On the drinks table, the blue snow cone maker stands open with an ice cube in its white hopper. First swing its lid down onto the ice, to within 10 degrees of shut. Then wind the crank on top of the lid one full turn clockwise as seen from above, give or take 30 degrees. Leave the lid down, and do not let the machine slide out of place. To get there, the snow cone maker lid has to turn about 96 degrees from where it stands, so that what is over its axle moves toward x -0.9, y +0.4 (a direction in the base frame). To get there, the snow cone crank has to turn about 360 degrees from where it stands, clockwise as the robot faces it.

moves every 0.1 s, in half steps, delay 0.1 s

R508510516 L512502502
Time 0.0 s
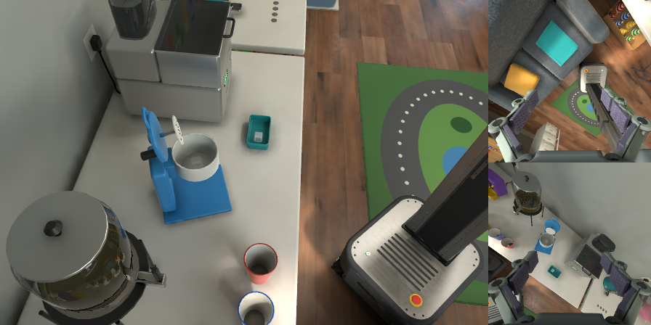C556 R521570414428570494458464583106e586575485 L649616265499600498439501579106e728538295

R508510516
R506514510496502498500
R502522498488502498500 L516502504
R494532486478504496500
R486542472468506494500
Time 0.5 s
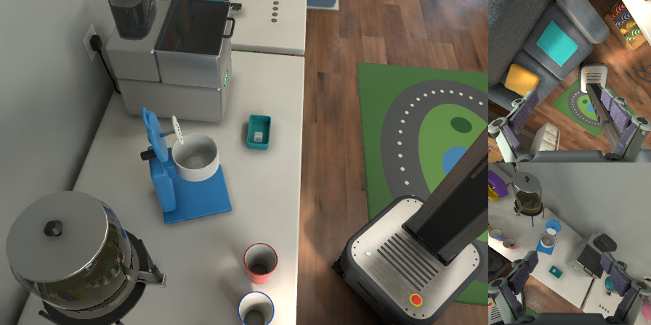C556 R520571412429570492459469585106e587573485 L649615265500600498439501579106e728538295

R480554460460510492500
R478562448450512488500
R480574428440514482500e488496490
R483578418430518478500e496476492
R487586412422522473500e492486490
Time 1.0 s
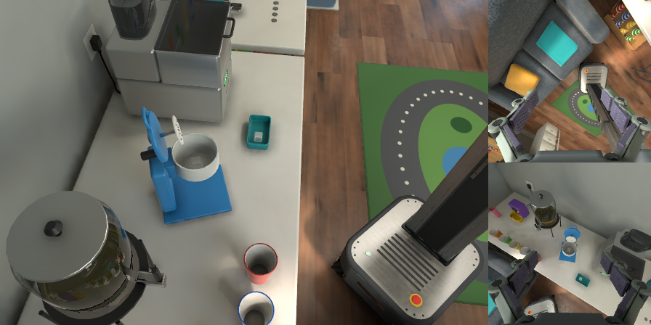C556 R514582396435571473466505594106e583576483 L649615265500600498439501579106e728538295

R491590410414526467500e478518484
R495598406406530459500e470554482
R501604408400532449500e466586476
R493594416396538447500e462656458
R503608414392540433500
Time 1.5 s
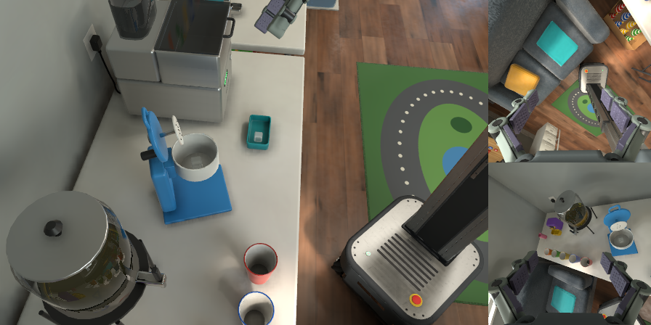C556 R510600373447562442498568574106e577588479 L649615265500600498439501579106e728538295

R507610416390542429500
R509620422392540433500
R504614436400538449500
R502614452408538465500
R510616472418536479500
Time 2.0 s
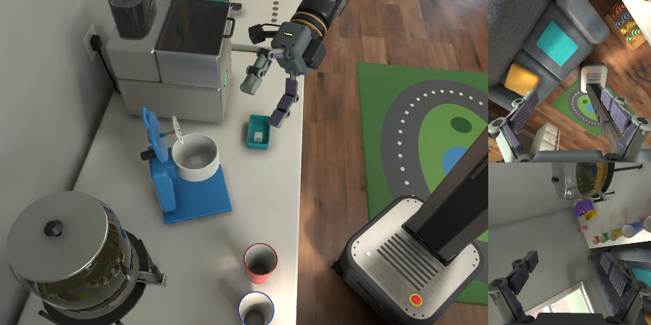C556 R509623354449532420547588506106e582625470 L649615265500600498439501579106e728538295

R518608492434534502500
R516580518468528546500
R508540540517522594500
R500504550565516634500
R498488548599512651500
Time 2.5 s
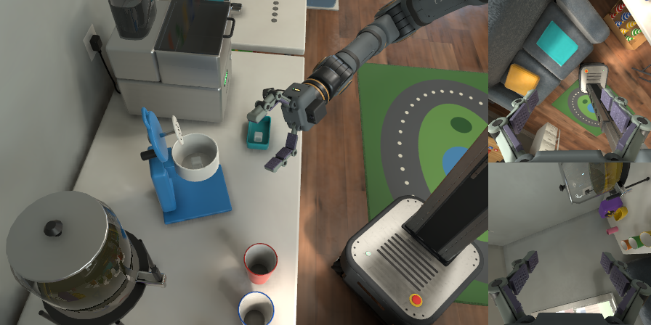C556 R510638354433496426510599486106e603649460 L649615265500600498439501579106e728538295

R510486536607506661500
R522496530605506655500
R528512528597506643500
R530536526593510629500
R530564520581506605500
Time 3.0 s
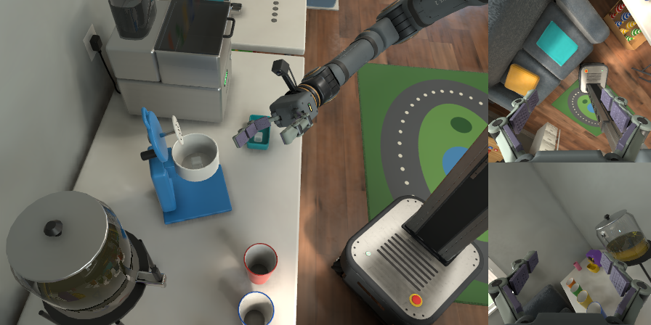C556 R510639356442482421423542547106e603649461 L649615265500600498439501579106e728538295

R530598512569498576500
R528624510552492542500
R528642506538488516500
R532646504528488496500
R536640504522488486500
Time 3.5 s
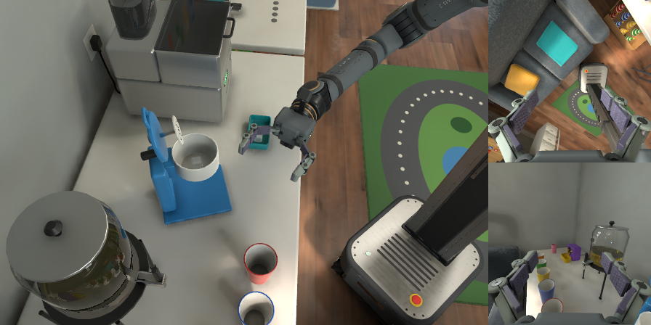C556 R515660356449492414414496551106e607651460 L649615265500600498439501579106e728538295

R536622504518490482500
R534600504514490484500
R528574504510492486500
R518548504
R510524506504498496500
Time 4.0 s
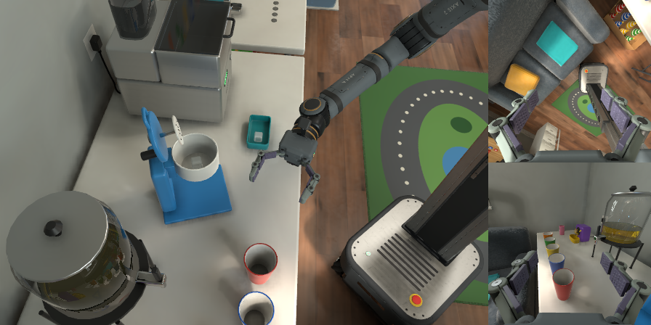C556 R521682356456507411410500545106e613655454 L649615265500600498439501579106e728538295

hold
R502502506502500500500
hold
hold
R502500504
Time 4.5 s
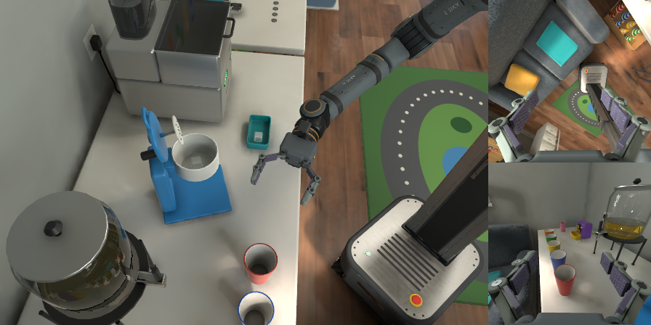C556 R522684356456509411410500544106e613655454 L649615265500600498439501579106e728538295

R502502504 L512506502
R502510504e486518474 L512514502e454482504
R502524504e486530474 L512526504e454496504
R502540504e486546474 L512540504e454510506
R502554504e486556472 L512554504e456522502
R502566506e488562468 L512566504e456530498
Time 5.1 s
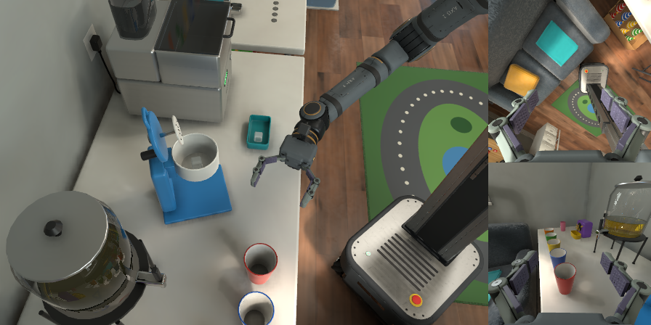C556 R522688356456509411410500544106e613660454 L649620265500600498439501579106e728543295

R502564506e488562470 L512566504e456532498
R502558504e486560472 L512560502e456528502
R502554504e486560474 L512556502e456526504
R502554504e486560474 L512554504e456526504
R502552504e486560476 L512554504e456526506
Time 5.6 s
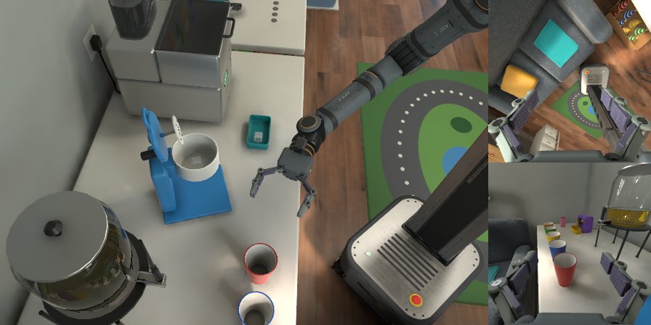C556 R522699356456509411410500544106e613670453 L649631265500600498439501579106e728553294

R502554504e486560476 L512554504e458526506
R502554504e486560476 L512556502e458528504
R502556504e488560476 L512556502e458528504
R502554504e488560476 L512556502e458528504
R502554504e488560478 L512554504e458528504
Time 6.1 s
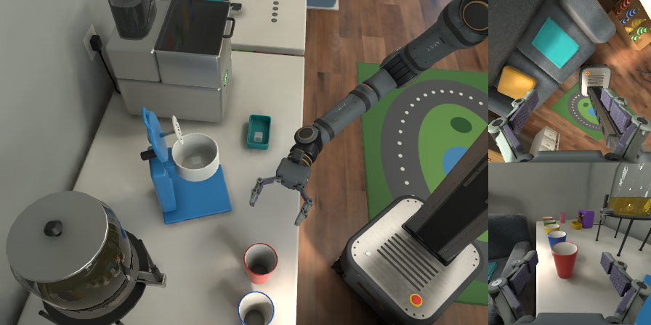C556 R522711356456509411410500544106e613683453 L649643265500600498439501579106e727566294

R502554504e488560478 L512556504e458528504
R502554504e488560478 L512556504e458528504
R502554504e488560478 L510556504e458528504
R502554504e488560478 L510556502e458528504
R502548504e488558482 L510550502e458526508
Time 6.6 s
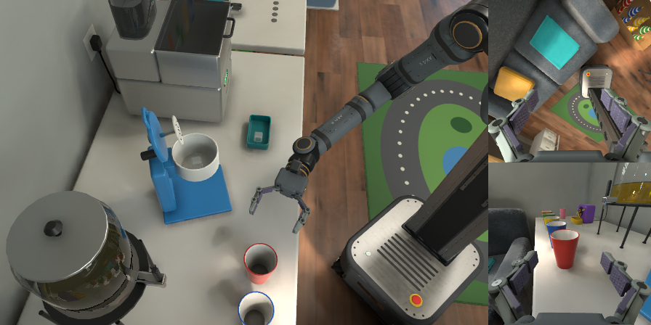C556 R522723356456509411410500544106e613694453 L649655265500600498439501579106e727577294

R502538504e486552484 L510538502e460520510
R502522504e488536484 L512524504e460504510
hold
hold
hold
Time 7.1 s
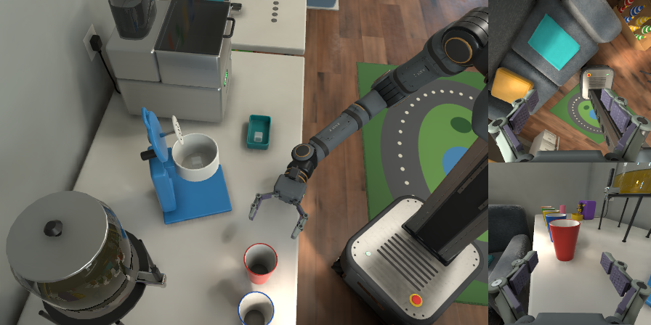C556 R522728356456509411410500544106e613700454 L649660265500600498439501579106e727582295

R504506480
R502506456
R490506430
R473504418 L510502502
R463502416
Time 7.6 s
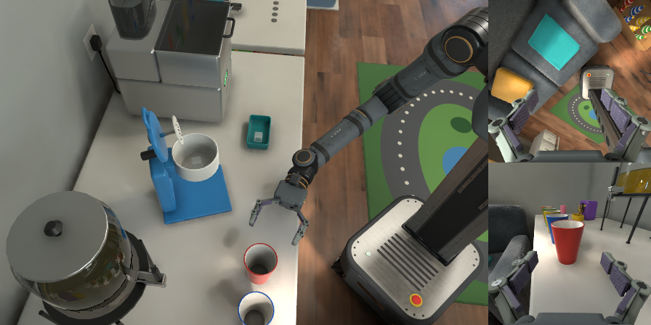C556 R521729350456508411410500544106e613703448 L649660265500600498439501579106e727582295

R461500422500500498486
R470500440
R480500458
R490500478502500500500
R496500492
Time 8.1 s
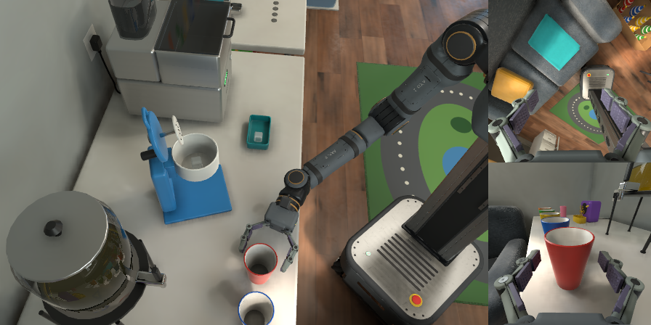C556 R515729334456508411410501544094e608704431 L649660265500600498439501579106e727582295

hold
R500500504500500500475
hold
hold
hold
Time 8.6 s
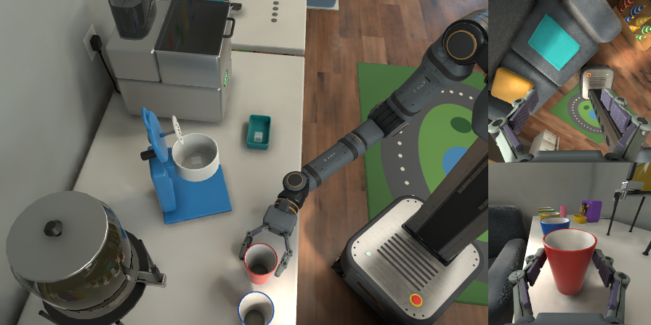C556 R514729333456509411410500544076e607704430 L649660265500600498439501579106e727582295

hold
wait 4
R502502504
R504502506
hold
hold
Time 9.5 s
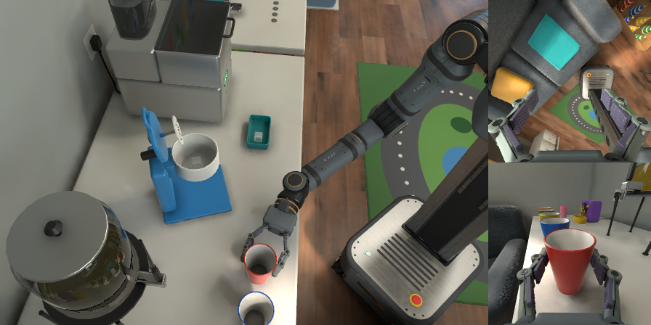C556 R514729333456508411410500544070e607704430 L649660265500600498439501579106e727582295

hold
hold
R502482504
R500466506
R496464518500502500500
R490478534500504500500
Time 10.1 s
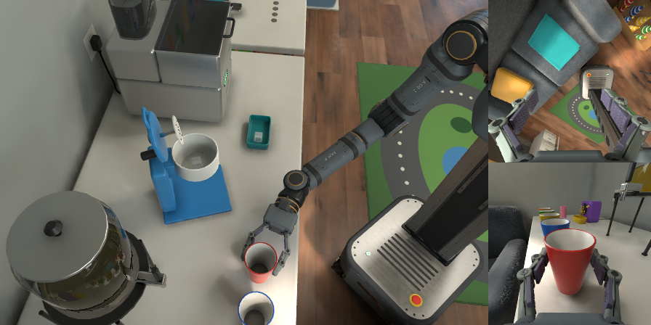C556 R514727333456509411410500544070e607704431 L649660265500600499439501579106e727582295

R482492562500508500500
R471498584500512500500
R463502608500516500500
R457500620498518502500
R453502628498518502500
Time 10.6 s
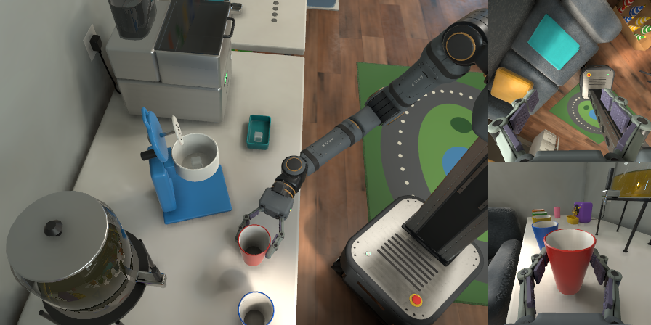C556 R509724345451510413413501549070e606702441 L649660265500600499439501579106e727582295

R449500630498518502500
R447500630500518502500
R443500630500520502500
R441502630500520502500
R435500626500520502500
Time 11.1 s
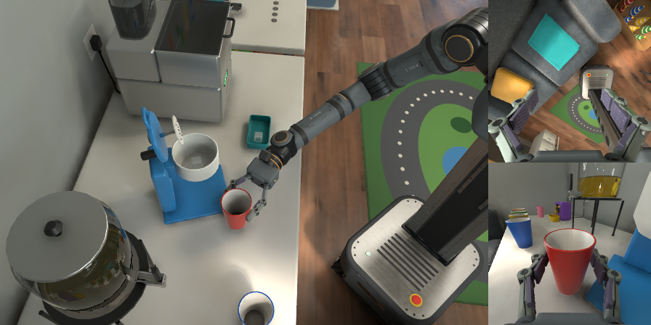C556 R498724371442509419419500559070e601695458 L649660265500600499439501579106e727582295

R427500619500520500500
R419498607500520502500
R417500577498518502500
R424500545498516502500
R440500512500512500500
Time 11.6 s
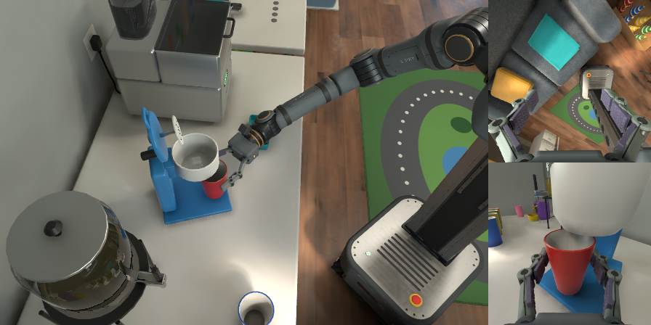C556 R482724393432509427427500568070e594688462 L649660266500600498439501579106e727582295

R460500494
R482506490
R496512494
R504512500500502500500
R504506502500502500526
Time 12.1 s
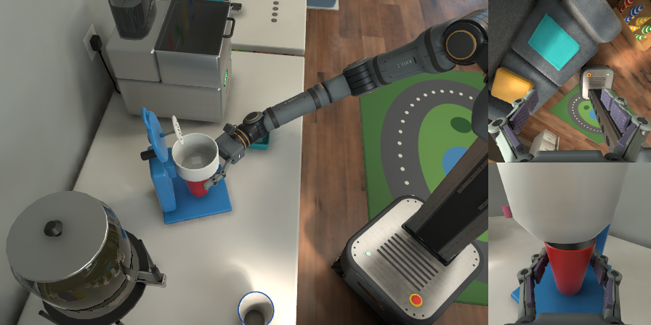C556 R473726393428509431430500572070e589690453 L649660265500600498439501579106e727582295

hold
hold
hold
hold
R506498504
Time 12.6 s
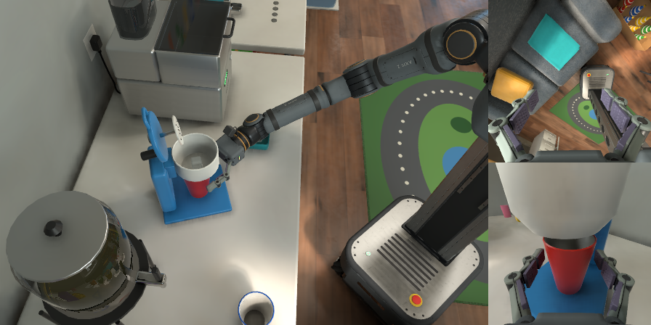C556 R473726393428509431431500572096e589690453 L649660265500600498439501579106e727582295

hold
hold
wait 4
R522498518
R540498534500500502510
R566496560
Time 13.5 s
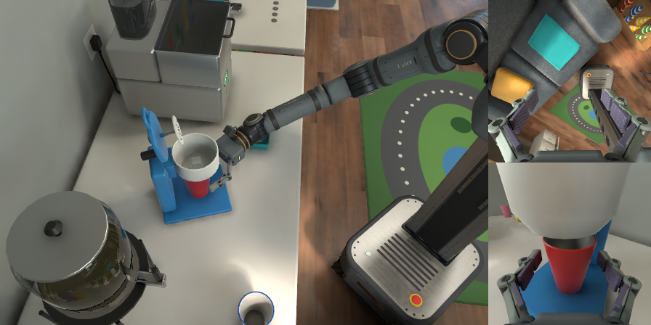C556 R473726394428509431431500572096e589690454 L649660265500600498439501579106e727582295

R585492575
R595484585
R597480579498498500500
R584484535500496496500
R574494481500492492500
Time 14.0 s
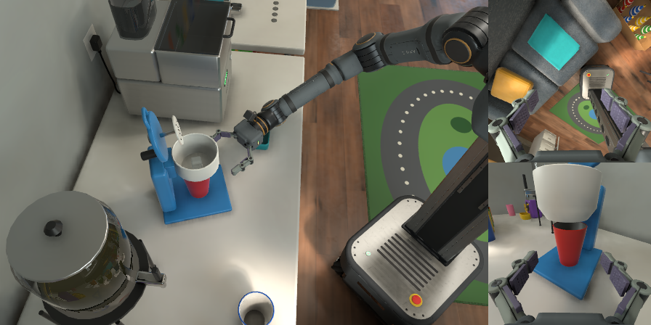C556 R488725408428510431431500572106e598681474 L649660266500600499439501579106e727582295

R573498425504488486500
R579498399506486482500
R577490403508486482500
R565484426506488484500
R546482458
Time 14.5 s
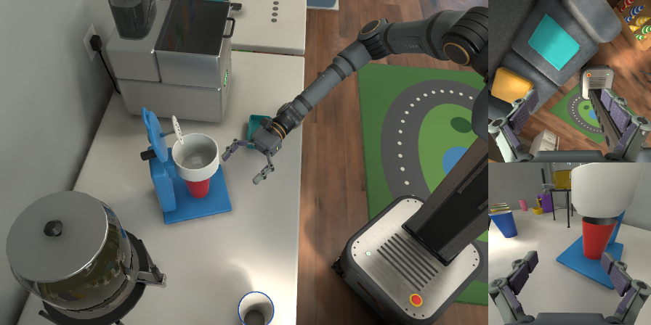C556 R503725394435520427426505567106e602678479 L649660265500600498439501579106e727582295

hold
hold
R518490512502500500500
hold
hold
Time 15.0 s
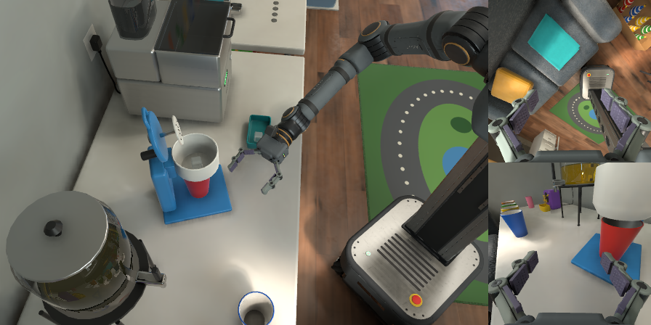C556 R505724388438523425425507565106e602678479 L649660265500600498439501579106e727582295

hold
R516490514
hold
R516490512
R514484508498502502500
R512474502498504502500
R510464494498506502500
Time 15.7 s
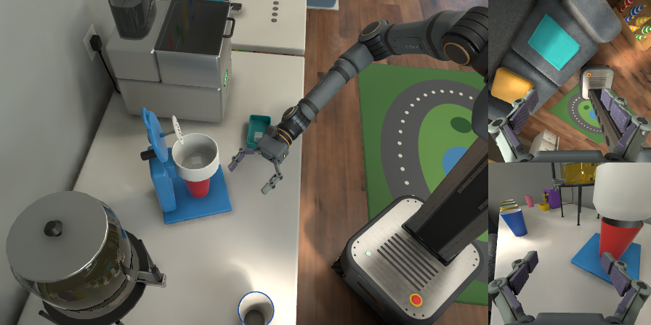C556 R505724388437523426425507566106e602678479 L649660265500600498439501579106e727582295

R514458484500508500500
R520458474502506498500
R532462468506504494500
R542466462508500492500
R550470464508496492500
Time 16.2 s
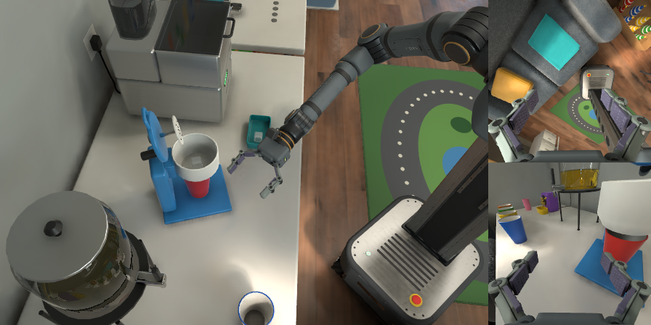C556 R505719381434524429428507569106e602681477 L649660265500600498439501579106e727582295

R552476470506494492500
R544480482504492496500
R532484494
R520486504502498500500
hold
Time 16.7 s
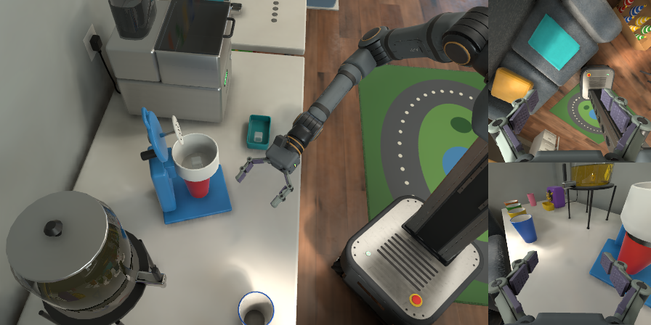C556 R511716374438529427425507566106e602681476 L649660265500600498439501579106e727582295

R512490510
hold
hold
R510470494504506498500
R506444476508512496500
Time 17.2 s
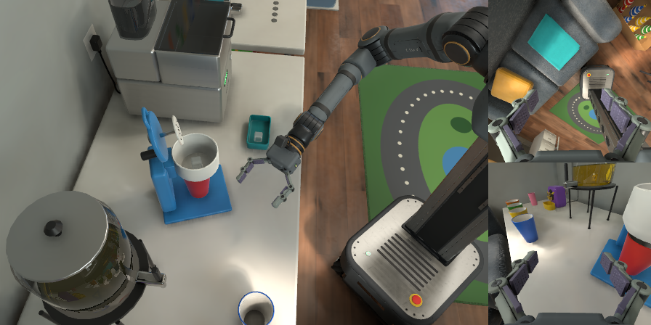C556 R511716374438530427425507566106e602681476 L649660265500600498439501579106e727582295

R492406462512520496500
R476380462512528498500
R456364474512532498500
R440358490510536498500
R430360508508538496500
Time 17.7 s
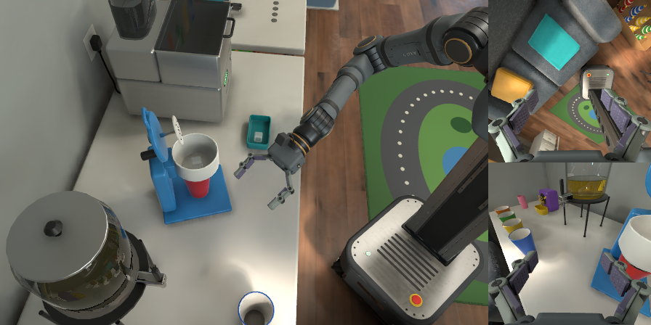C556 R506696366429537440437503577106e595686466 L649660265500600498439501579106e727582295

R426362521508538496500
R424364531506538494500
R422366539504538490500
R424368547502540486500
R426370553500540482500
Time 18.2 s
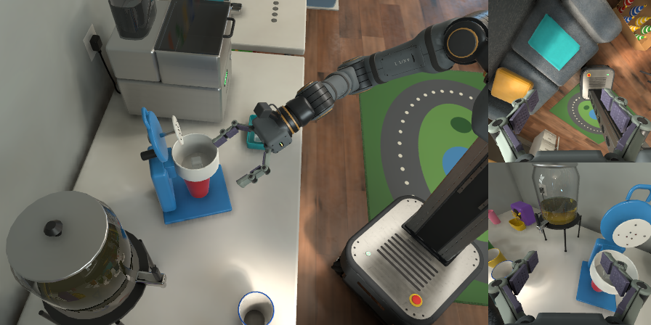C556 R492670368419542460457501590106e583686451 L649660265500600498439501579106e727582295

R428372558500540478500
R428374562500540472500
R430384566502540462500
R434400564506540452500
R452432552510534452500
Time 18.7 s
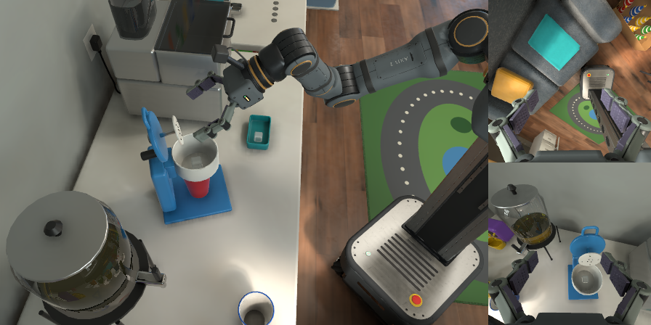C556 R476644379420557484484505599106e565671427 L649660265500600498439501579106e727582295

R470466536512526460500
R488490520512516474500
hold
hold
hold
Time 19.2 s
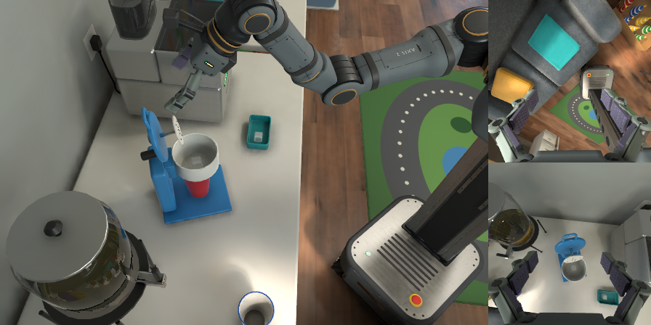C556 R469635387436577501502500600106e558650411 L649660265500600498439501579106e727582295

hold
hold
hold
R504504504
hold
R504504506
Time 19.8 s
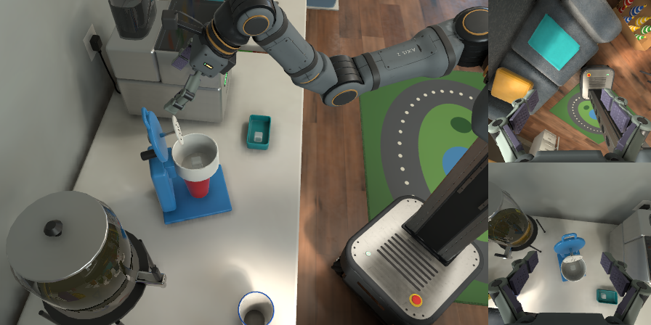C556 R469636386436577502502499600106e558651411 L649660265500600498439501579106e727582295

hold
hold
hold
R496516502498500500470
R486534502
R470554502
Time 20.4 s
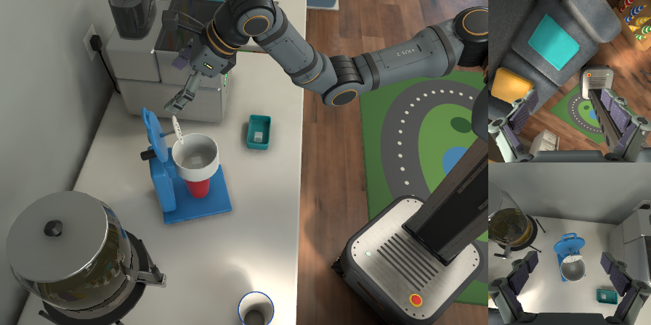C556 R468637387436577502502500600106e558651412 L649660265500600498439501579106e727582295

R458564504
R450568506
R448570506
R454562506
R464554506
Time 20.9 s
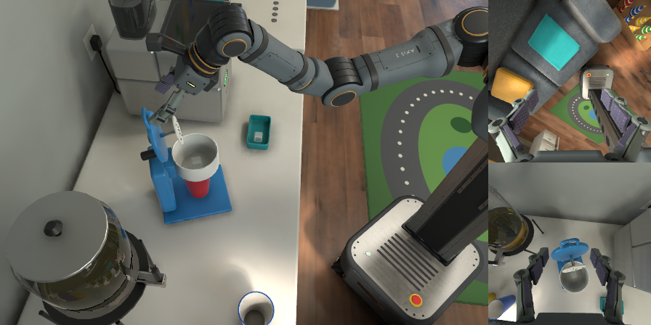C556 R459648387436577501502500600076e558652412 L649660265500600498439501579106e727583295

R474540506
R484530504
R494516504
R502508504498502502500
hold
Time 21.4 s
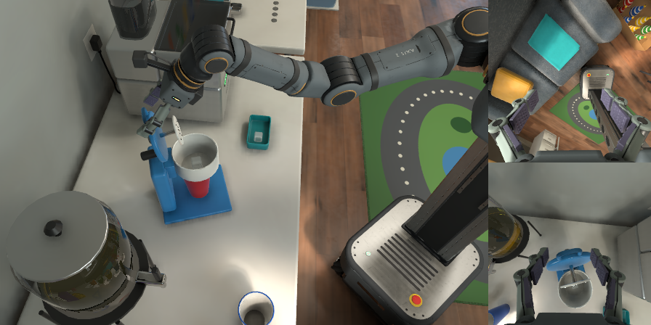C556 R452656387436577501502500600076e558652412 L649660265500600498439501579106e727583295

R506502506498502500466
R506500506500500500500
hold
R506502504
R506502504
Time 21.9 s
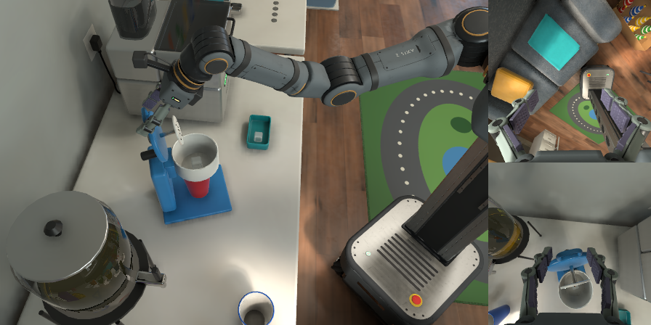C556 R453656387436577501502500600057e558652412 L649660265500600498439501579106e727582295

hold
hold
hold
R514502506498498496500
R524502508498494494500
R540502512498492490500
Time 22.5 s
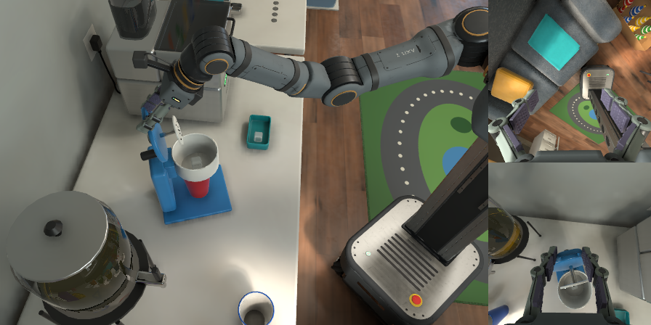C556 R453656387436577502502500600046e558652413 L649660265500600498439501579106e727582295

R550502514498490490500
R560506516500488488500
R566510518500488488500
R574518519502488488500
R580526521502488488500
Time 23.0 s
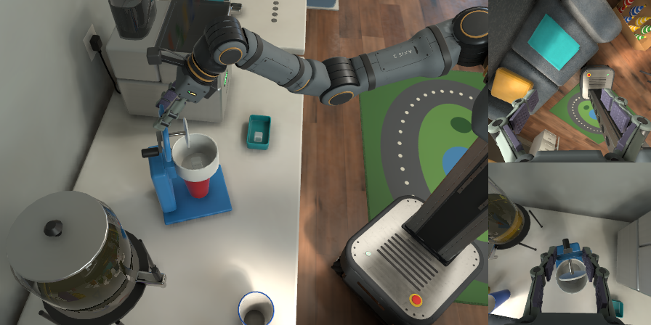C556 R462656389441580498496500600046e559657418 L649660265500600498439501579106e727583295

R582536521502488488500
R580546521502488488500
R576554521502488488500
R572562522502488486500
R564568520502488486500
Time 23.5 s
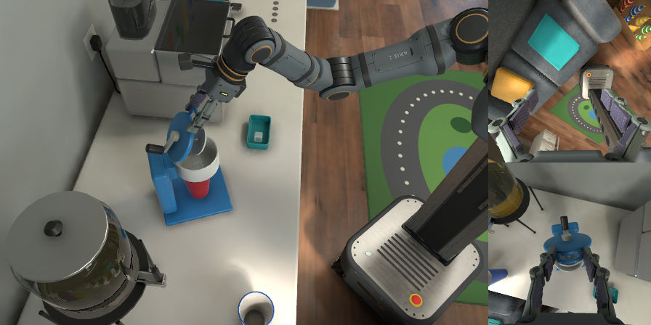C556 R477663392446584494489500599048e563667431 L649660266500600498439501579106e727582295

R556572518502490486500
R544576516502490488500
R534576516502492488500
R524574514504492490500
R518568514504492490500
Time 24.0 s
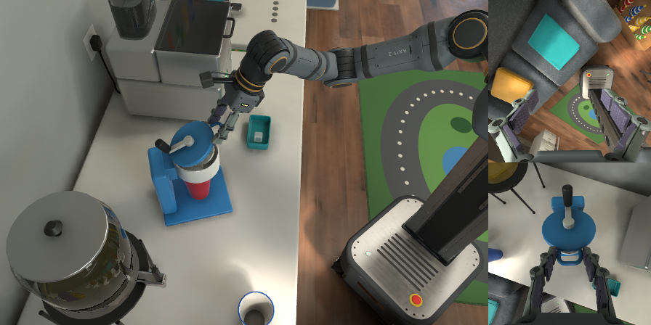C556 R489678395455589489480501598047e570673447 L649660265500600499439501579106e727582295

R512558512
R510546510
R508536510
R506530508502500498515
R506530508
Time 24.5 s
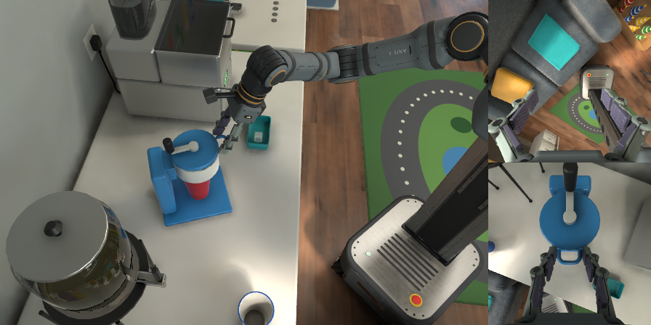C556 R491687395457590489476501597047e572674451 L649660265500600498439501579106e727582295

hold
hold
R504494508500502500540
R510468510500502502540
R510446510498504500539
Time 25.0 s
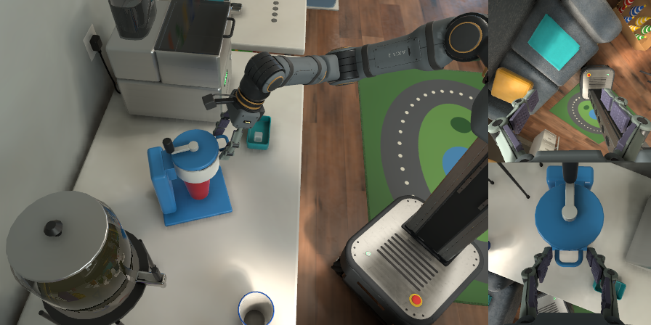C556 R491690396459591490476500597072e572675450 L649660265500600498439501579106e727582295

R496446506488518498500
R480462500476536492500
R462478496464560488500
R452482492456576482500
R448480490452588480500
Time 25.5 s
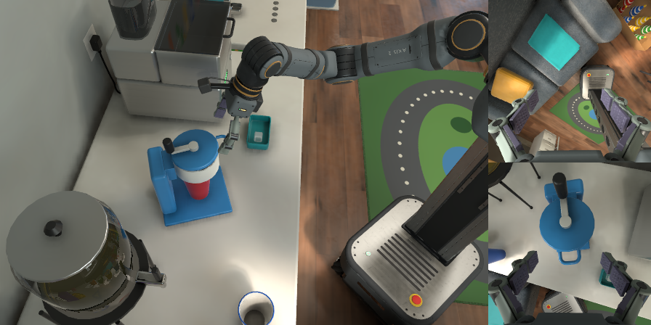C556 R488682395461591487493511599106e569672446 L649660265500600498439501579106e727582295

R446478490450592476500
R446478490450592476500
R446478490452592474500
R446480490454592472500
R448480490456592470500
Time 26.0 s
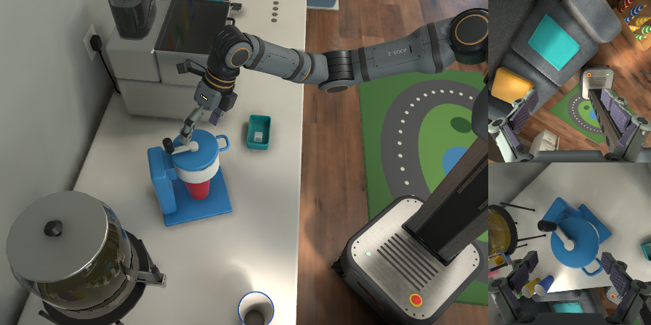C556 R475677392467592478561538569106e561663432 L649660265500600498439501579106e727582295

R456482490460582474500
R466484494468568478500
R482490496480542486500
R494496502490522494500
hold
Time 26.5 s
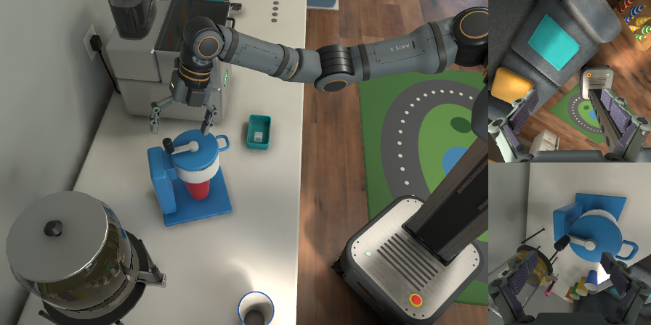C556 R466674390472592472591535524106e558654425 L649660265500600498439501579106e727582295

hold
hold
hold
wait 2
R506498502
hold
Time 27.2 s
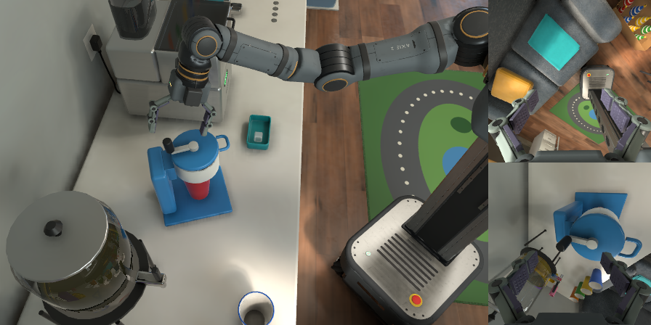C556 R466674390471591472591535521106e558654425 L649660265500600498439501579106e727582295

hold
hold
hold
R510520502
R512538502500498500500
R514554500500496500500
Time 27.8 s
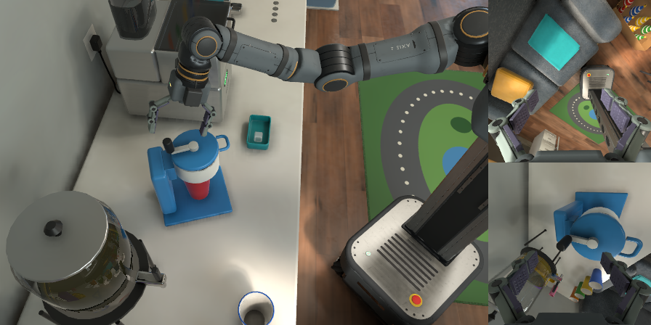C556 R466676389471592472591535521106e558655425 L649660265500600498439501579106e727582295

R514554500
R512540502
hold
R508506504498500502500
R506500504498500502460
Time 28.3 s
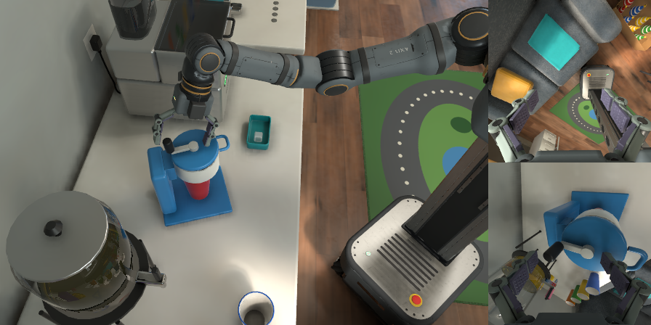C556 R467683389472592471591535523106e560660427 L649660265500600498439501579106e727582295

R506500504500500500460
R506500504500500500460
hold
R506500504498500500460
R508502506498502500460
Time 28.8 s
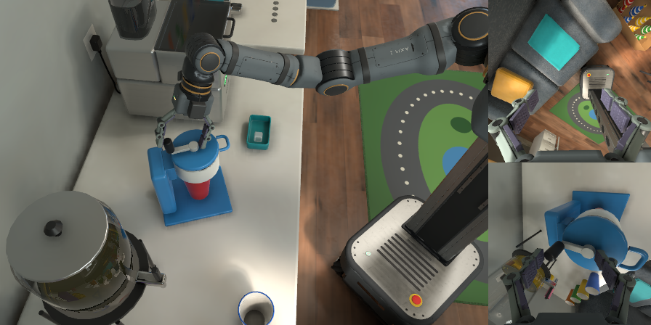C556 R467682389472591471590536523088e559659427 L649660265500600498439501579106e727582295

R508504506500502500490
R508508506500502500490
R508512504500502500490
hold
hold
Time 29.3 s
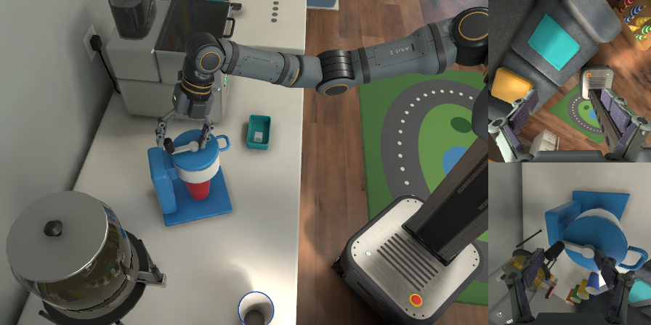C556 R467682389471591471590536523088e559659427 L649660265500600498439501579106e727582295

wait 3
R506514508500512500500
R506514510500526500500
R504514514502546500500
R504514518502564500500
R504514520504576500500
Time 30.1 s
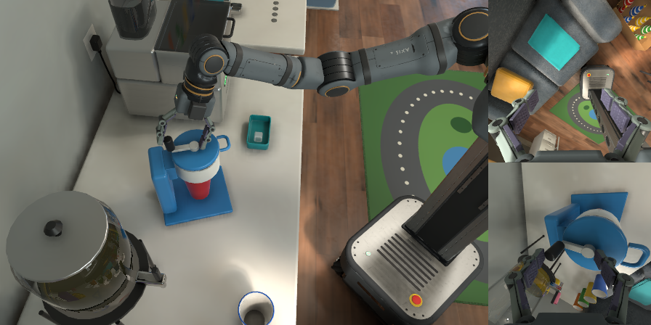C556 R467682390466592478593536506088e560662427 L649660265500600498439501579106e727582295

R506514520504580500500
R508514520504580500500
R510514520504580502500
R512514520504582502500
R514514518504580502500
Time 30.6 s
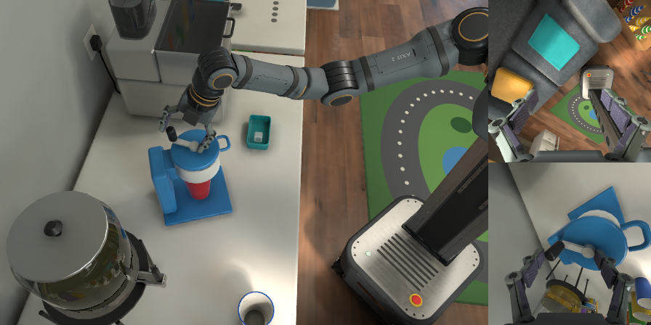C556 R468682393460592500585537463088e561664423 L649660265500600498439501579106e727582295

R514514516504568500500
R512512512502552500500
R510510508502534500500
R508508506500518500518
hold
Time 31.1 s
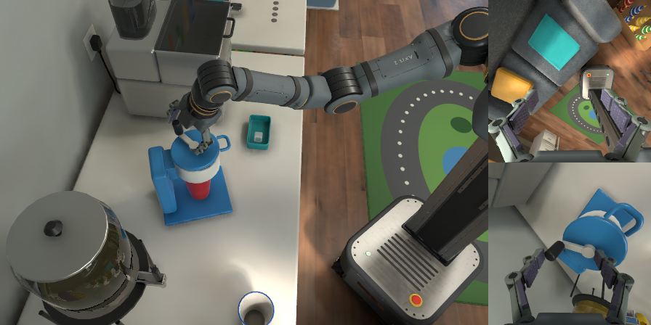C556 R469682395463591518565539435088e562663415 L649660265500600498439501579106e727582295

hold
hold
R506500504
hold
R506500504496502500500
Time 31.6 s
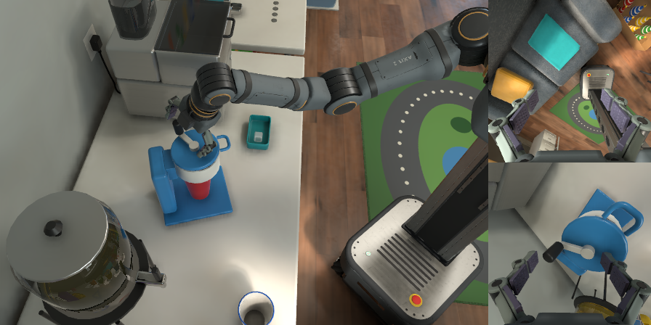C556 R469683395464591518564539434106e562663415 L649660265500600498439501579106e727583295

R504504506482500498500
R504506506462500496500
R504508510438500492500
R506508512422500491500
R506508512422498489500
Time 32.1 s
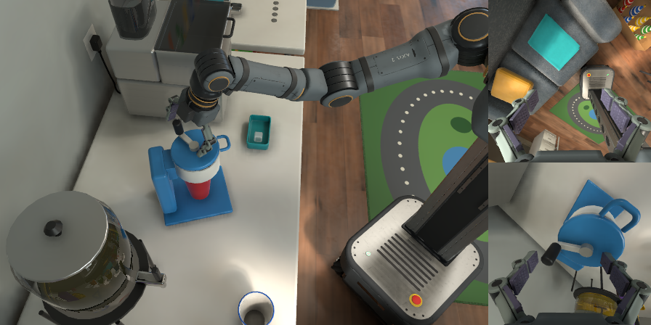C556 R469684395466594498565522427106e561663421 L649660265500600499439501579106e727582295

R506504512432498488500
R506502508454498492500
hold
R506500504
hold
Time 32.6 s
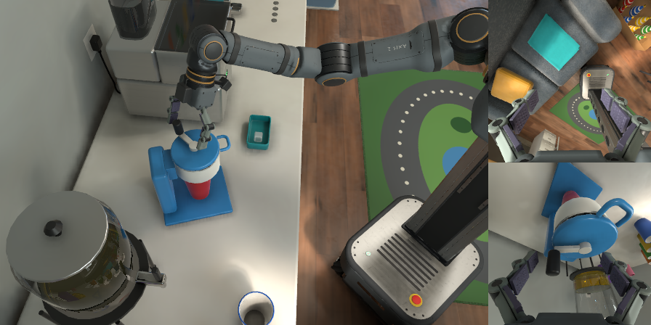C556 R469685396473589464566490426106e561662437 L649660265500600498439501579106e727582295

R506500504
hold
R506504504502500502500
R508510502506494506500
R508512502508492508460
R508510502506494508460
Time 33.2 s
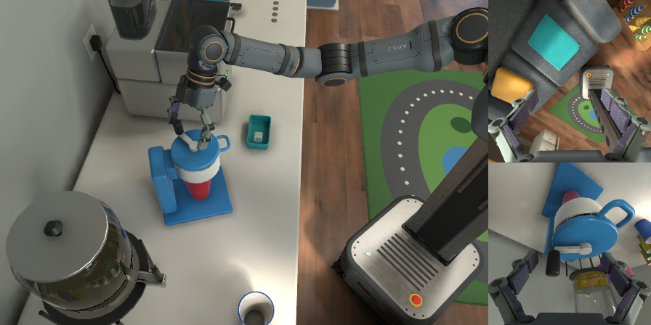C556 R469686396472590465569493428105e562663437 L649660265500600498439501579106e727582295

R506504504502498504460
R506502506500500502460
R506500506500500500460
R506500504500500500460
R506500504500502500490
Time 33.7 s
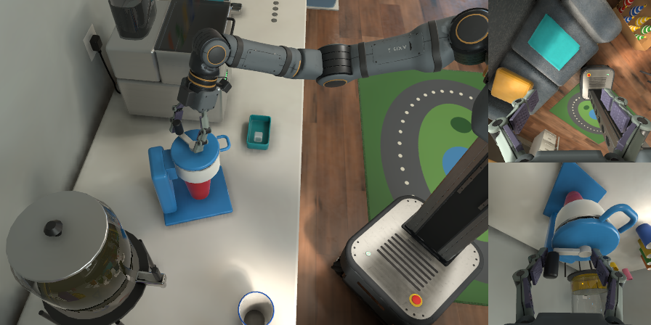C556 R469686396471590466570495428077e562663437 L649660265500600498439501579106e727582295

R506500504500502502490
R506504504500502502490
R506508506
R506510506
hold
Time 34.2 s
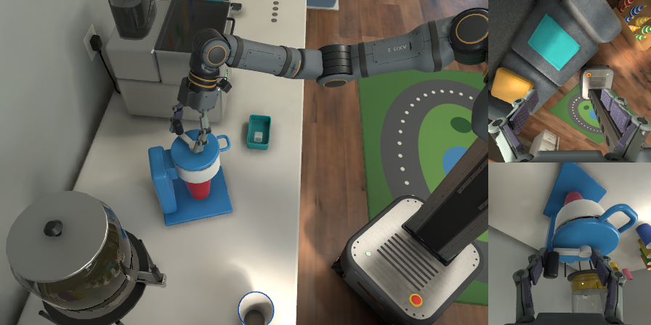C556 R469686396471589466570495428077e562663437 L649660265500600498439501579106e727582295

hold
hold
hold
hold
R508510506502512500500
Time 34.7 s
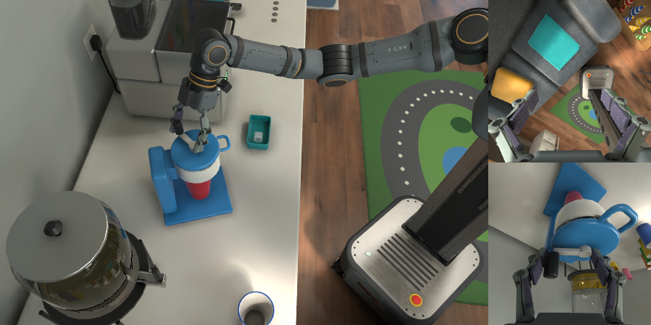C556 R469686396470589466570496428077e562664438 L649660265500600498439501579106e727582295

R510512508502524500500
R514510510504544500500
R516510512504560500500
R520510512506572500500
R520510510506576500500
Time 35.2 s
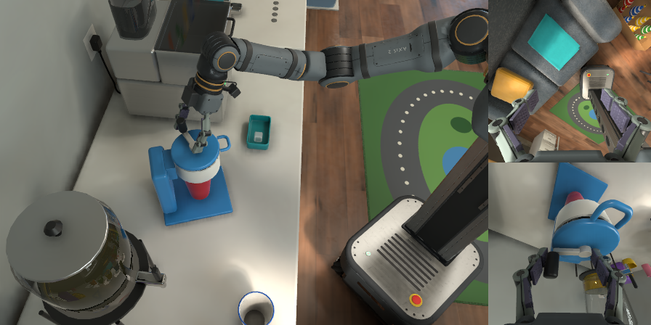C556 R471686397463589475551497414077e564666439 L649660265500600498439501579106e727582295

R520510508506578500500
R520510506506578498500
R520510504506578498500
R520510502506578498500
R520510500506578500500
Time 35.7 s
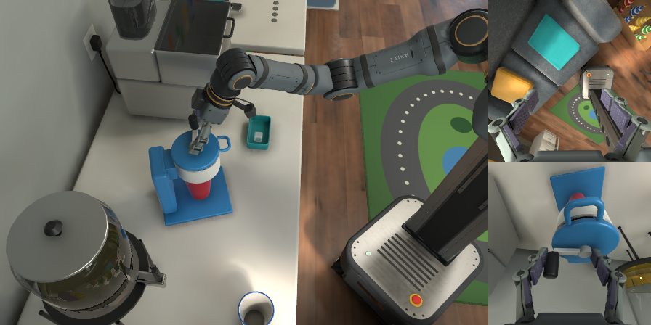C556 R474686397456590501500501400077e566672433 L649660265500600498439501579106e727582295

R520510498506578500500
R520510498506578500500
R518510496506578498500
R518510494504578498500
R518510494504576498500
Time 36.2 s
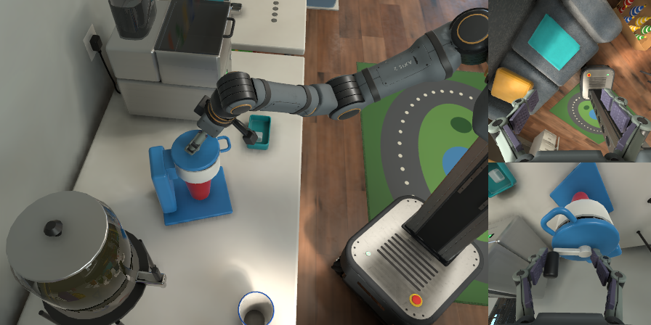C556 R478686396464589529444505417077e565670415 L649660265500600498439501579106e727582295

R516510496504564498500
R514510498504550498500
R510508500502530498500
R508506504502516498529
R506504504
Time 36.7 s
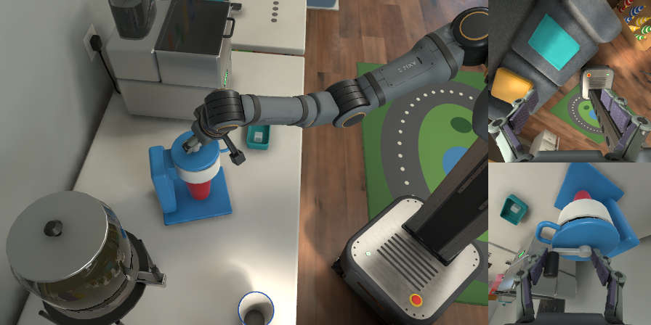C556 R479685394475588540421506439077e564664407 L649660265500600498439501579106e727582295

hold
hold
hold
hold
R506502506498498500500
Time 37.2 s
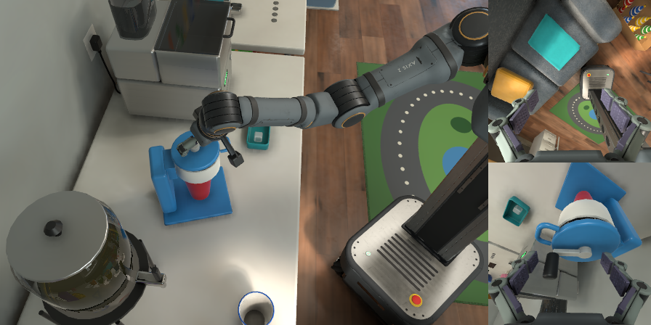C556 R479686394477588541421507440106e564664406 L649660265500600498439501579106e727583295

R506500508494480500500
R506498508490456498500
R508496512486428498500
R508494514484406500500
R508492518484394504500
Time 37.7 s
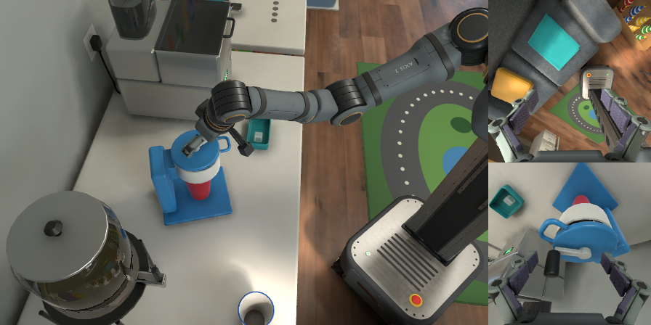C556 R480685395468590529439504421106e565669412 L649660265500600499439501579106e727582295

R508492516486388510500
R510490518490388518500
R512490518494392526500
R512490518496406528500
R512490516496424526500
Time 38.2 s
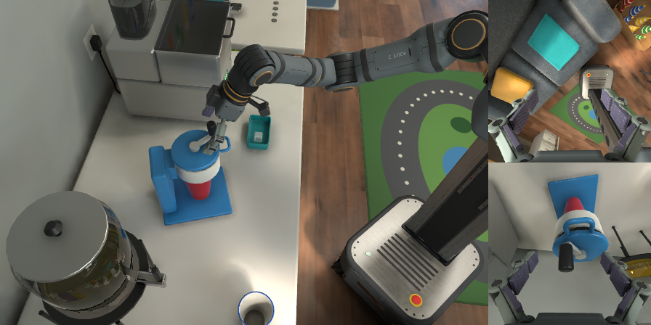C556 R481683397451586491513497401106e569674443 L649660265500600499439501579106e727583295

R510492514496452518500
hold
R504498508498492504500
hold
hold
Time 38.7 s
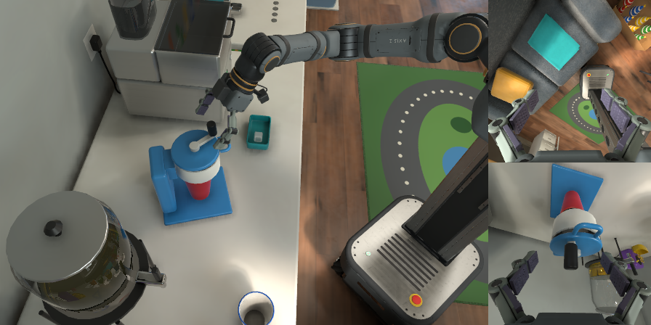C556 R482682398447581475541498409106e573666462 L649660265500600498439501579106e727582295

hold
R508504508
R508508508498502502460
R508508506498502502460
R506506508500502502460
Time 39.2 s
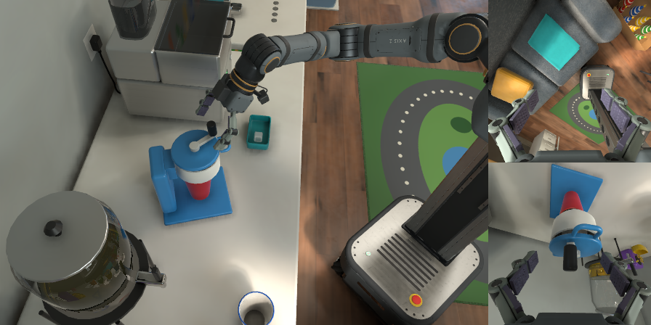C556 R482683398447581475540498408103e574666463 L649660265500600498439501579106e727582295

R506502508500502502460
R506500508500500502460
R504500508500500502460
R504500508500500502460
R504500508500502502460
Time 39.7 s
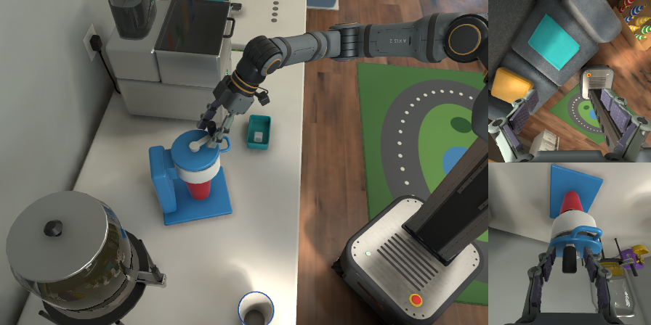C556 R482684398447581475540498408036e574666463 L649660265500600498439501579106e727582295

R504500510498502502463
hold
hold
R504504512502502500500
R504508510
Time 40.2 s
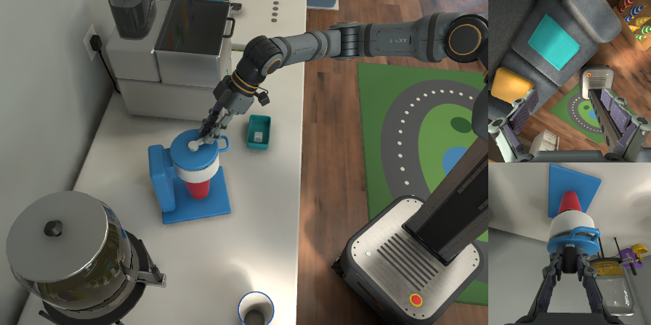C556 R482683397447581474540498409020e574666464 L649660265500600498439501579106e727582295

R506510510
hold
hold
hold
R506508508502512500500
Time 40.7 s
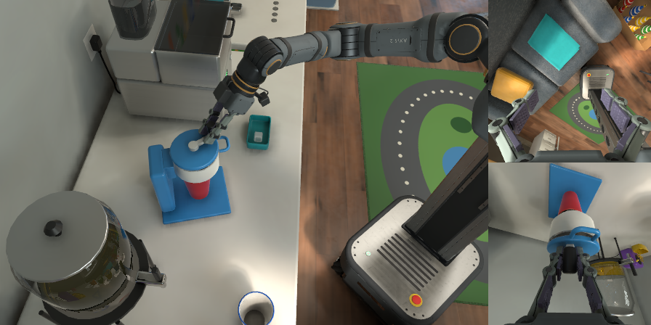C556 R482684397446580475540498408020e574666463 L649660265500600498439501579106e727582295

R510510502502526500500
R512510492504546500500
R514510484504562500500
R512510478504572500500
R508510474504576500500
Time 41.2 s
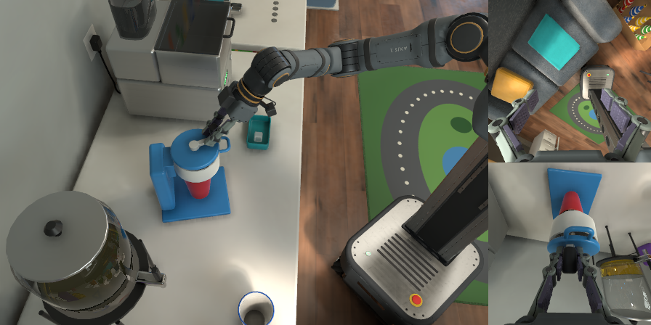C556 R484684395441580493511500401020e573677449 L649660265500600498439501579106e727582295

R506510472504576498500
R506510472504576498500
R506510476504564498500
R504510482504548498500
R504506492502528498500
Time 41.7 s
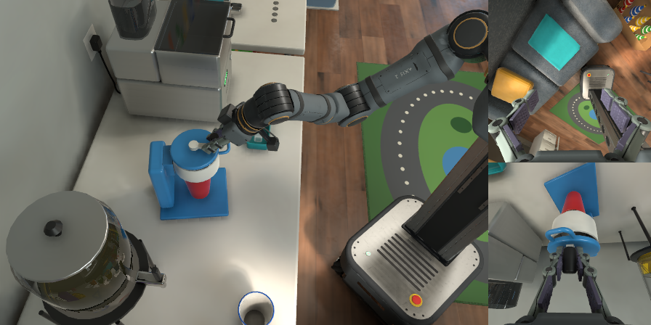C556 R485684390444580522467503406020e573682422 L649660265500600498439501579106e727582295

R504504498500516498540
R502502502500506498540
R502502504500504498540
R502500504500502500540
R504500504500500500540
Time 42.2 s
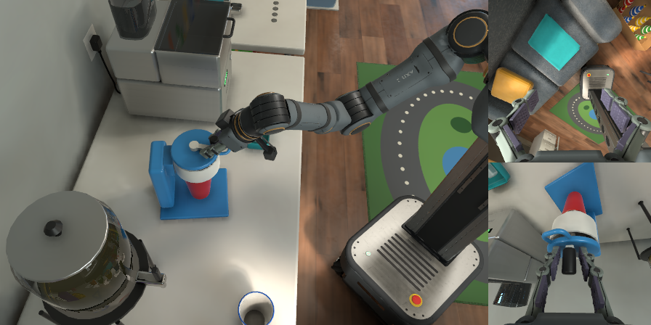C556 R485684388447580528458504409041e573681415 L649660265500600498439501579106e727583295

R504500504498500500540
R502500504498500500540
R502502504498502500531
R502502504500500500500
hold
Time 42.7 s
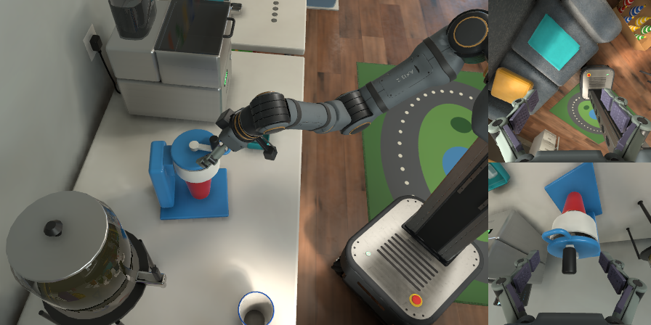C556 R485684388447580528458503409105e573681415 L649660265500600498439501579106e727582295

R502502504500496498500
R502502504500484490500
R500502506502464482500
R496502506502440472500
R494502506500420466500
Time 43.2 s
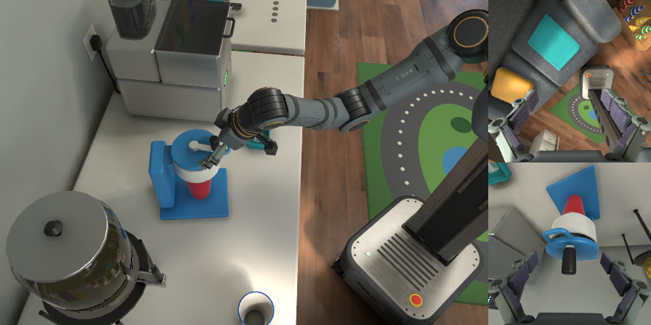C556 R485684388449583522470507405106e572681416 L649660265500600498439501579106e727582295

R494502508498408464500
R494502508496404468500
R496502508492400474500
R496502506488400480500
R496502506484398486500
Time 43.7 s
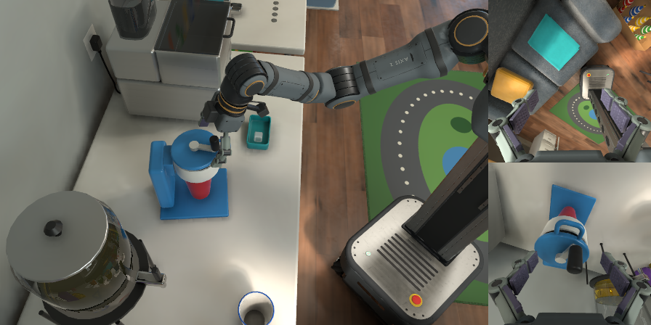C556 R483684389467594490543505410106e566672431 L649660265500600498439501579106e727583295

R496502506482398490500
R496500506478398496500
R498500508474402502500
R498500506474414506500
R500500506476432508500
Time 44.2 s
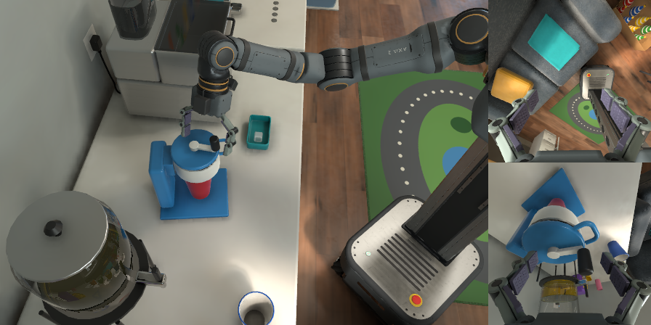C556 R481685389490591460592493461106e562663436 L649660265500600498439501579106e727582295

R504500504484458508500
hold
R506500502496494502500
hold
hold
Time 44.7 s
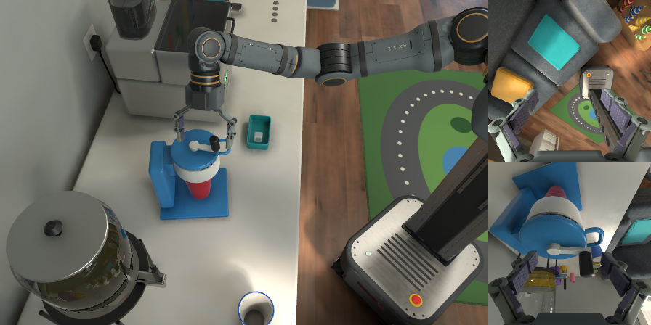C556 R480685390496587452598493480106e561661436 L649660265500600498439501579106e727582295

hold
R508500504500502502500
hold
hold
hold
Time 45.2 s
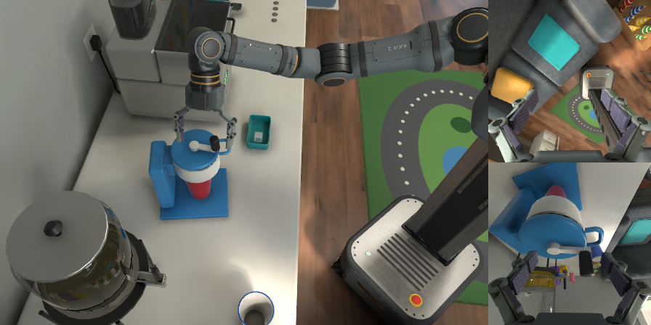C556 R481685389496588452598493480106e561661436 L649660265500600498439501579106e727582295

hold
R504502506502508506500
R502504506502512512460
R504504506502512512460
R504502506500508508460
R504500506500504504460
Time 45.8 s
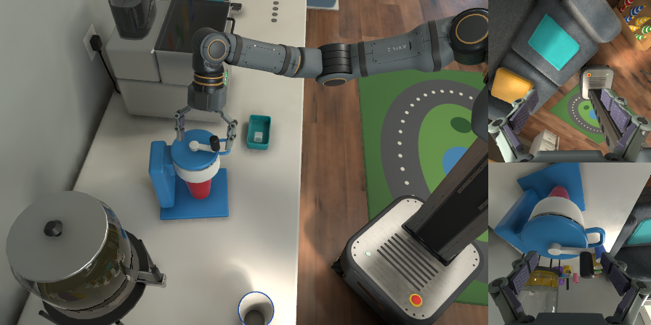C556 R480685390490588453597498475103e562663438 L649660265500600498439501579106e727582295

R504502504500502502460
R506502504500500502460
R506502504500500500490
R506502504500500500490
R506502504500500500490
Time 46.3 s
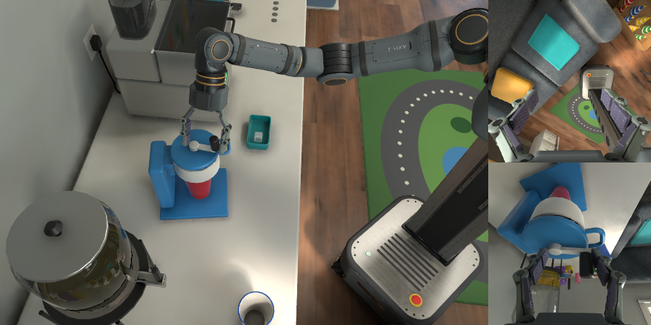C556 R480685390488588454597499474077e563664439 L649660265500600498439501579106e727582295

hold
hold
hold
hold
R506500504498494502500
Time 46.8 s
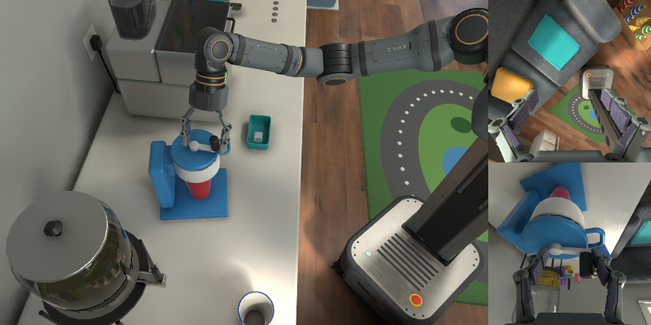C556 R480685390488588454597499474077e563664439 L649660265500600498439501579106e727582295

R506500506498488502500
R506500508498476502500
R506500510500468502500
R506500510500466502500
R508500508500472502500
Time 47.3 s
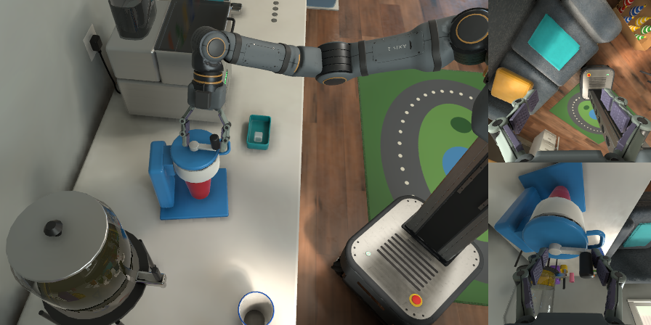C556 R480685391493588452599499484077e562662438 L649660265500600498439501579106e727582295

R508504506500482502500
R510510504
hold
hold
R508510502500500500500
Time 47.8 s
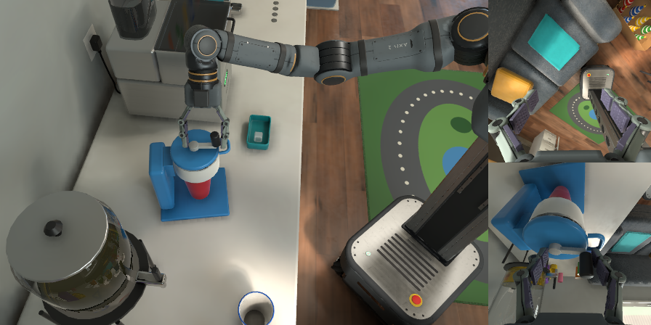C556 R480685391499588452600500497077e560659435 L649660265500600498439501579106e727582295

hold
hold
hold
R506512500500510500500
R506514496498524500500
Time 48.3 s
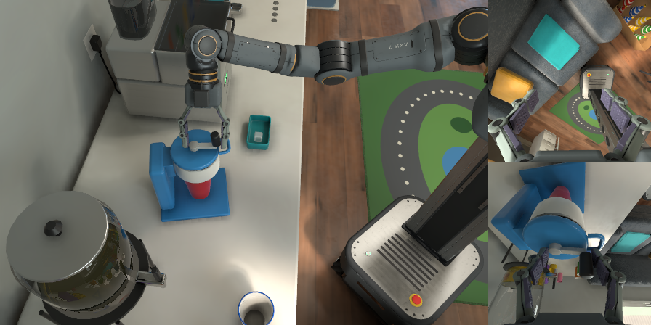C556 R480685391499588452600500497076e560659435 L649660265500600498439501579106e727582295

R504514492500546500500
R502514488502564500500
R498514486504574498500
R496514486504578498500
R492514486504580498500
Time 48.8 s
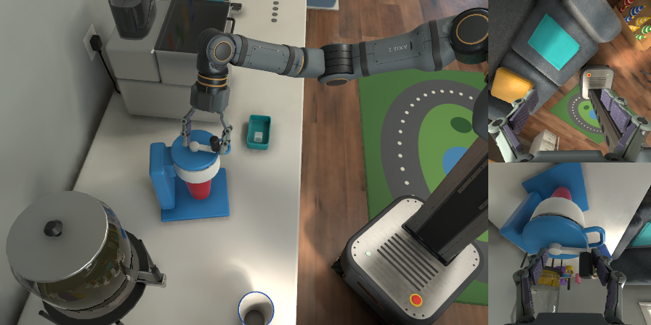C556 R480685389482588457593502464076e564667440 L649660265500600498439501579106e727582295

R490514488502580498500
R488514488502580498500
R488514490502580498500
R486516492502578498500
R486516494502578498500
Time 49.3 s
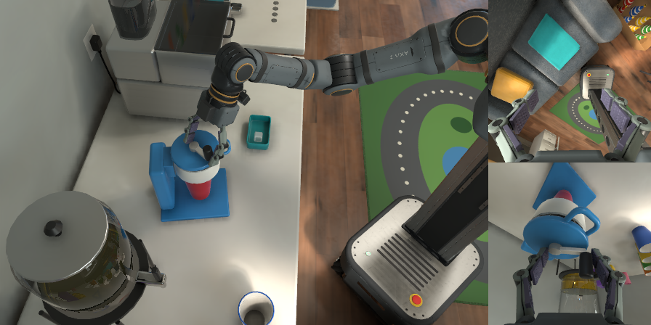C556 R479685386464589474565504424076e566671435 L650660265500600498439501579106e727582295

R484516496502578498500
R482516498502580498500
R482516500502580500500
R482516502502580500500
R484516506502578500500
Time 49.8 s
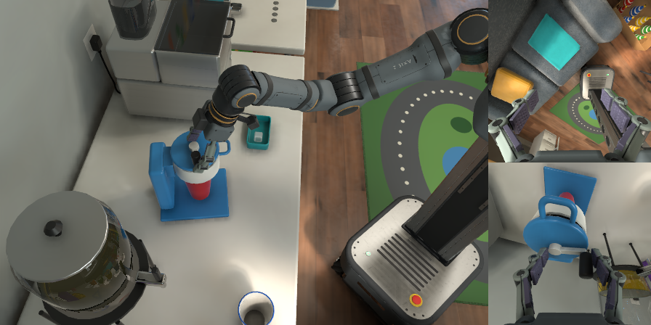C556 R475685384456590500517508402076e566672420 L650660265500600498439501579106e727582295

R486516508502576500500
R488516510502566500500
R492514510500552500500
R496512510500532500500
R500508508498518500529
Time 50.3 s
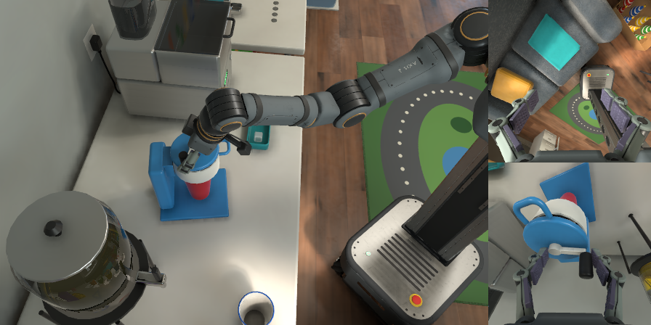C556 R472685384461589523469511405076e564664406 L649661265500600498439501579106e727582295

hold
hold
hold
hold
R508498506
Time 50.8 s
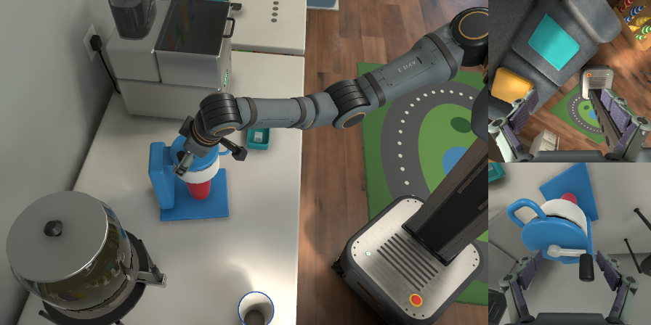C556 R471687384463590525462511408105e564663405 L649660265500600498439501579106e727583295

R506500506496500500500
R504498506480500496500
R502494508460498490500
R502488510434498484500
R504482512418496479500
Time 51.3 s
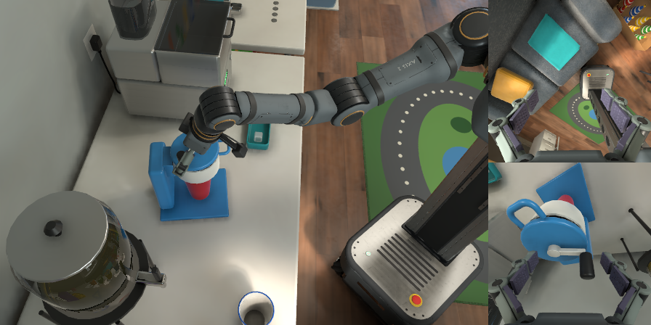C556 R471686384465592518463504407105e563662408 L649660265500600499439501579106e727583295

R504480510416496477500
R504480510426498477500
R504484506450500484500
hold
R508498502490500498500
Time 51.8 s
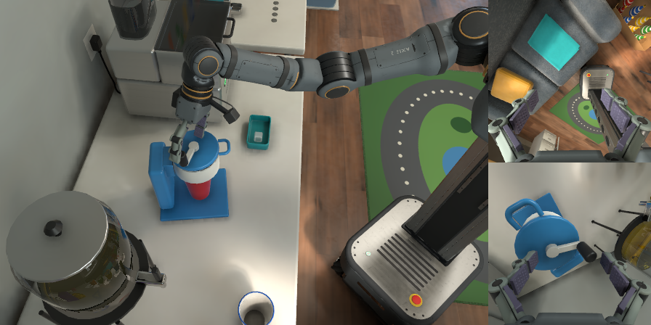C556 R471682385480593469462464415105e559657424 L649660266500600498439501579106e727583295

hold
hold
hold
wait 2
R508502504
hold
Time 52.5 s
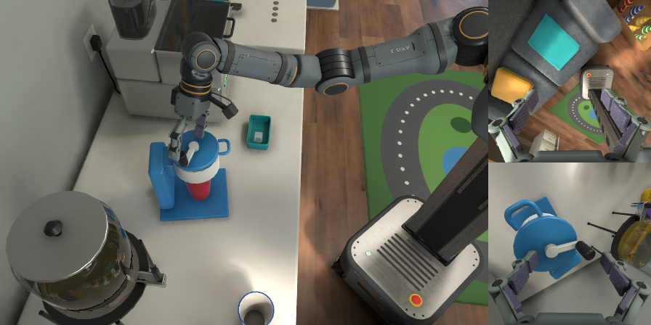C556 R471682385481592466462461416105e559657425 L649660265500600498439501579106e727582295

R508502504
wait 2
R506504502504500510500
R506504502506500518460
R508504502506500518460
R506502504502500512460
R506502504500500504460
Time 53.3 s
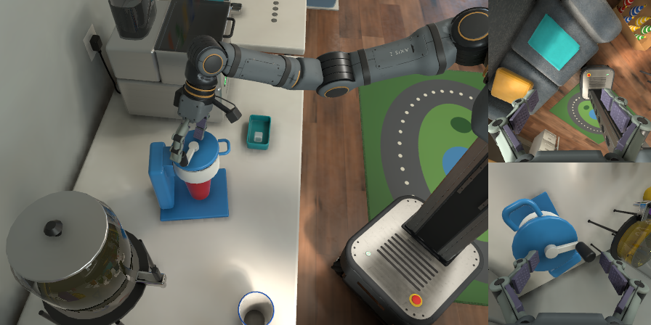C556 R471683385475591468465461415100e560661427 L649660265500600498439501579106e727582295

R506504506500500500460
R506504506500500500490
R506506506500500500490
R506508506500500500490
R506512506
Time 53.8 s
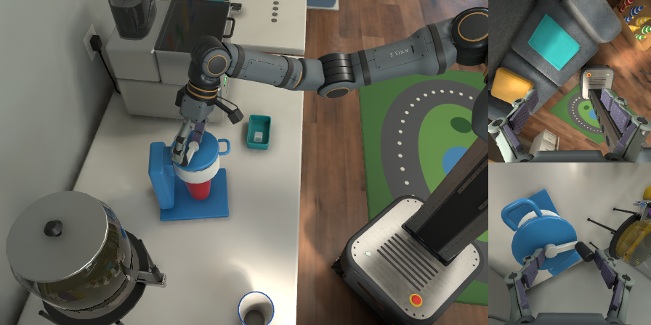C556 R471682385473591469466460415088e561662427 L649660265500600498439501579106e727582295

R506514506
hold
hold
hold
hold
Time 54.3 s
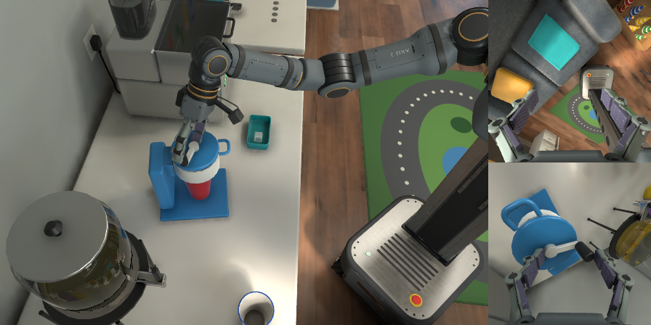C556 R471682385473591469467460415088e561662427 L649660265500600498439501579106e727582295

R502514506500512498500
R500514508502526498500
R496514510502550498500
R492514514504570498500
R492514516504582498500
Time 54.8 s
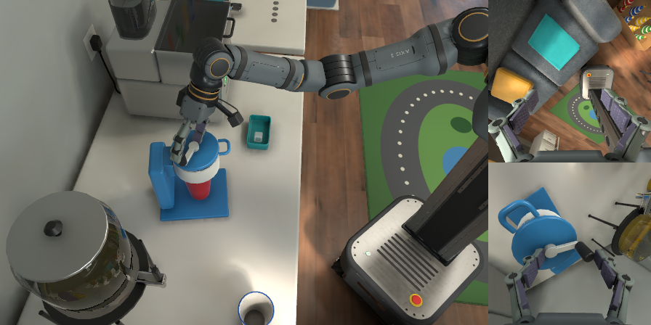C556 R470682385468591474454461420088e561664426 L649660265500600498439501579106e727582295

R492514518504586498500
R494514520504586498500
R496516520504586498500
R498516522504588500500
R502514522504584500500
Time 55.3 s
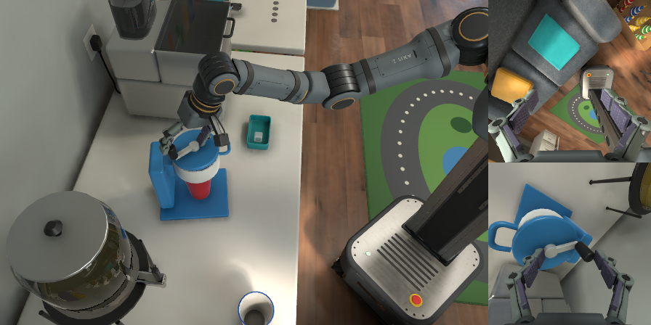C556 R468682387460592497420464452088e562664419 L649660265500600498439501579106e727582295

R504514520504572500500
R506514516502556500500
R506514514500536500500
hold
hold
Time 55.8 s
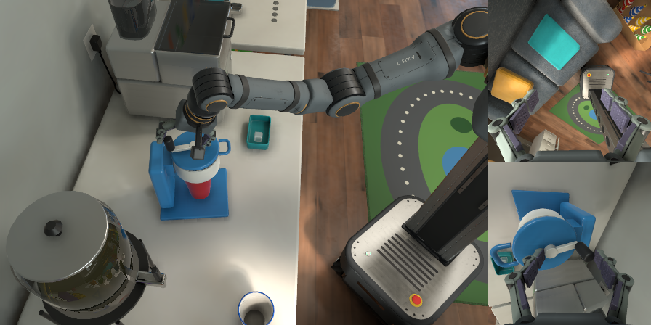C556 R467682390464591518407465491087e561659410 L649660265500600498439501579106e727582295

R508514508
hold
hold
R508512508
R508508508500502500518
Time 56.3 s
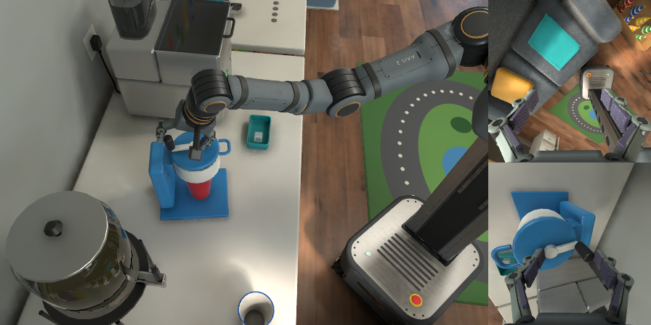C556 R467682390464591519407464494087e561659410 L649660265500600498439501579106e727582295

hold
hold
hold
R506502506498502500500
hold
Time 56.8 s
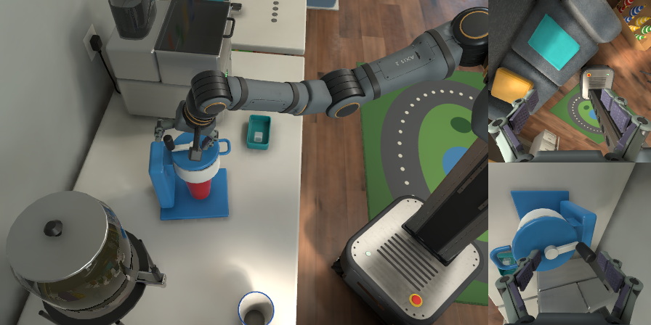C556 R467683391464591519407465494105e561659410 L649660265500600498439501579106e727582295

R506498504
R508484504
R508464506498500500500
R514438510490498502500
R518420516480494506500
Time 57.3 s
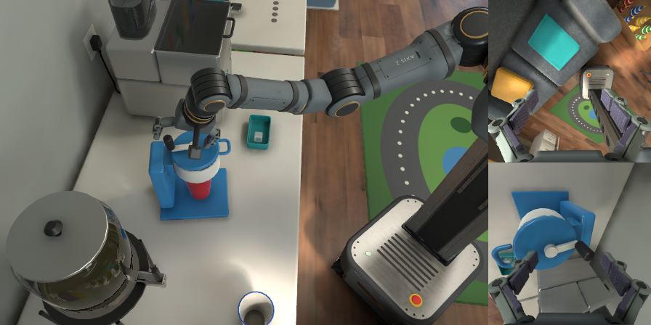C556 R467681390465592519406465494105e561658410 L649660265500600498439501579106e727582295

R528412524462488508500
R538416532448482512500
R548428542438480512500
R556442548438478512500
R558458550446480510500
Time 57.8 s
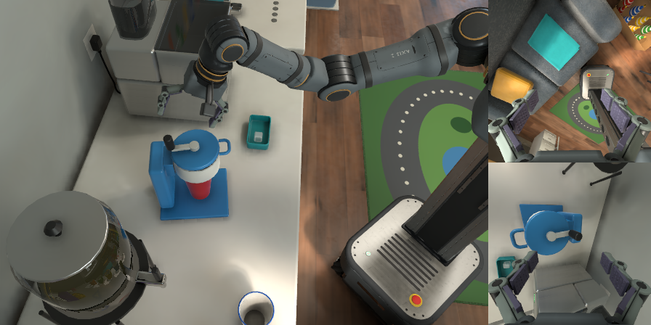C556 R473663395457590488410457497105e561661434 L649660265500600499439501579106e727583295

R556472546456484506500
R540484532472490502500
R524492520484496500500
hold
hold
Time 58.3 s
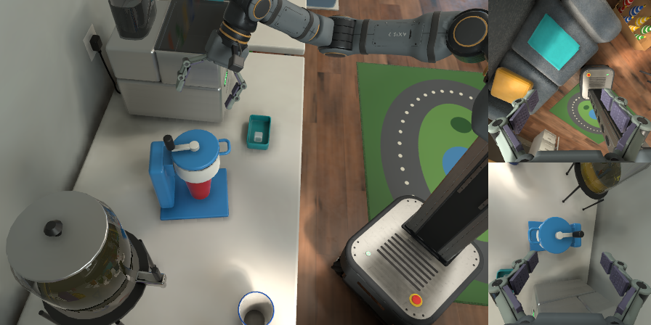C556 R481658401456582464412453499105e566657458 L649660266500600498439501579106e727582295

R506504506
hold
R514502500502490504500
R526500484510474512500
R542502462518452522500
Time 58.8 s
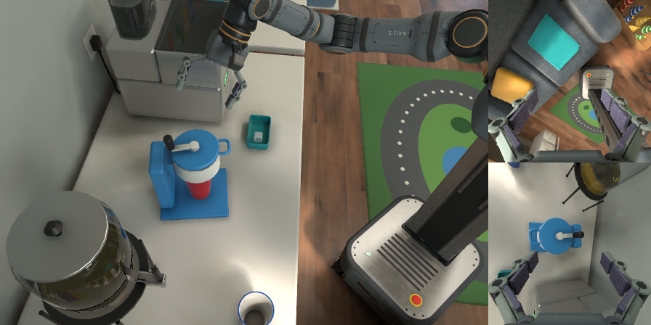C556 R482658401457582463412453497105e567657459 L649660266500600498439501579106e727582295

R558506446528434532500
R566512438532422538500
R570518436536416544500
R566526440536414546500
R562534442536414548500
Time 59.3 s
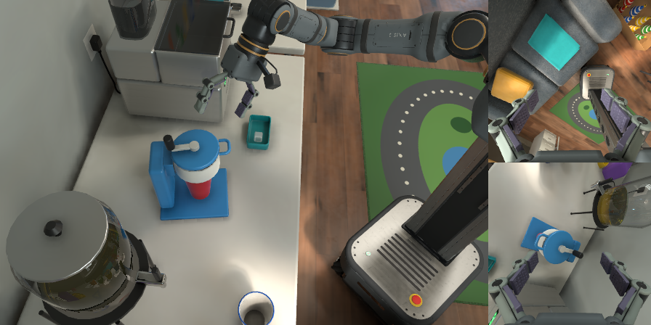C556 R492659389457580459434441453105e568659460 L649660265500600498439501579106e727582295

R558540446534416550500
R556544448534416552500
R552544452534418554500
R550546456534420556500
R546546460532422560500
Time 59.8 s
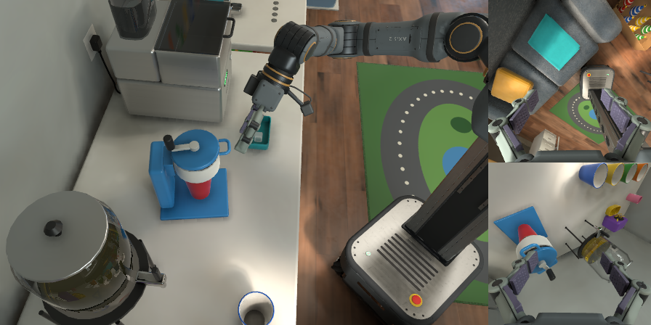C556 R503667376456576452498446416105e572664462 L649660265500600498439501579106e727582295

R544548462530424562500
R540548466530424564500
R538548470530426566500
R534546476530430570500
R532544480530432572500
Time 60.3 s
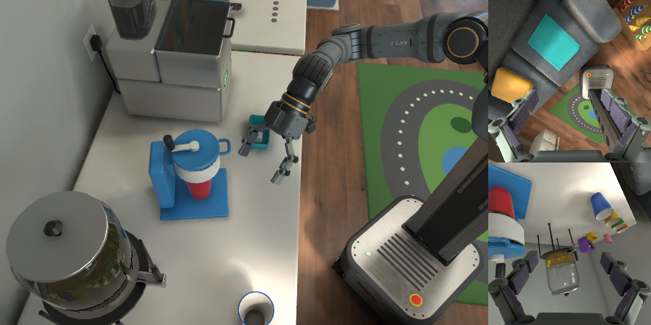C556 R512677366453567443563480425105e578670466 L649660265500600498439501579106e727582295

R528544484531436574500
R524542488531438576500
R520542494531442580500
R516540500533444582500
R514542508533448584500
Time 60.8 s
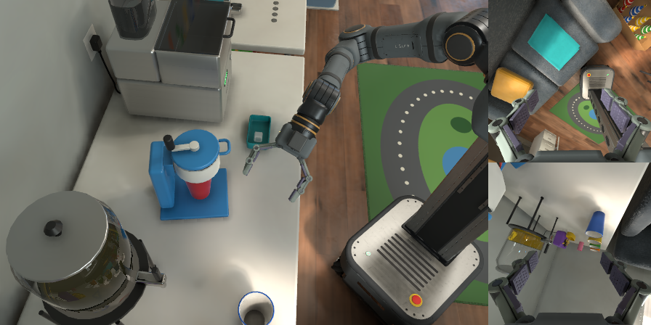C556 R517687360449553432586540468105e587675471 L649660265500600498439501579106e727582295

R510542514535450586500
R508542520535454586500
R504542526537458588500
R500544534537462588500
R498544542539464590500
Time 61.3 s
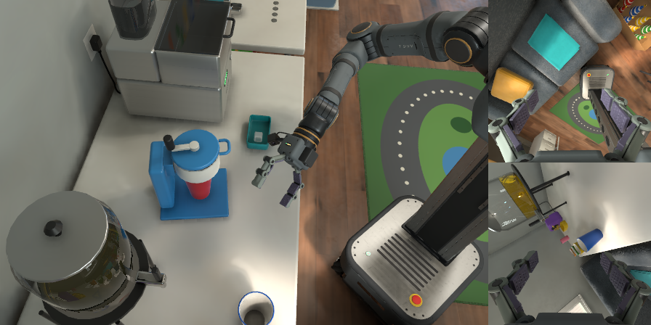C556 R518695360447539425554584506105e593676475 L649660265500600499439501579106e727582295

R498540546535470582500
R498532544530476570500
R500520536520486548500
R504508524512494528500
R508498516
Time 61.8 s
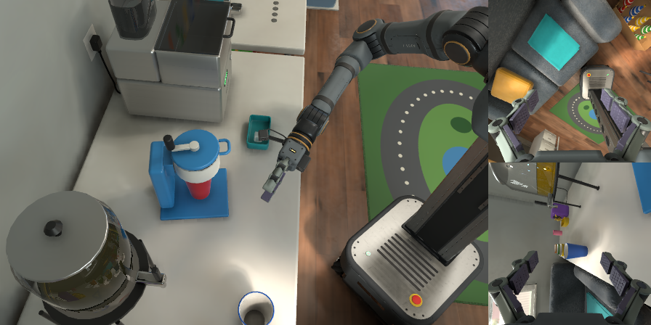C556 R516704366446527420499595532105e598676478 L649660265500600498439501579106e727582295

hold
hold
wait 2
R512490512
R514488512500500500500
hold
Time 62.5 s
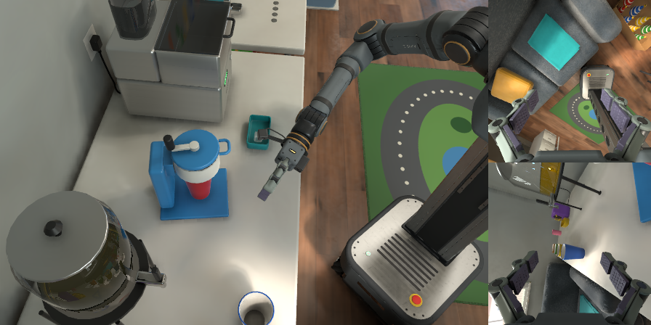C556 R516705367446526420494594534105e598677478 L649660265500600498439501579106e727582295

hold
hold
hold
R510490512
R504492520502504506500
R494496530506504514500
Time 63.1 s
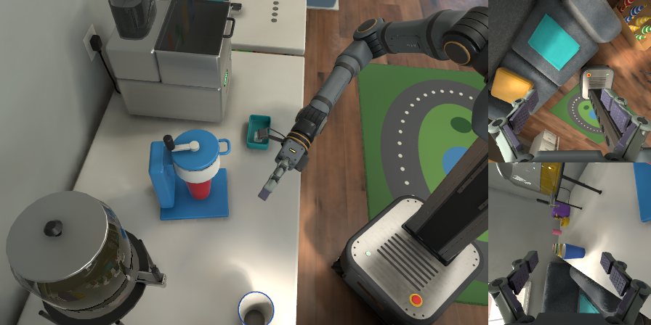C556 R516705367446526420494594534105e598676478 L649660265500600498439501579106e727582295

R484502544512506526500
R476506554516504536500
R476508562520502546500
R482510562522498550500
R494514560526494552500
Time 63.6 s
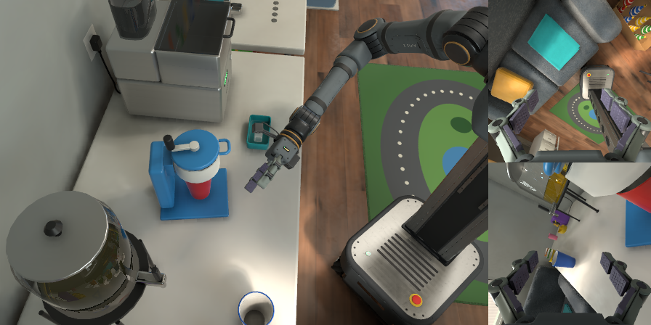C556 R509708374440521423474587543105e598676478 L649660265500600498439501579106e727582295

R506520554528492548500
R518524546530488542500
R524524538526488532500
R526518532522488522500
R524510524514492514500
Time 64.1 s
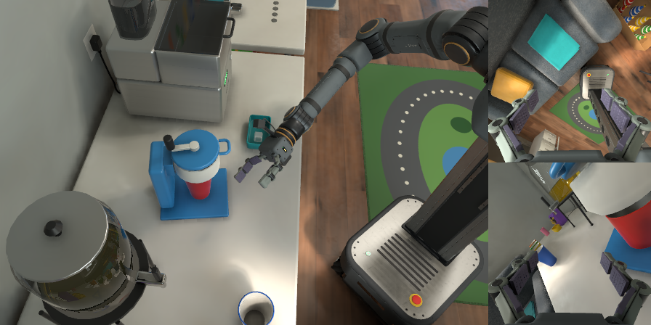C556 R507715381440517422446563555105e600677479 L649660265500600498439501579106e727582295

hold
hold
hold
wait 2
R516490516
R518488516
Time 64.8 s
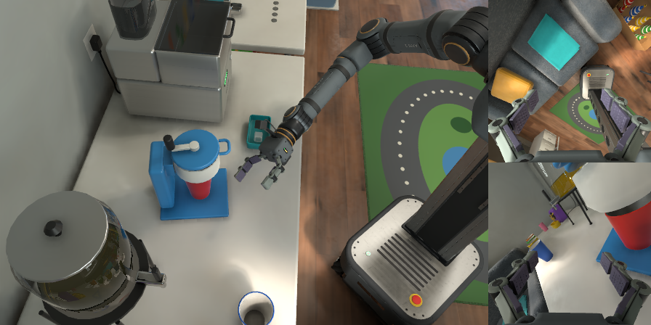C556 R508716382441517421443560556105e600677479 L649660265500600498439501579106e727582295

hold
hold
hold
hold
R506496532508500514500
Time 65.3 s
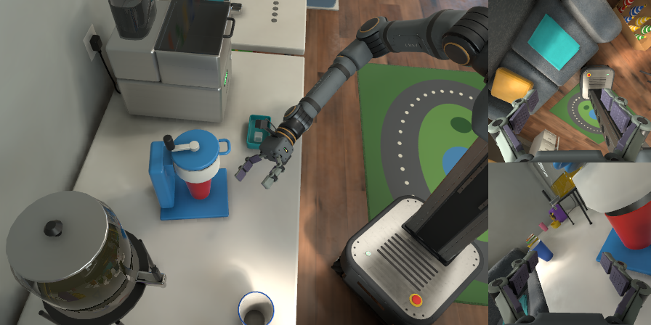C556 R508716382441518421443560556105e600676480 L649660265500600498439501579106e727582295

R494506552516502528500
R479518578528504546500
R467522596534504556500
R459522606540508560500
R457520608540510558500
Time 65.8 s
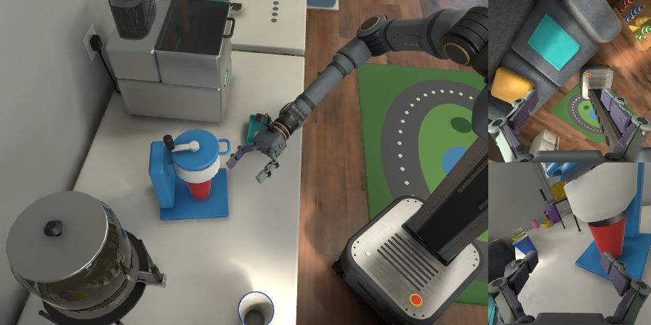C556 R502720393436514424431535564105e600675480 L649660265500600499439501579106e727582295

R461514594534510548500
R471508574526510536500
R484502546
R498500522506504510500
hold
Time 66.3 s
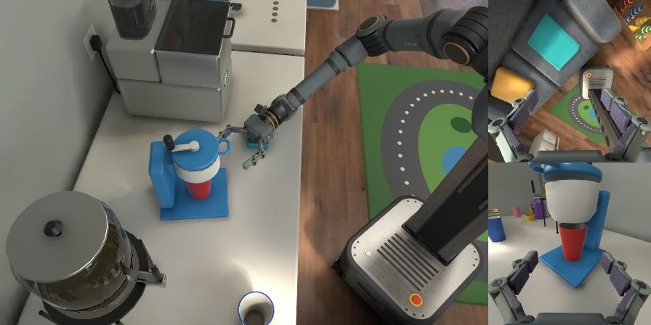C556 R494723409429509430430501571105e600675480 L649660266500600498439501579106e727582295

hold
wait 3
R508496502
R506496500
R506496498
hold
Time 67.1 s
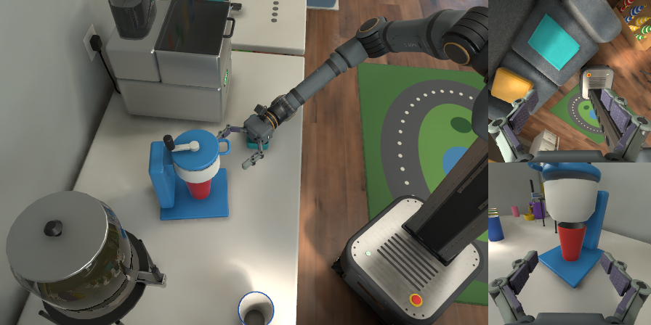C556 R493723409429509430430500572105e600676479 L649660265500600498439501579106e727582295

hold
hold
R506496500
R484506488500502500500
R458514470
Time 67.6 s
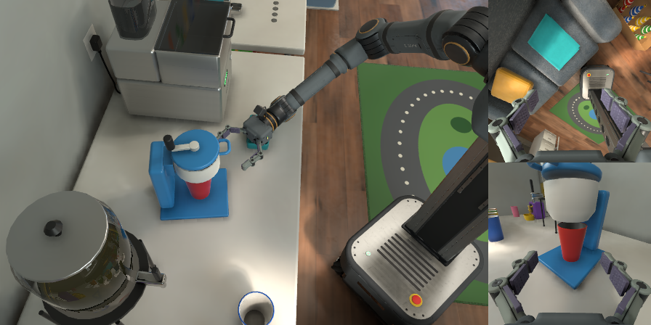C556 R493724409429509431430500572105e600677479 L649660265500600498439501579106e727582295

R436514450
R428508436500502500500
R432504434
R440500438502502500486
R454498452
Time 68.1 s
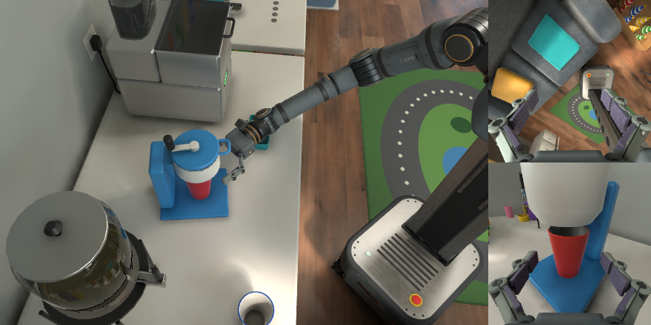C556 R479726398428508431431500573105e595688462 L649660265500600498439501579106e727582295

R468498466
R484498482
hold
hold
R506498504500500500475
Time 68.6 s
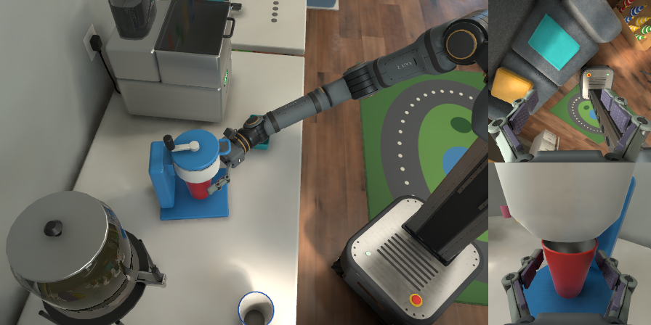C556 R473726391428509432431500573091e589690452 L649660265500600498439501579106e727582295

hold
hold
hold
hold
R504500504
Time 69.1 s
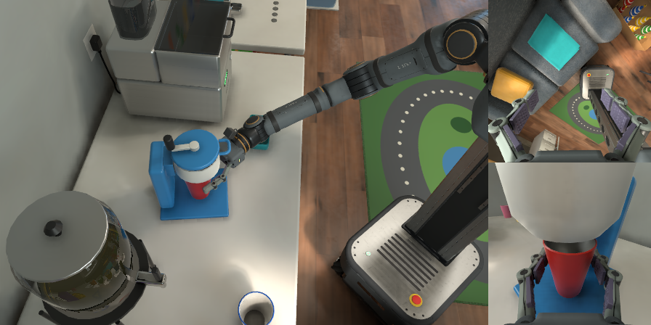C556 R473726391428509431431500572070e589690452 L649660265500600498439501579106e727582295

hold
R504500504500502500500
hold
hold
hold
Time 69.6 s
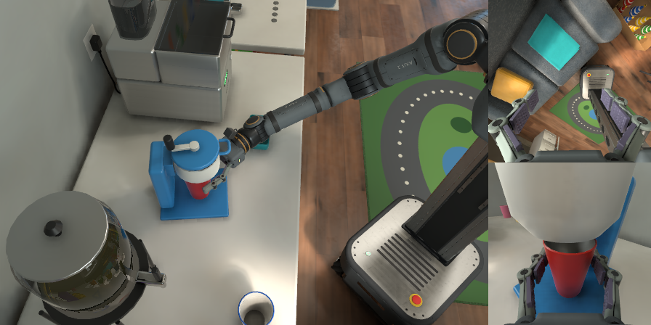C556 R473726391428509432431500573070e589690452 L649660265500600498439501579106e727582295

R504492504
R506486504
R514484510500498500500
R526488514
R546494514500494502500
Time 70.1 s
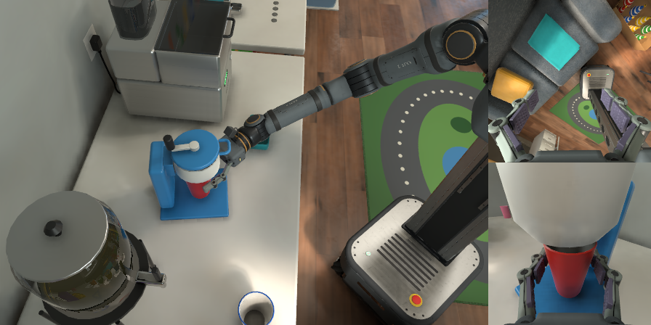C556 R473724392428509431431500573070e590690454 L649660265500600498439501579106e727582295

R566496502500492502500
R582498473500488502500
R590498441498484502500
R587498411498482502500
R581498395498482500500
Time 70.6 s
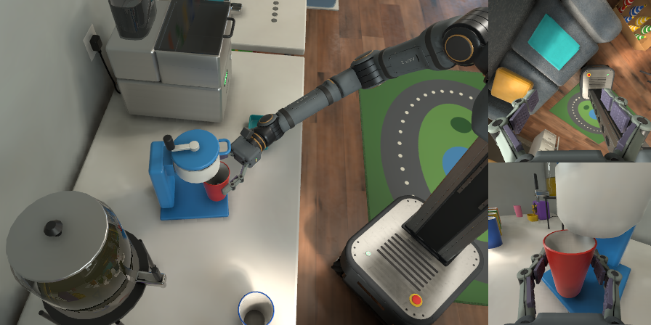C556 R489724385434509426425500567070e598691462 L649660266500600498439501579106e727582295

R571498386500482500500
R567500384500482500500
R561498380500480502500
R557500378500480500500
R555498376500480500500
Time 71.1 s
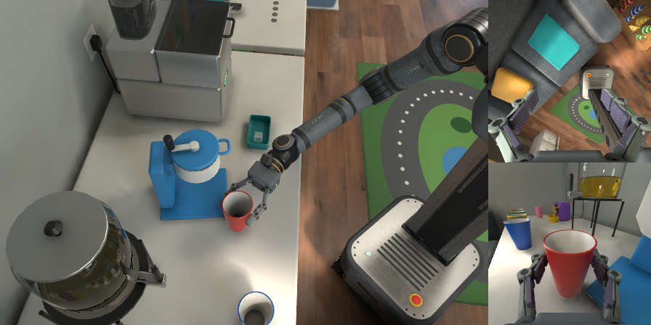C556 R502724361443509418418500557070e604699451 L649660265500600498439501579106e727582295

R553500378500482500500
R549500384500482500500
R543500394500484500500
R533500414500486498500
R526502436500490498500
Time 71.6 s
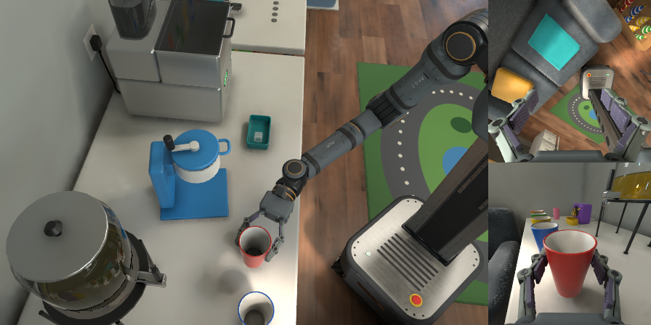C556 R512724337453508412412500548070e607704434 L649660265500600498439501579106e727582295

R516520464
R508534484 L510502504
R504534498
R502520502500500500526
hold
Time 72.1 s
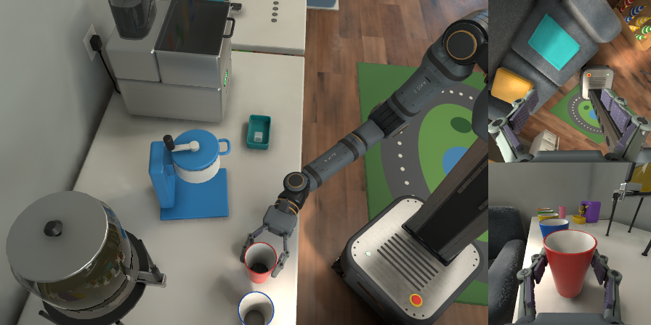C556 R513729333455508411411500545070e607704429 L649660265500600498439501579106e727582295

hold
hold
hold
hold
hold
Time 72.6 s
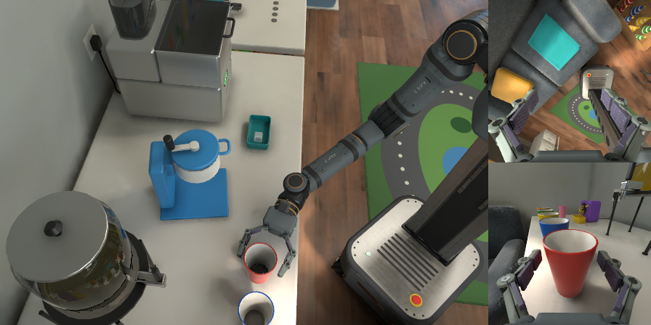C556 R513729332455509411411500545096e607704429 L649660265500600498439501579106e727582295

hold
hold
hold
R500500506
hold
hold
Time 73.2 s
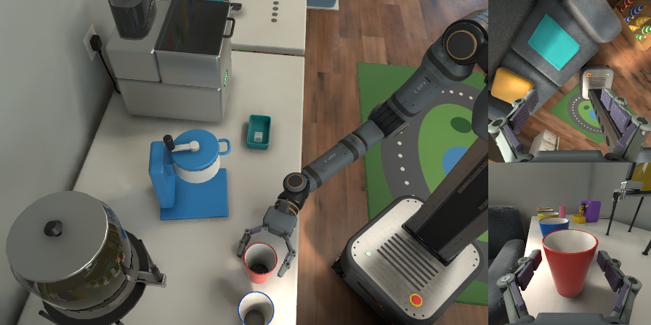C556 R513729333455509411411500545096e607704429 L649660265500600498439501579106e727582295

hold
hold
R512500522
R524500544500500500509
R539498574
R551496596
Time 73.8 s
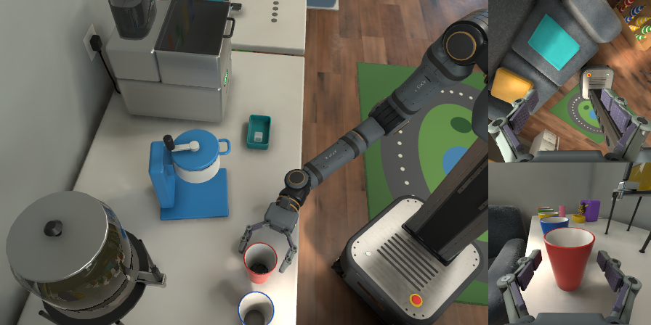C556 R515729336455509411411501545096e608704432 L649661265500600499439501579106e727582295

R555490610500500502500
R557482610
R547468594504500500500
R536458572508500496500
R522464544508500496500
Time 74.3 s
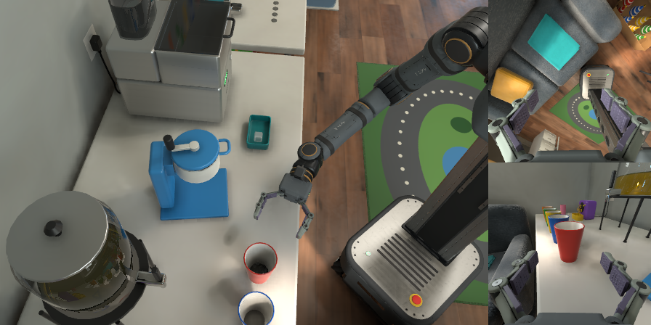C556 R525725357455511411411500545105e615700456 L649660265500600499439501579106e727582295

hold
R504492510
hold
hold
hold
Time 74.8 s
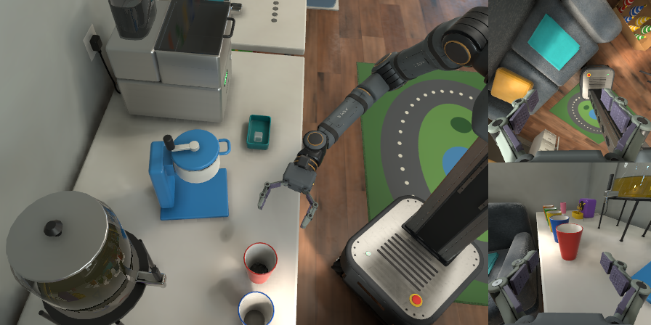C556 R527721360455515412411500545105e614695465 L649661265500600499439501579106e727582295

hold
hold
hold
hold
hold
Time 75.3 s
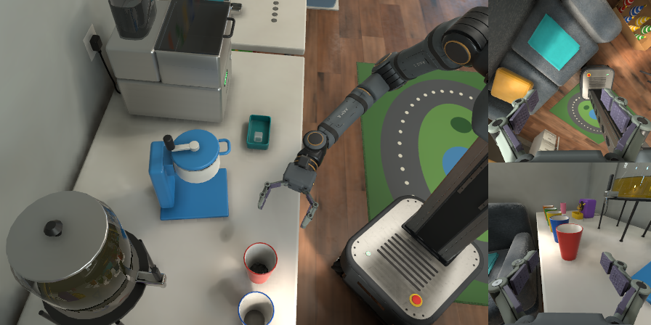C556 R527721360455514412411500545105e614695465 L649660265500600498439501579106e727582295

hold
hold
hold
hold
hold
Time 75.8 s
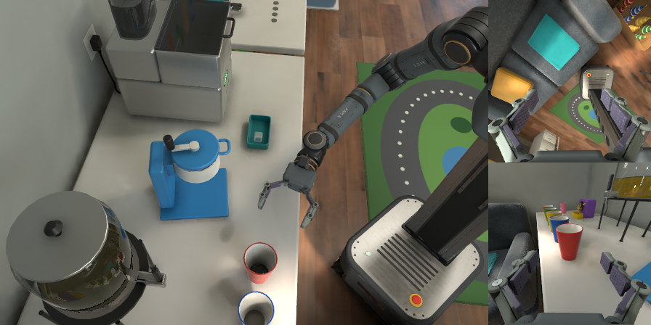C556 R527721360455514412411500545105e614695465 L649660265500600498439501579106e727582295

done
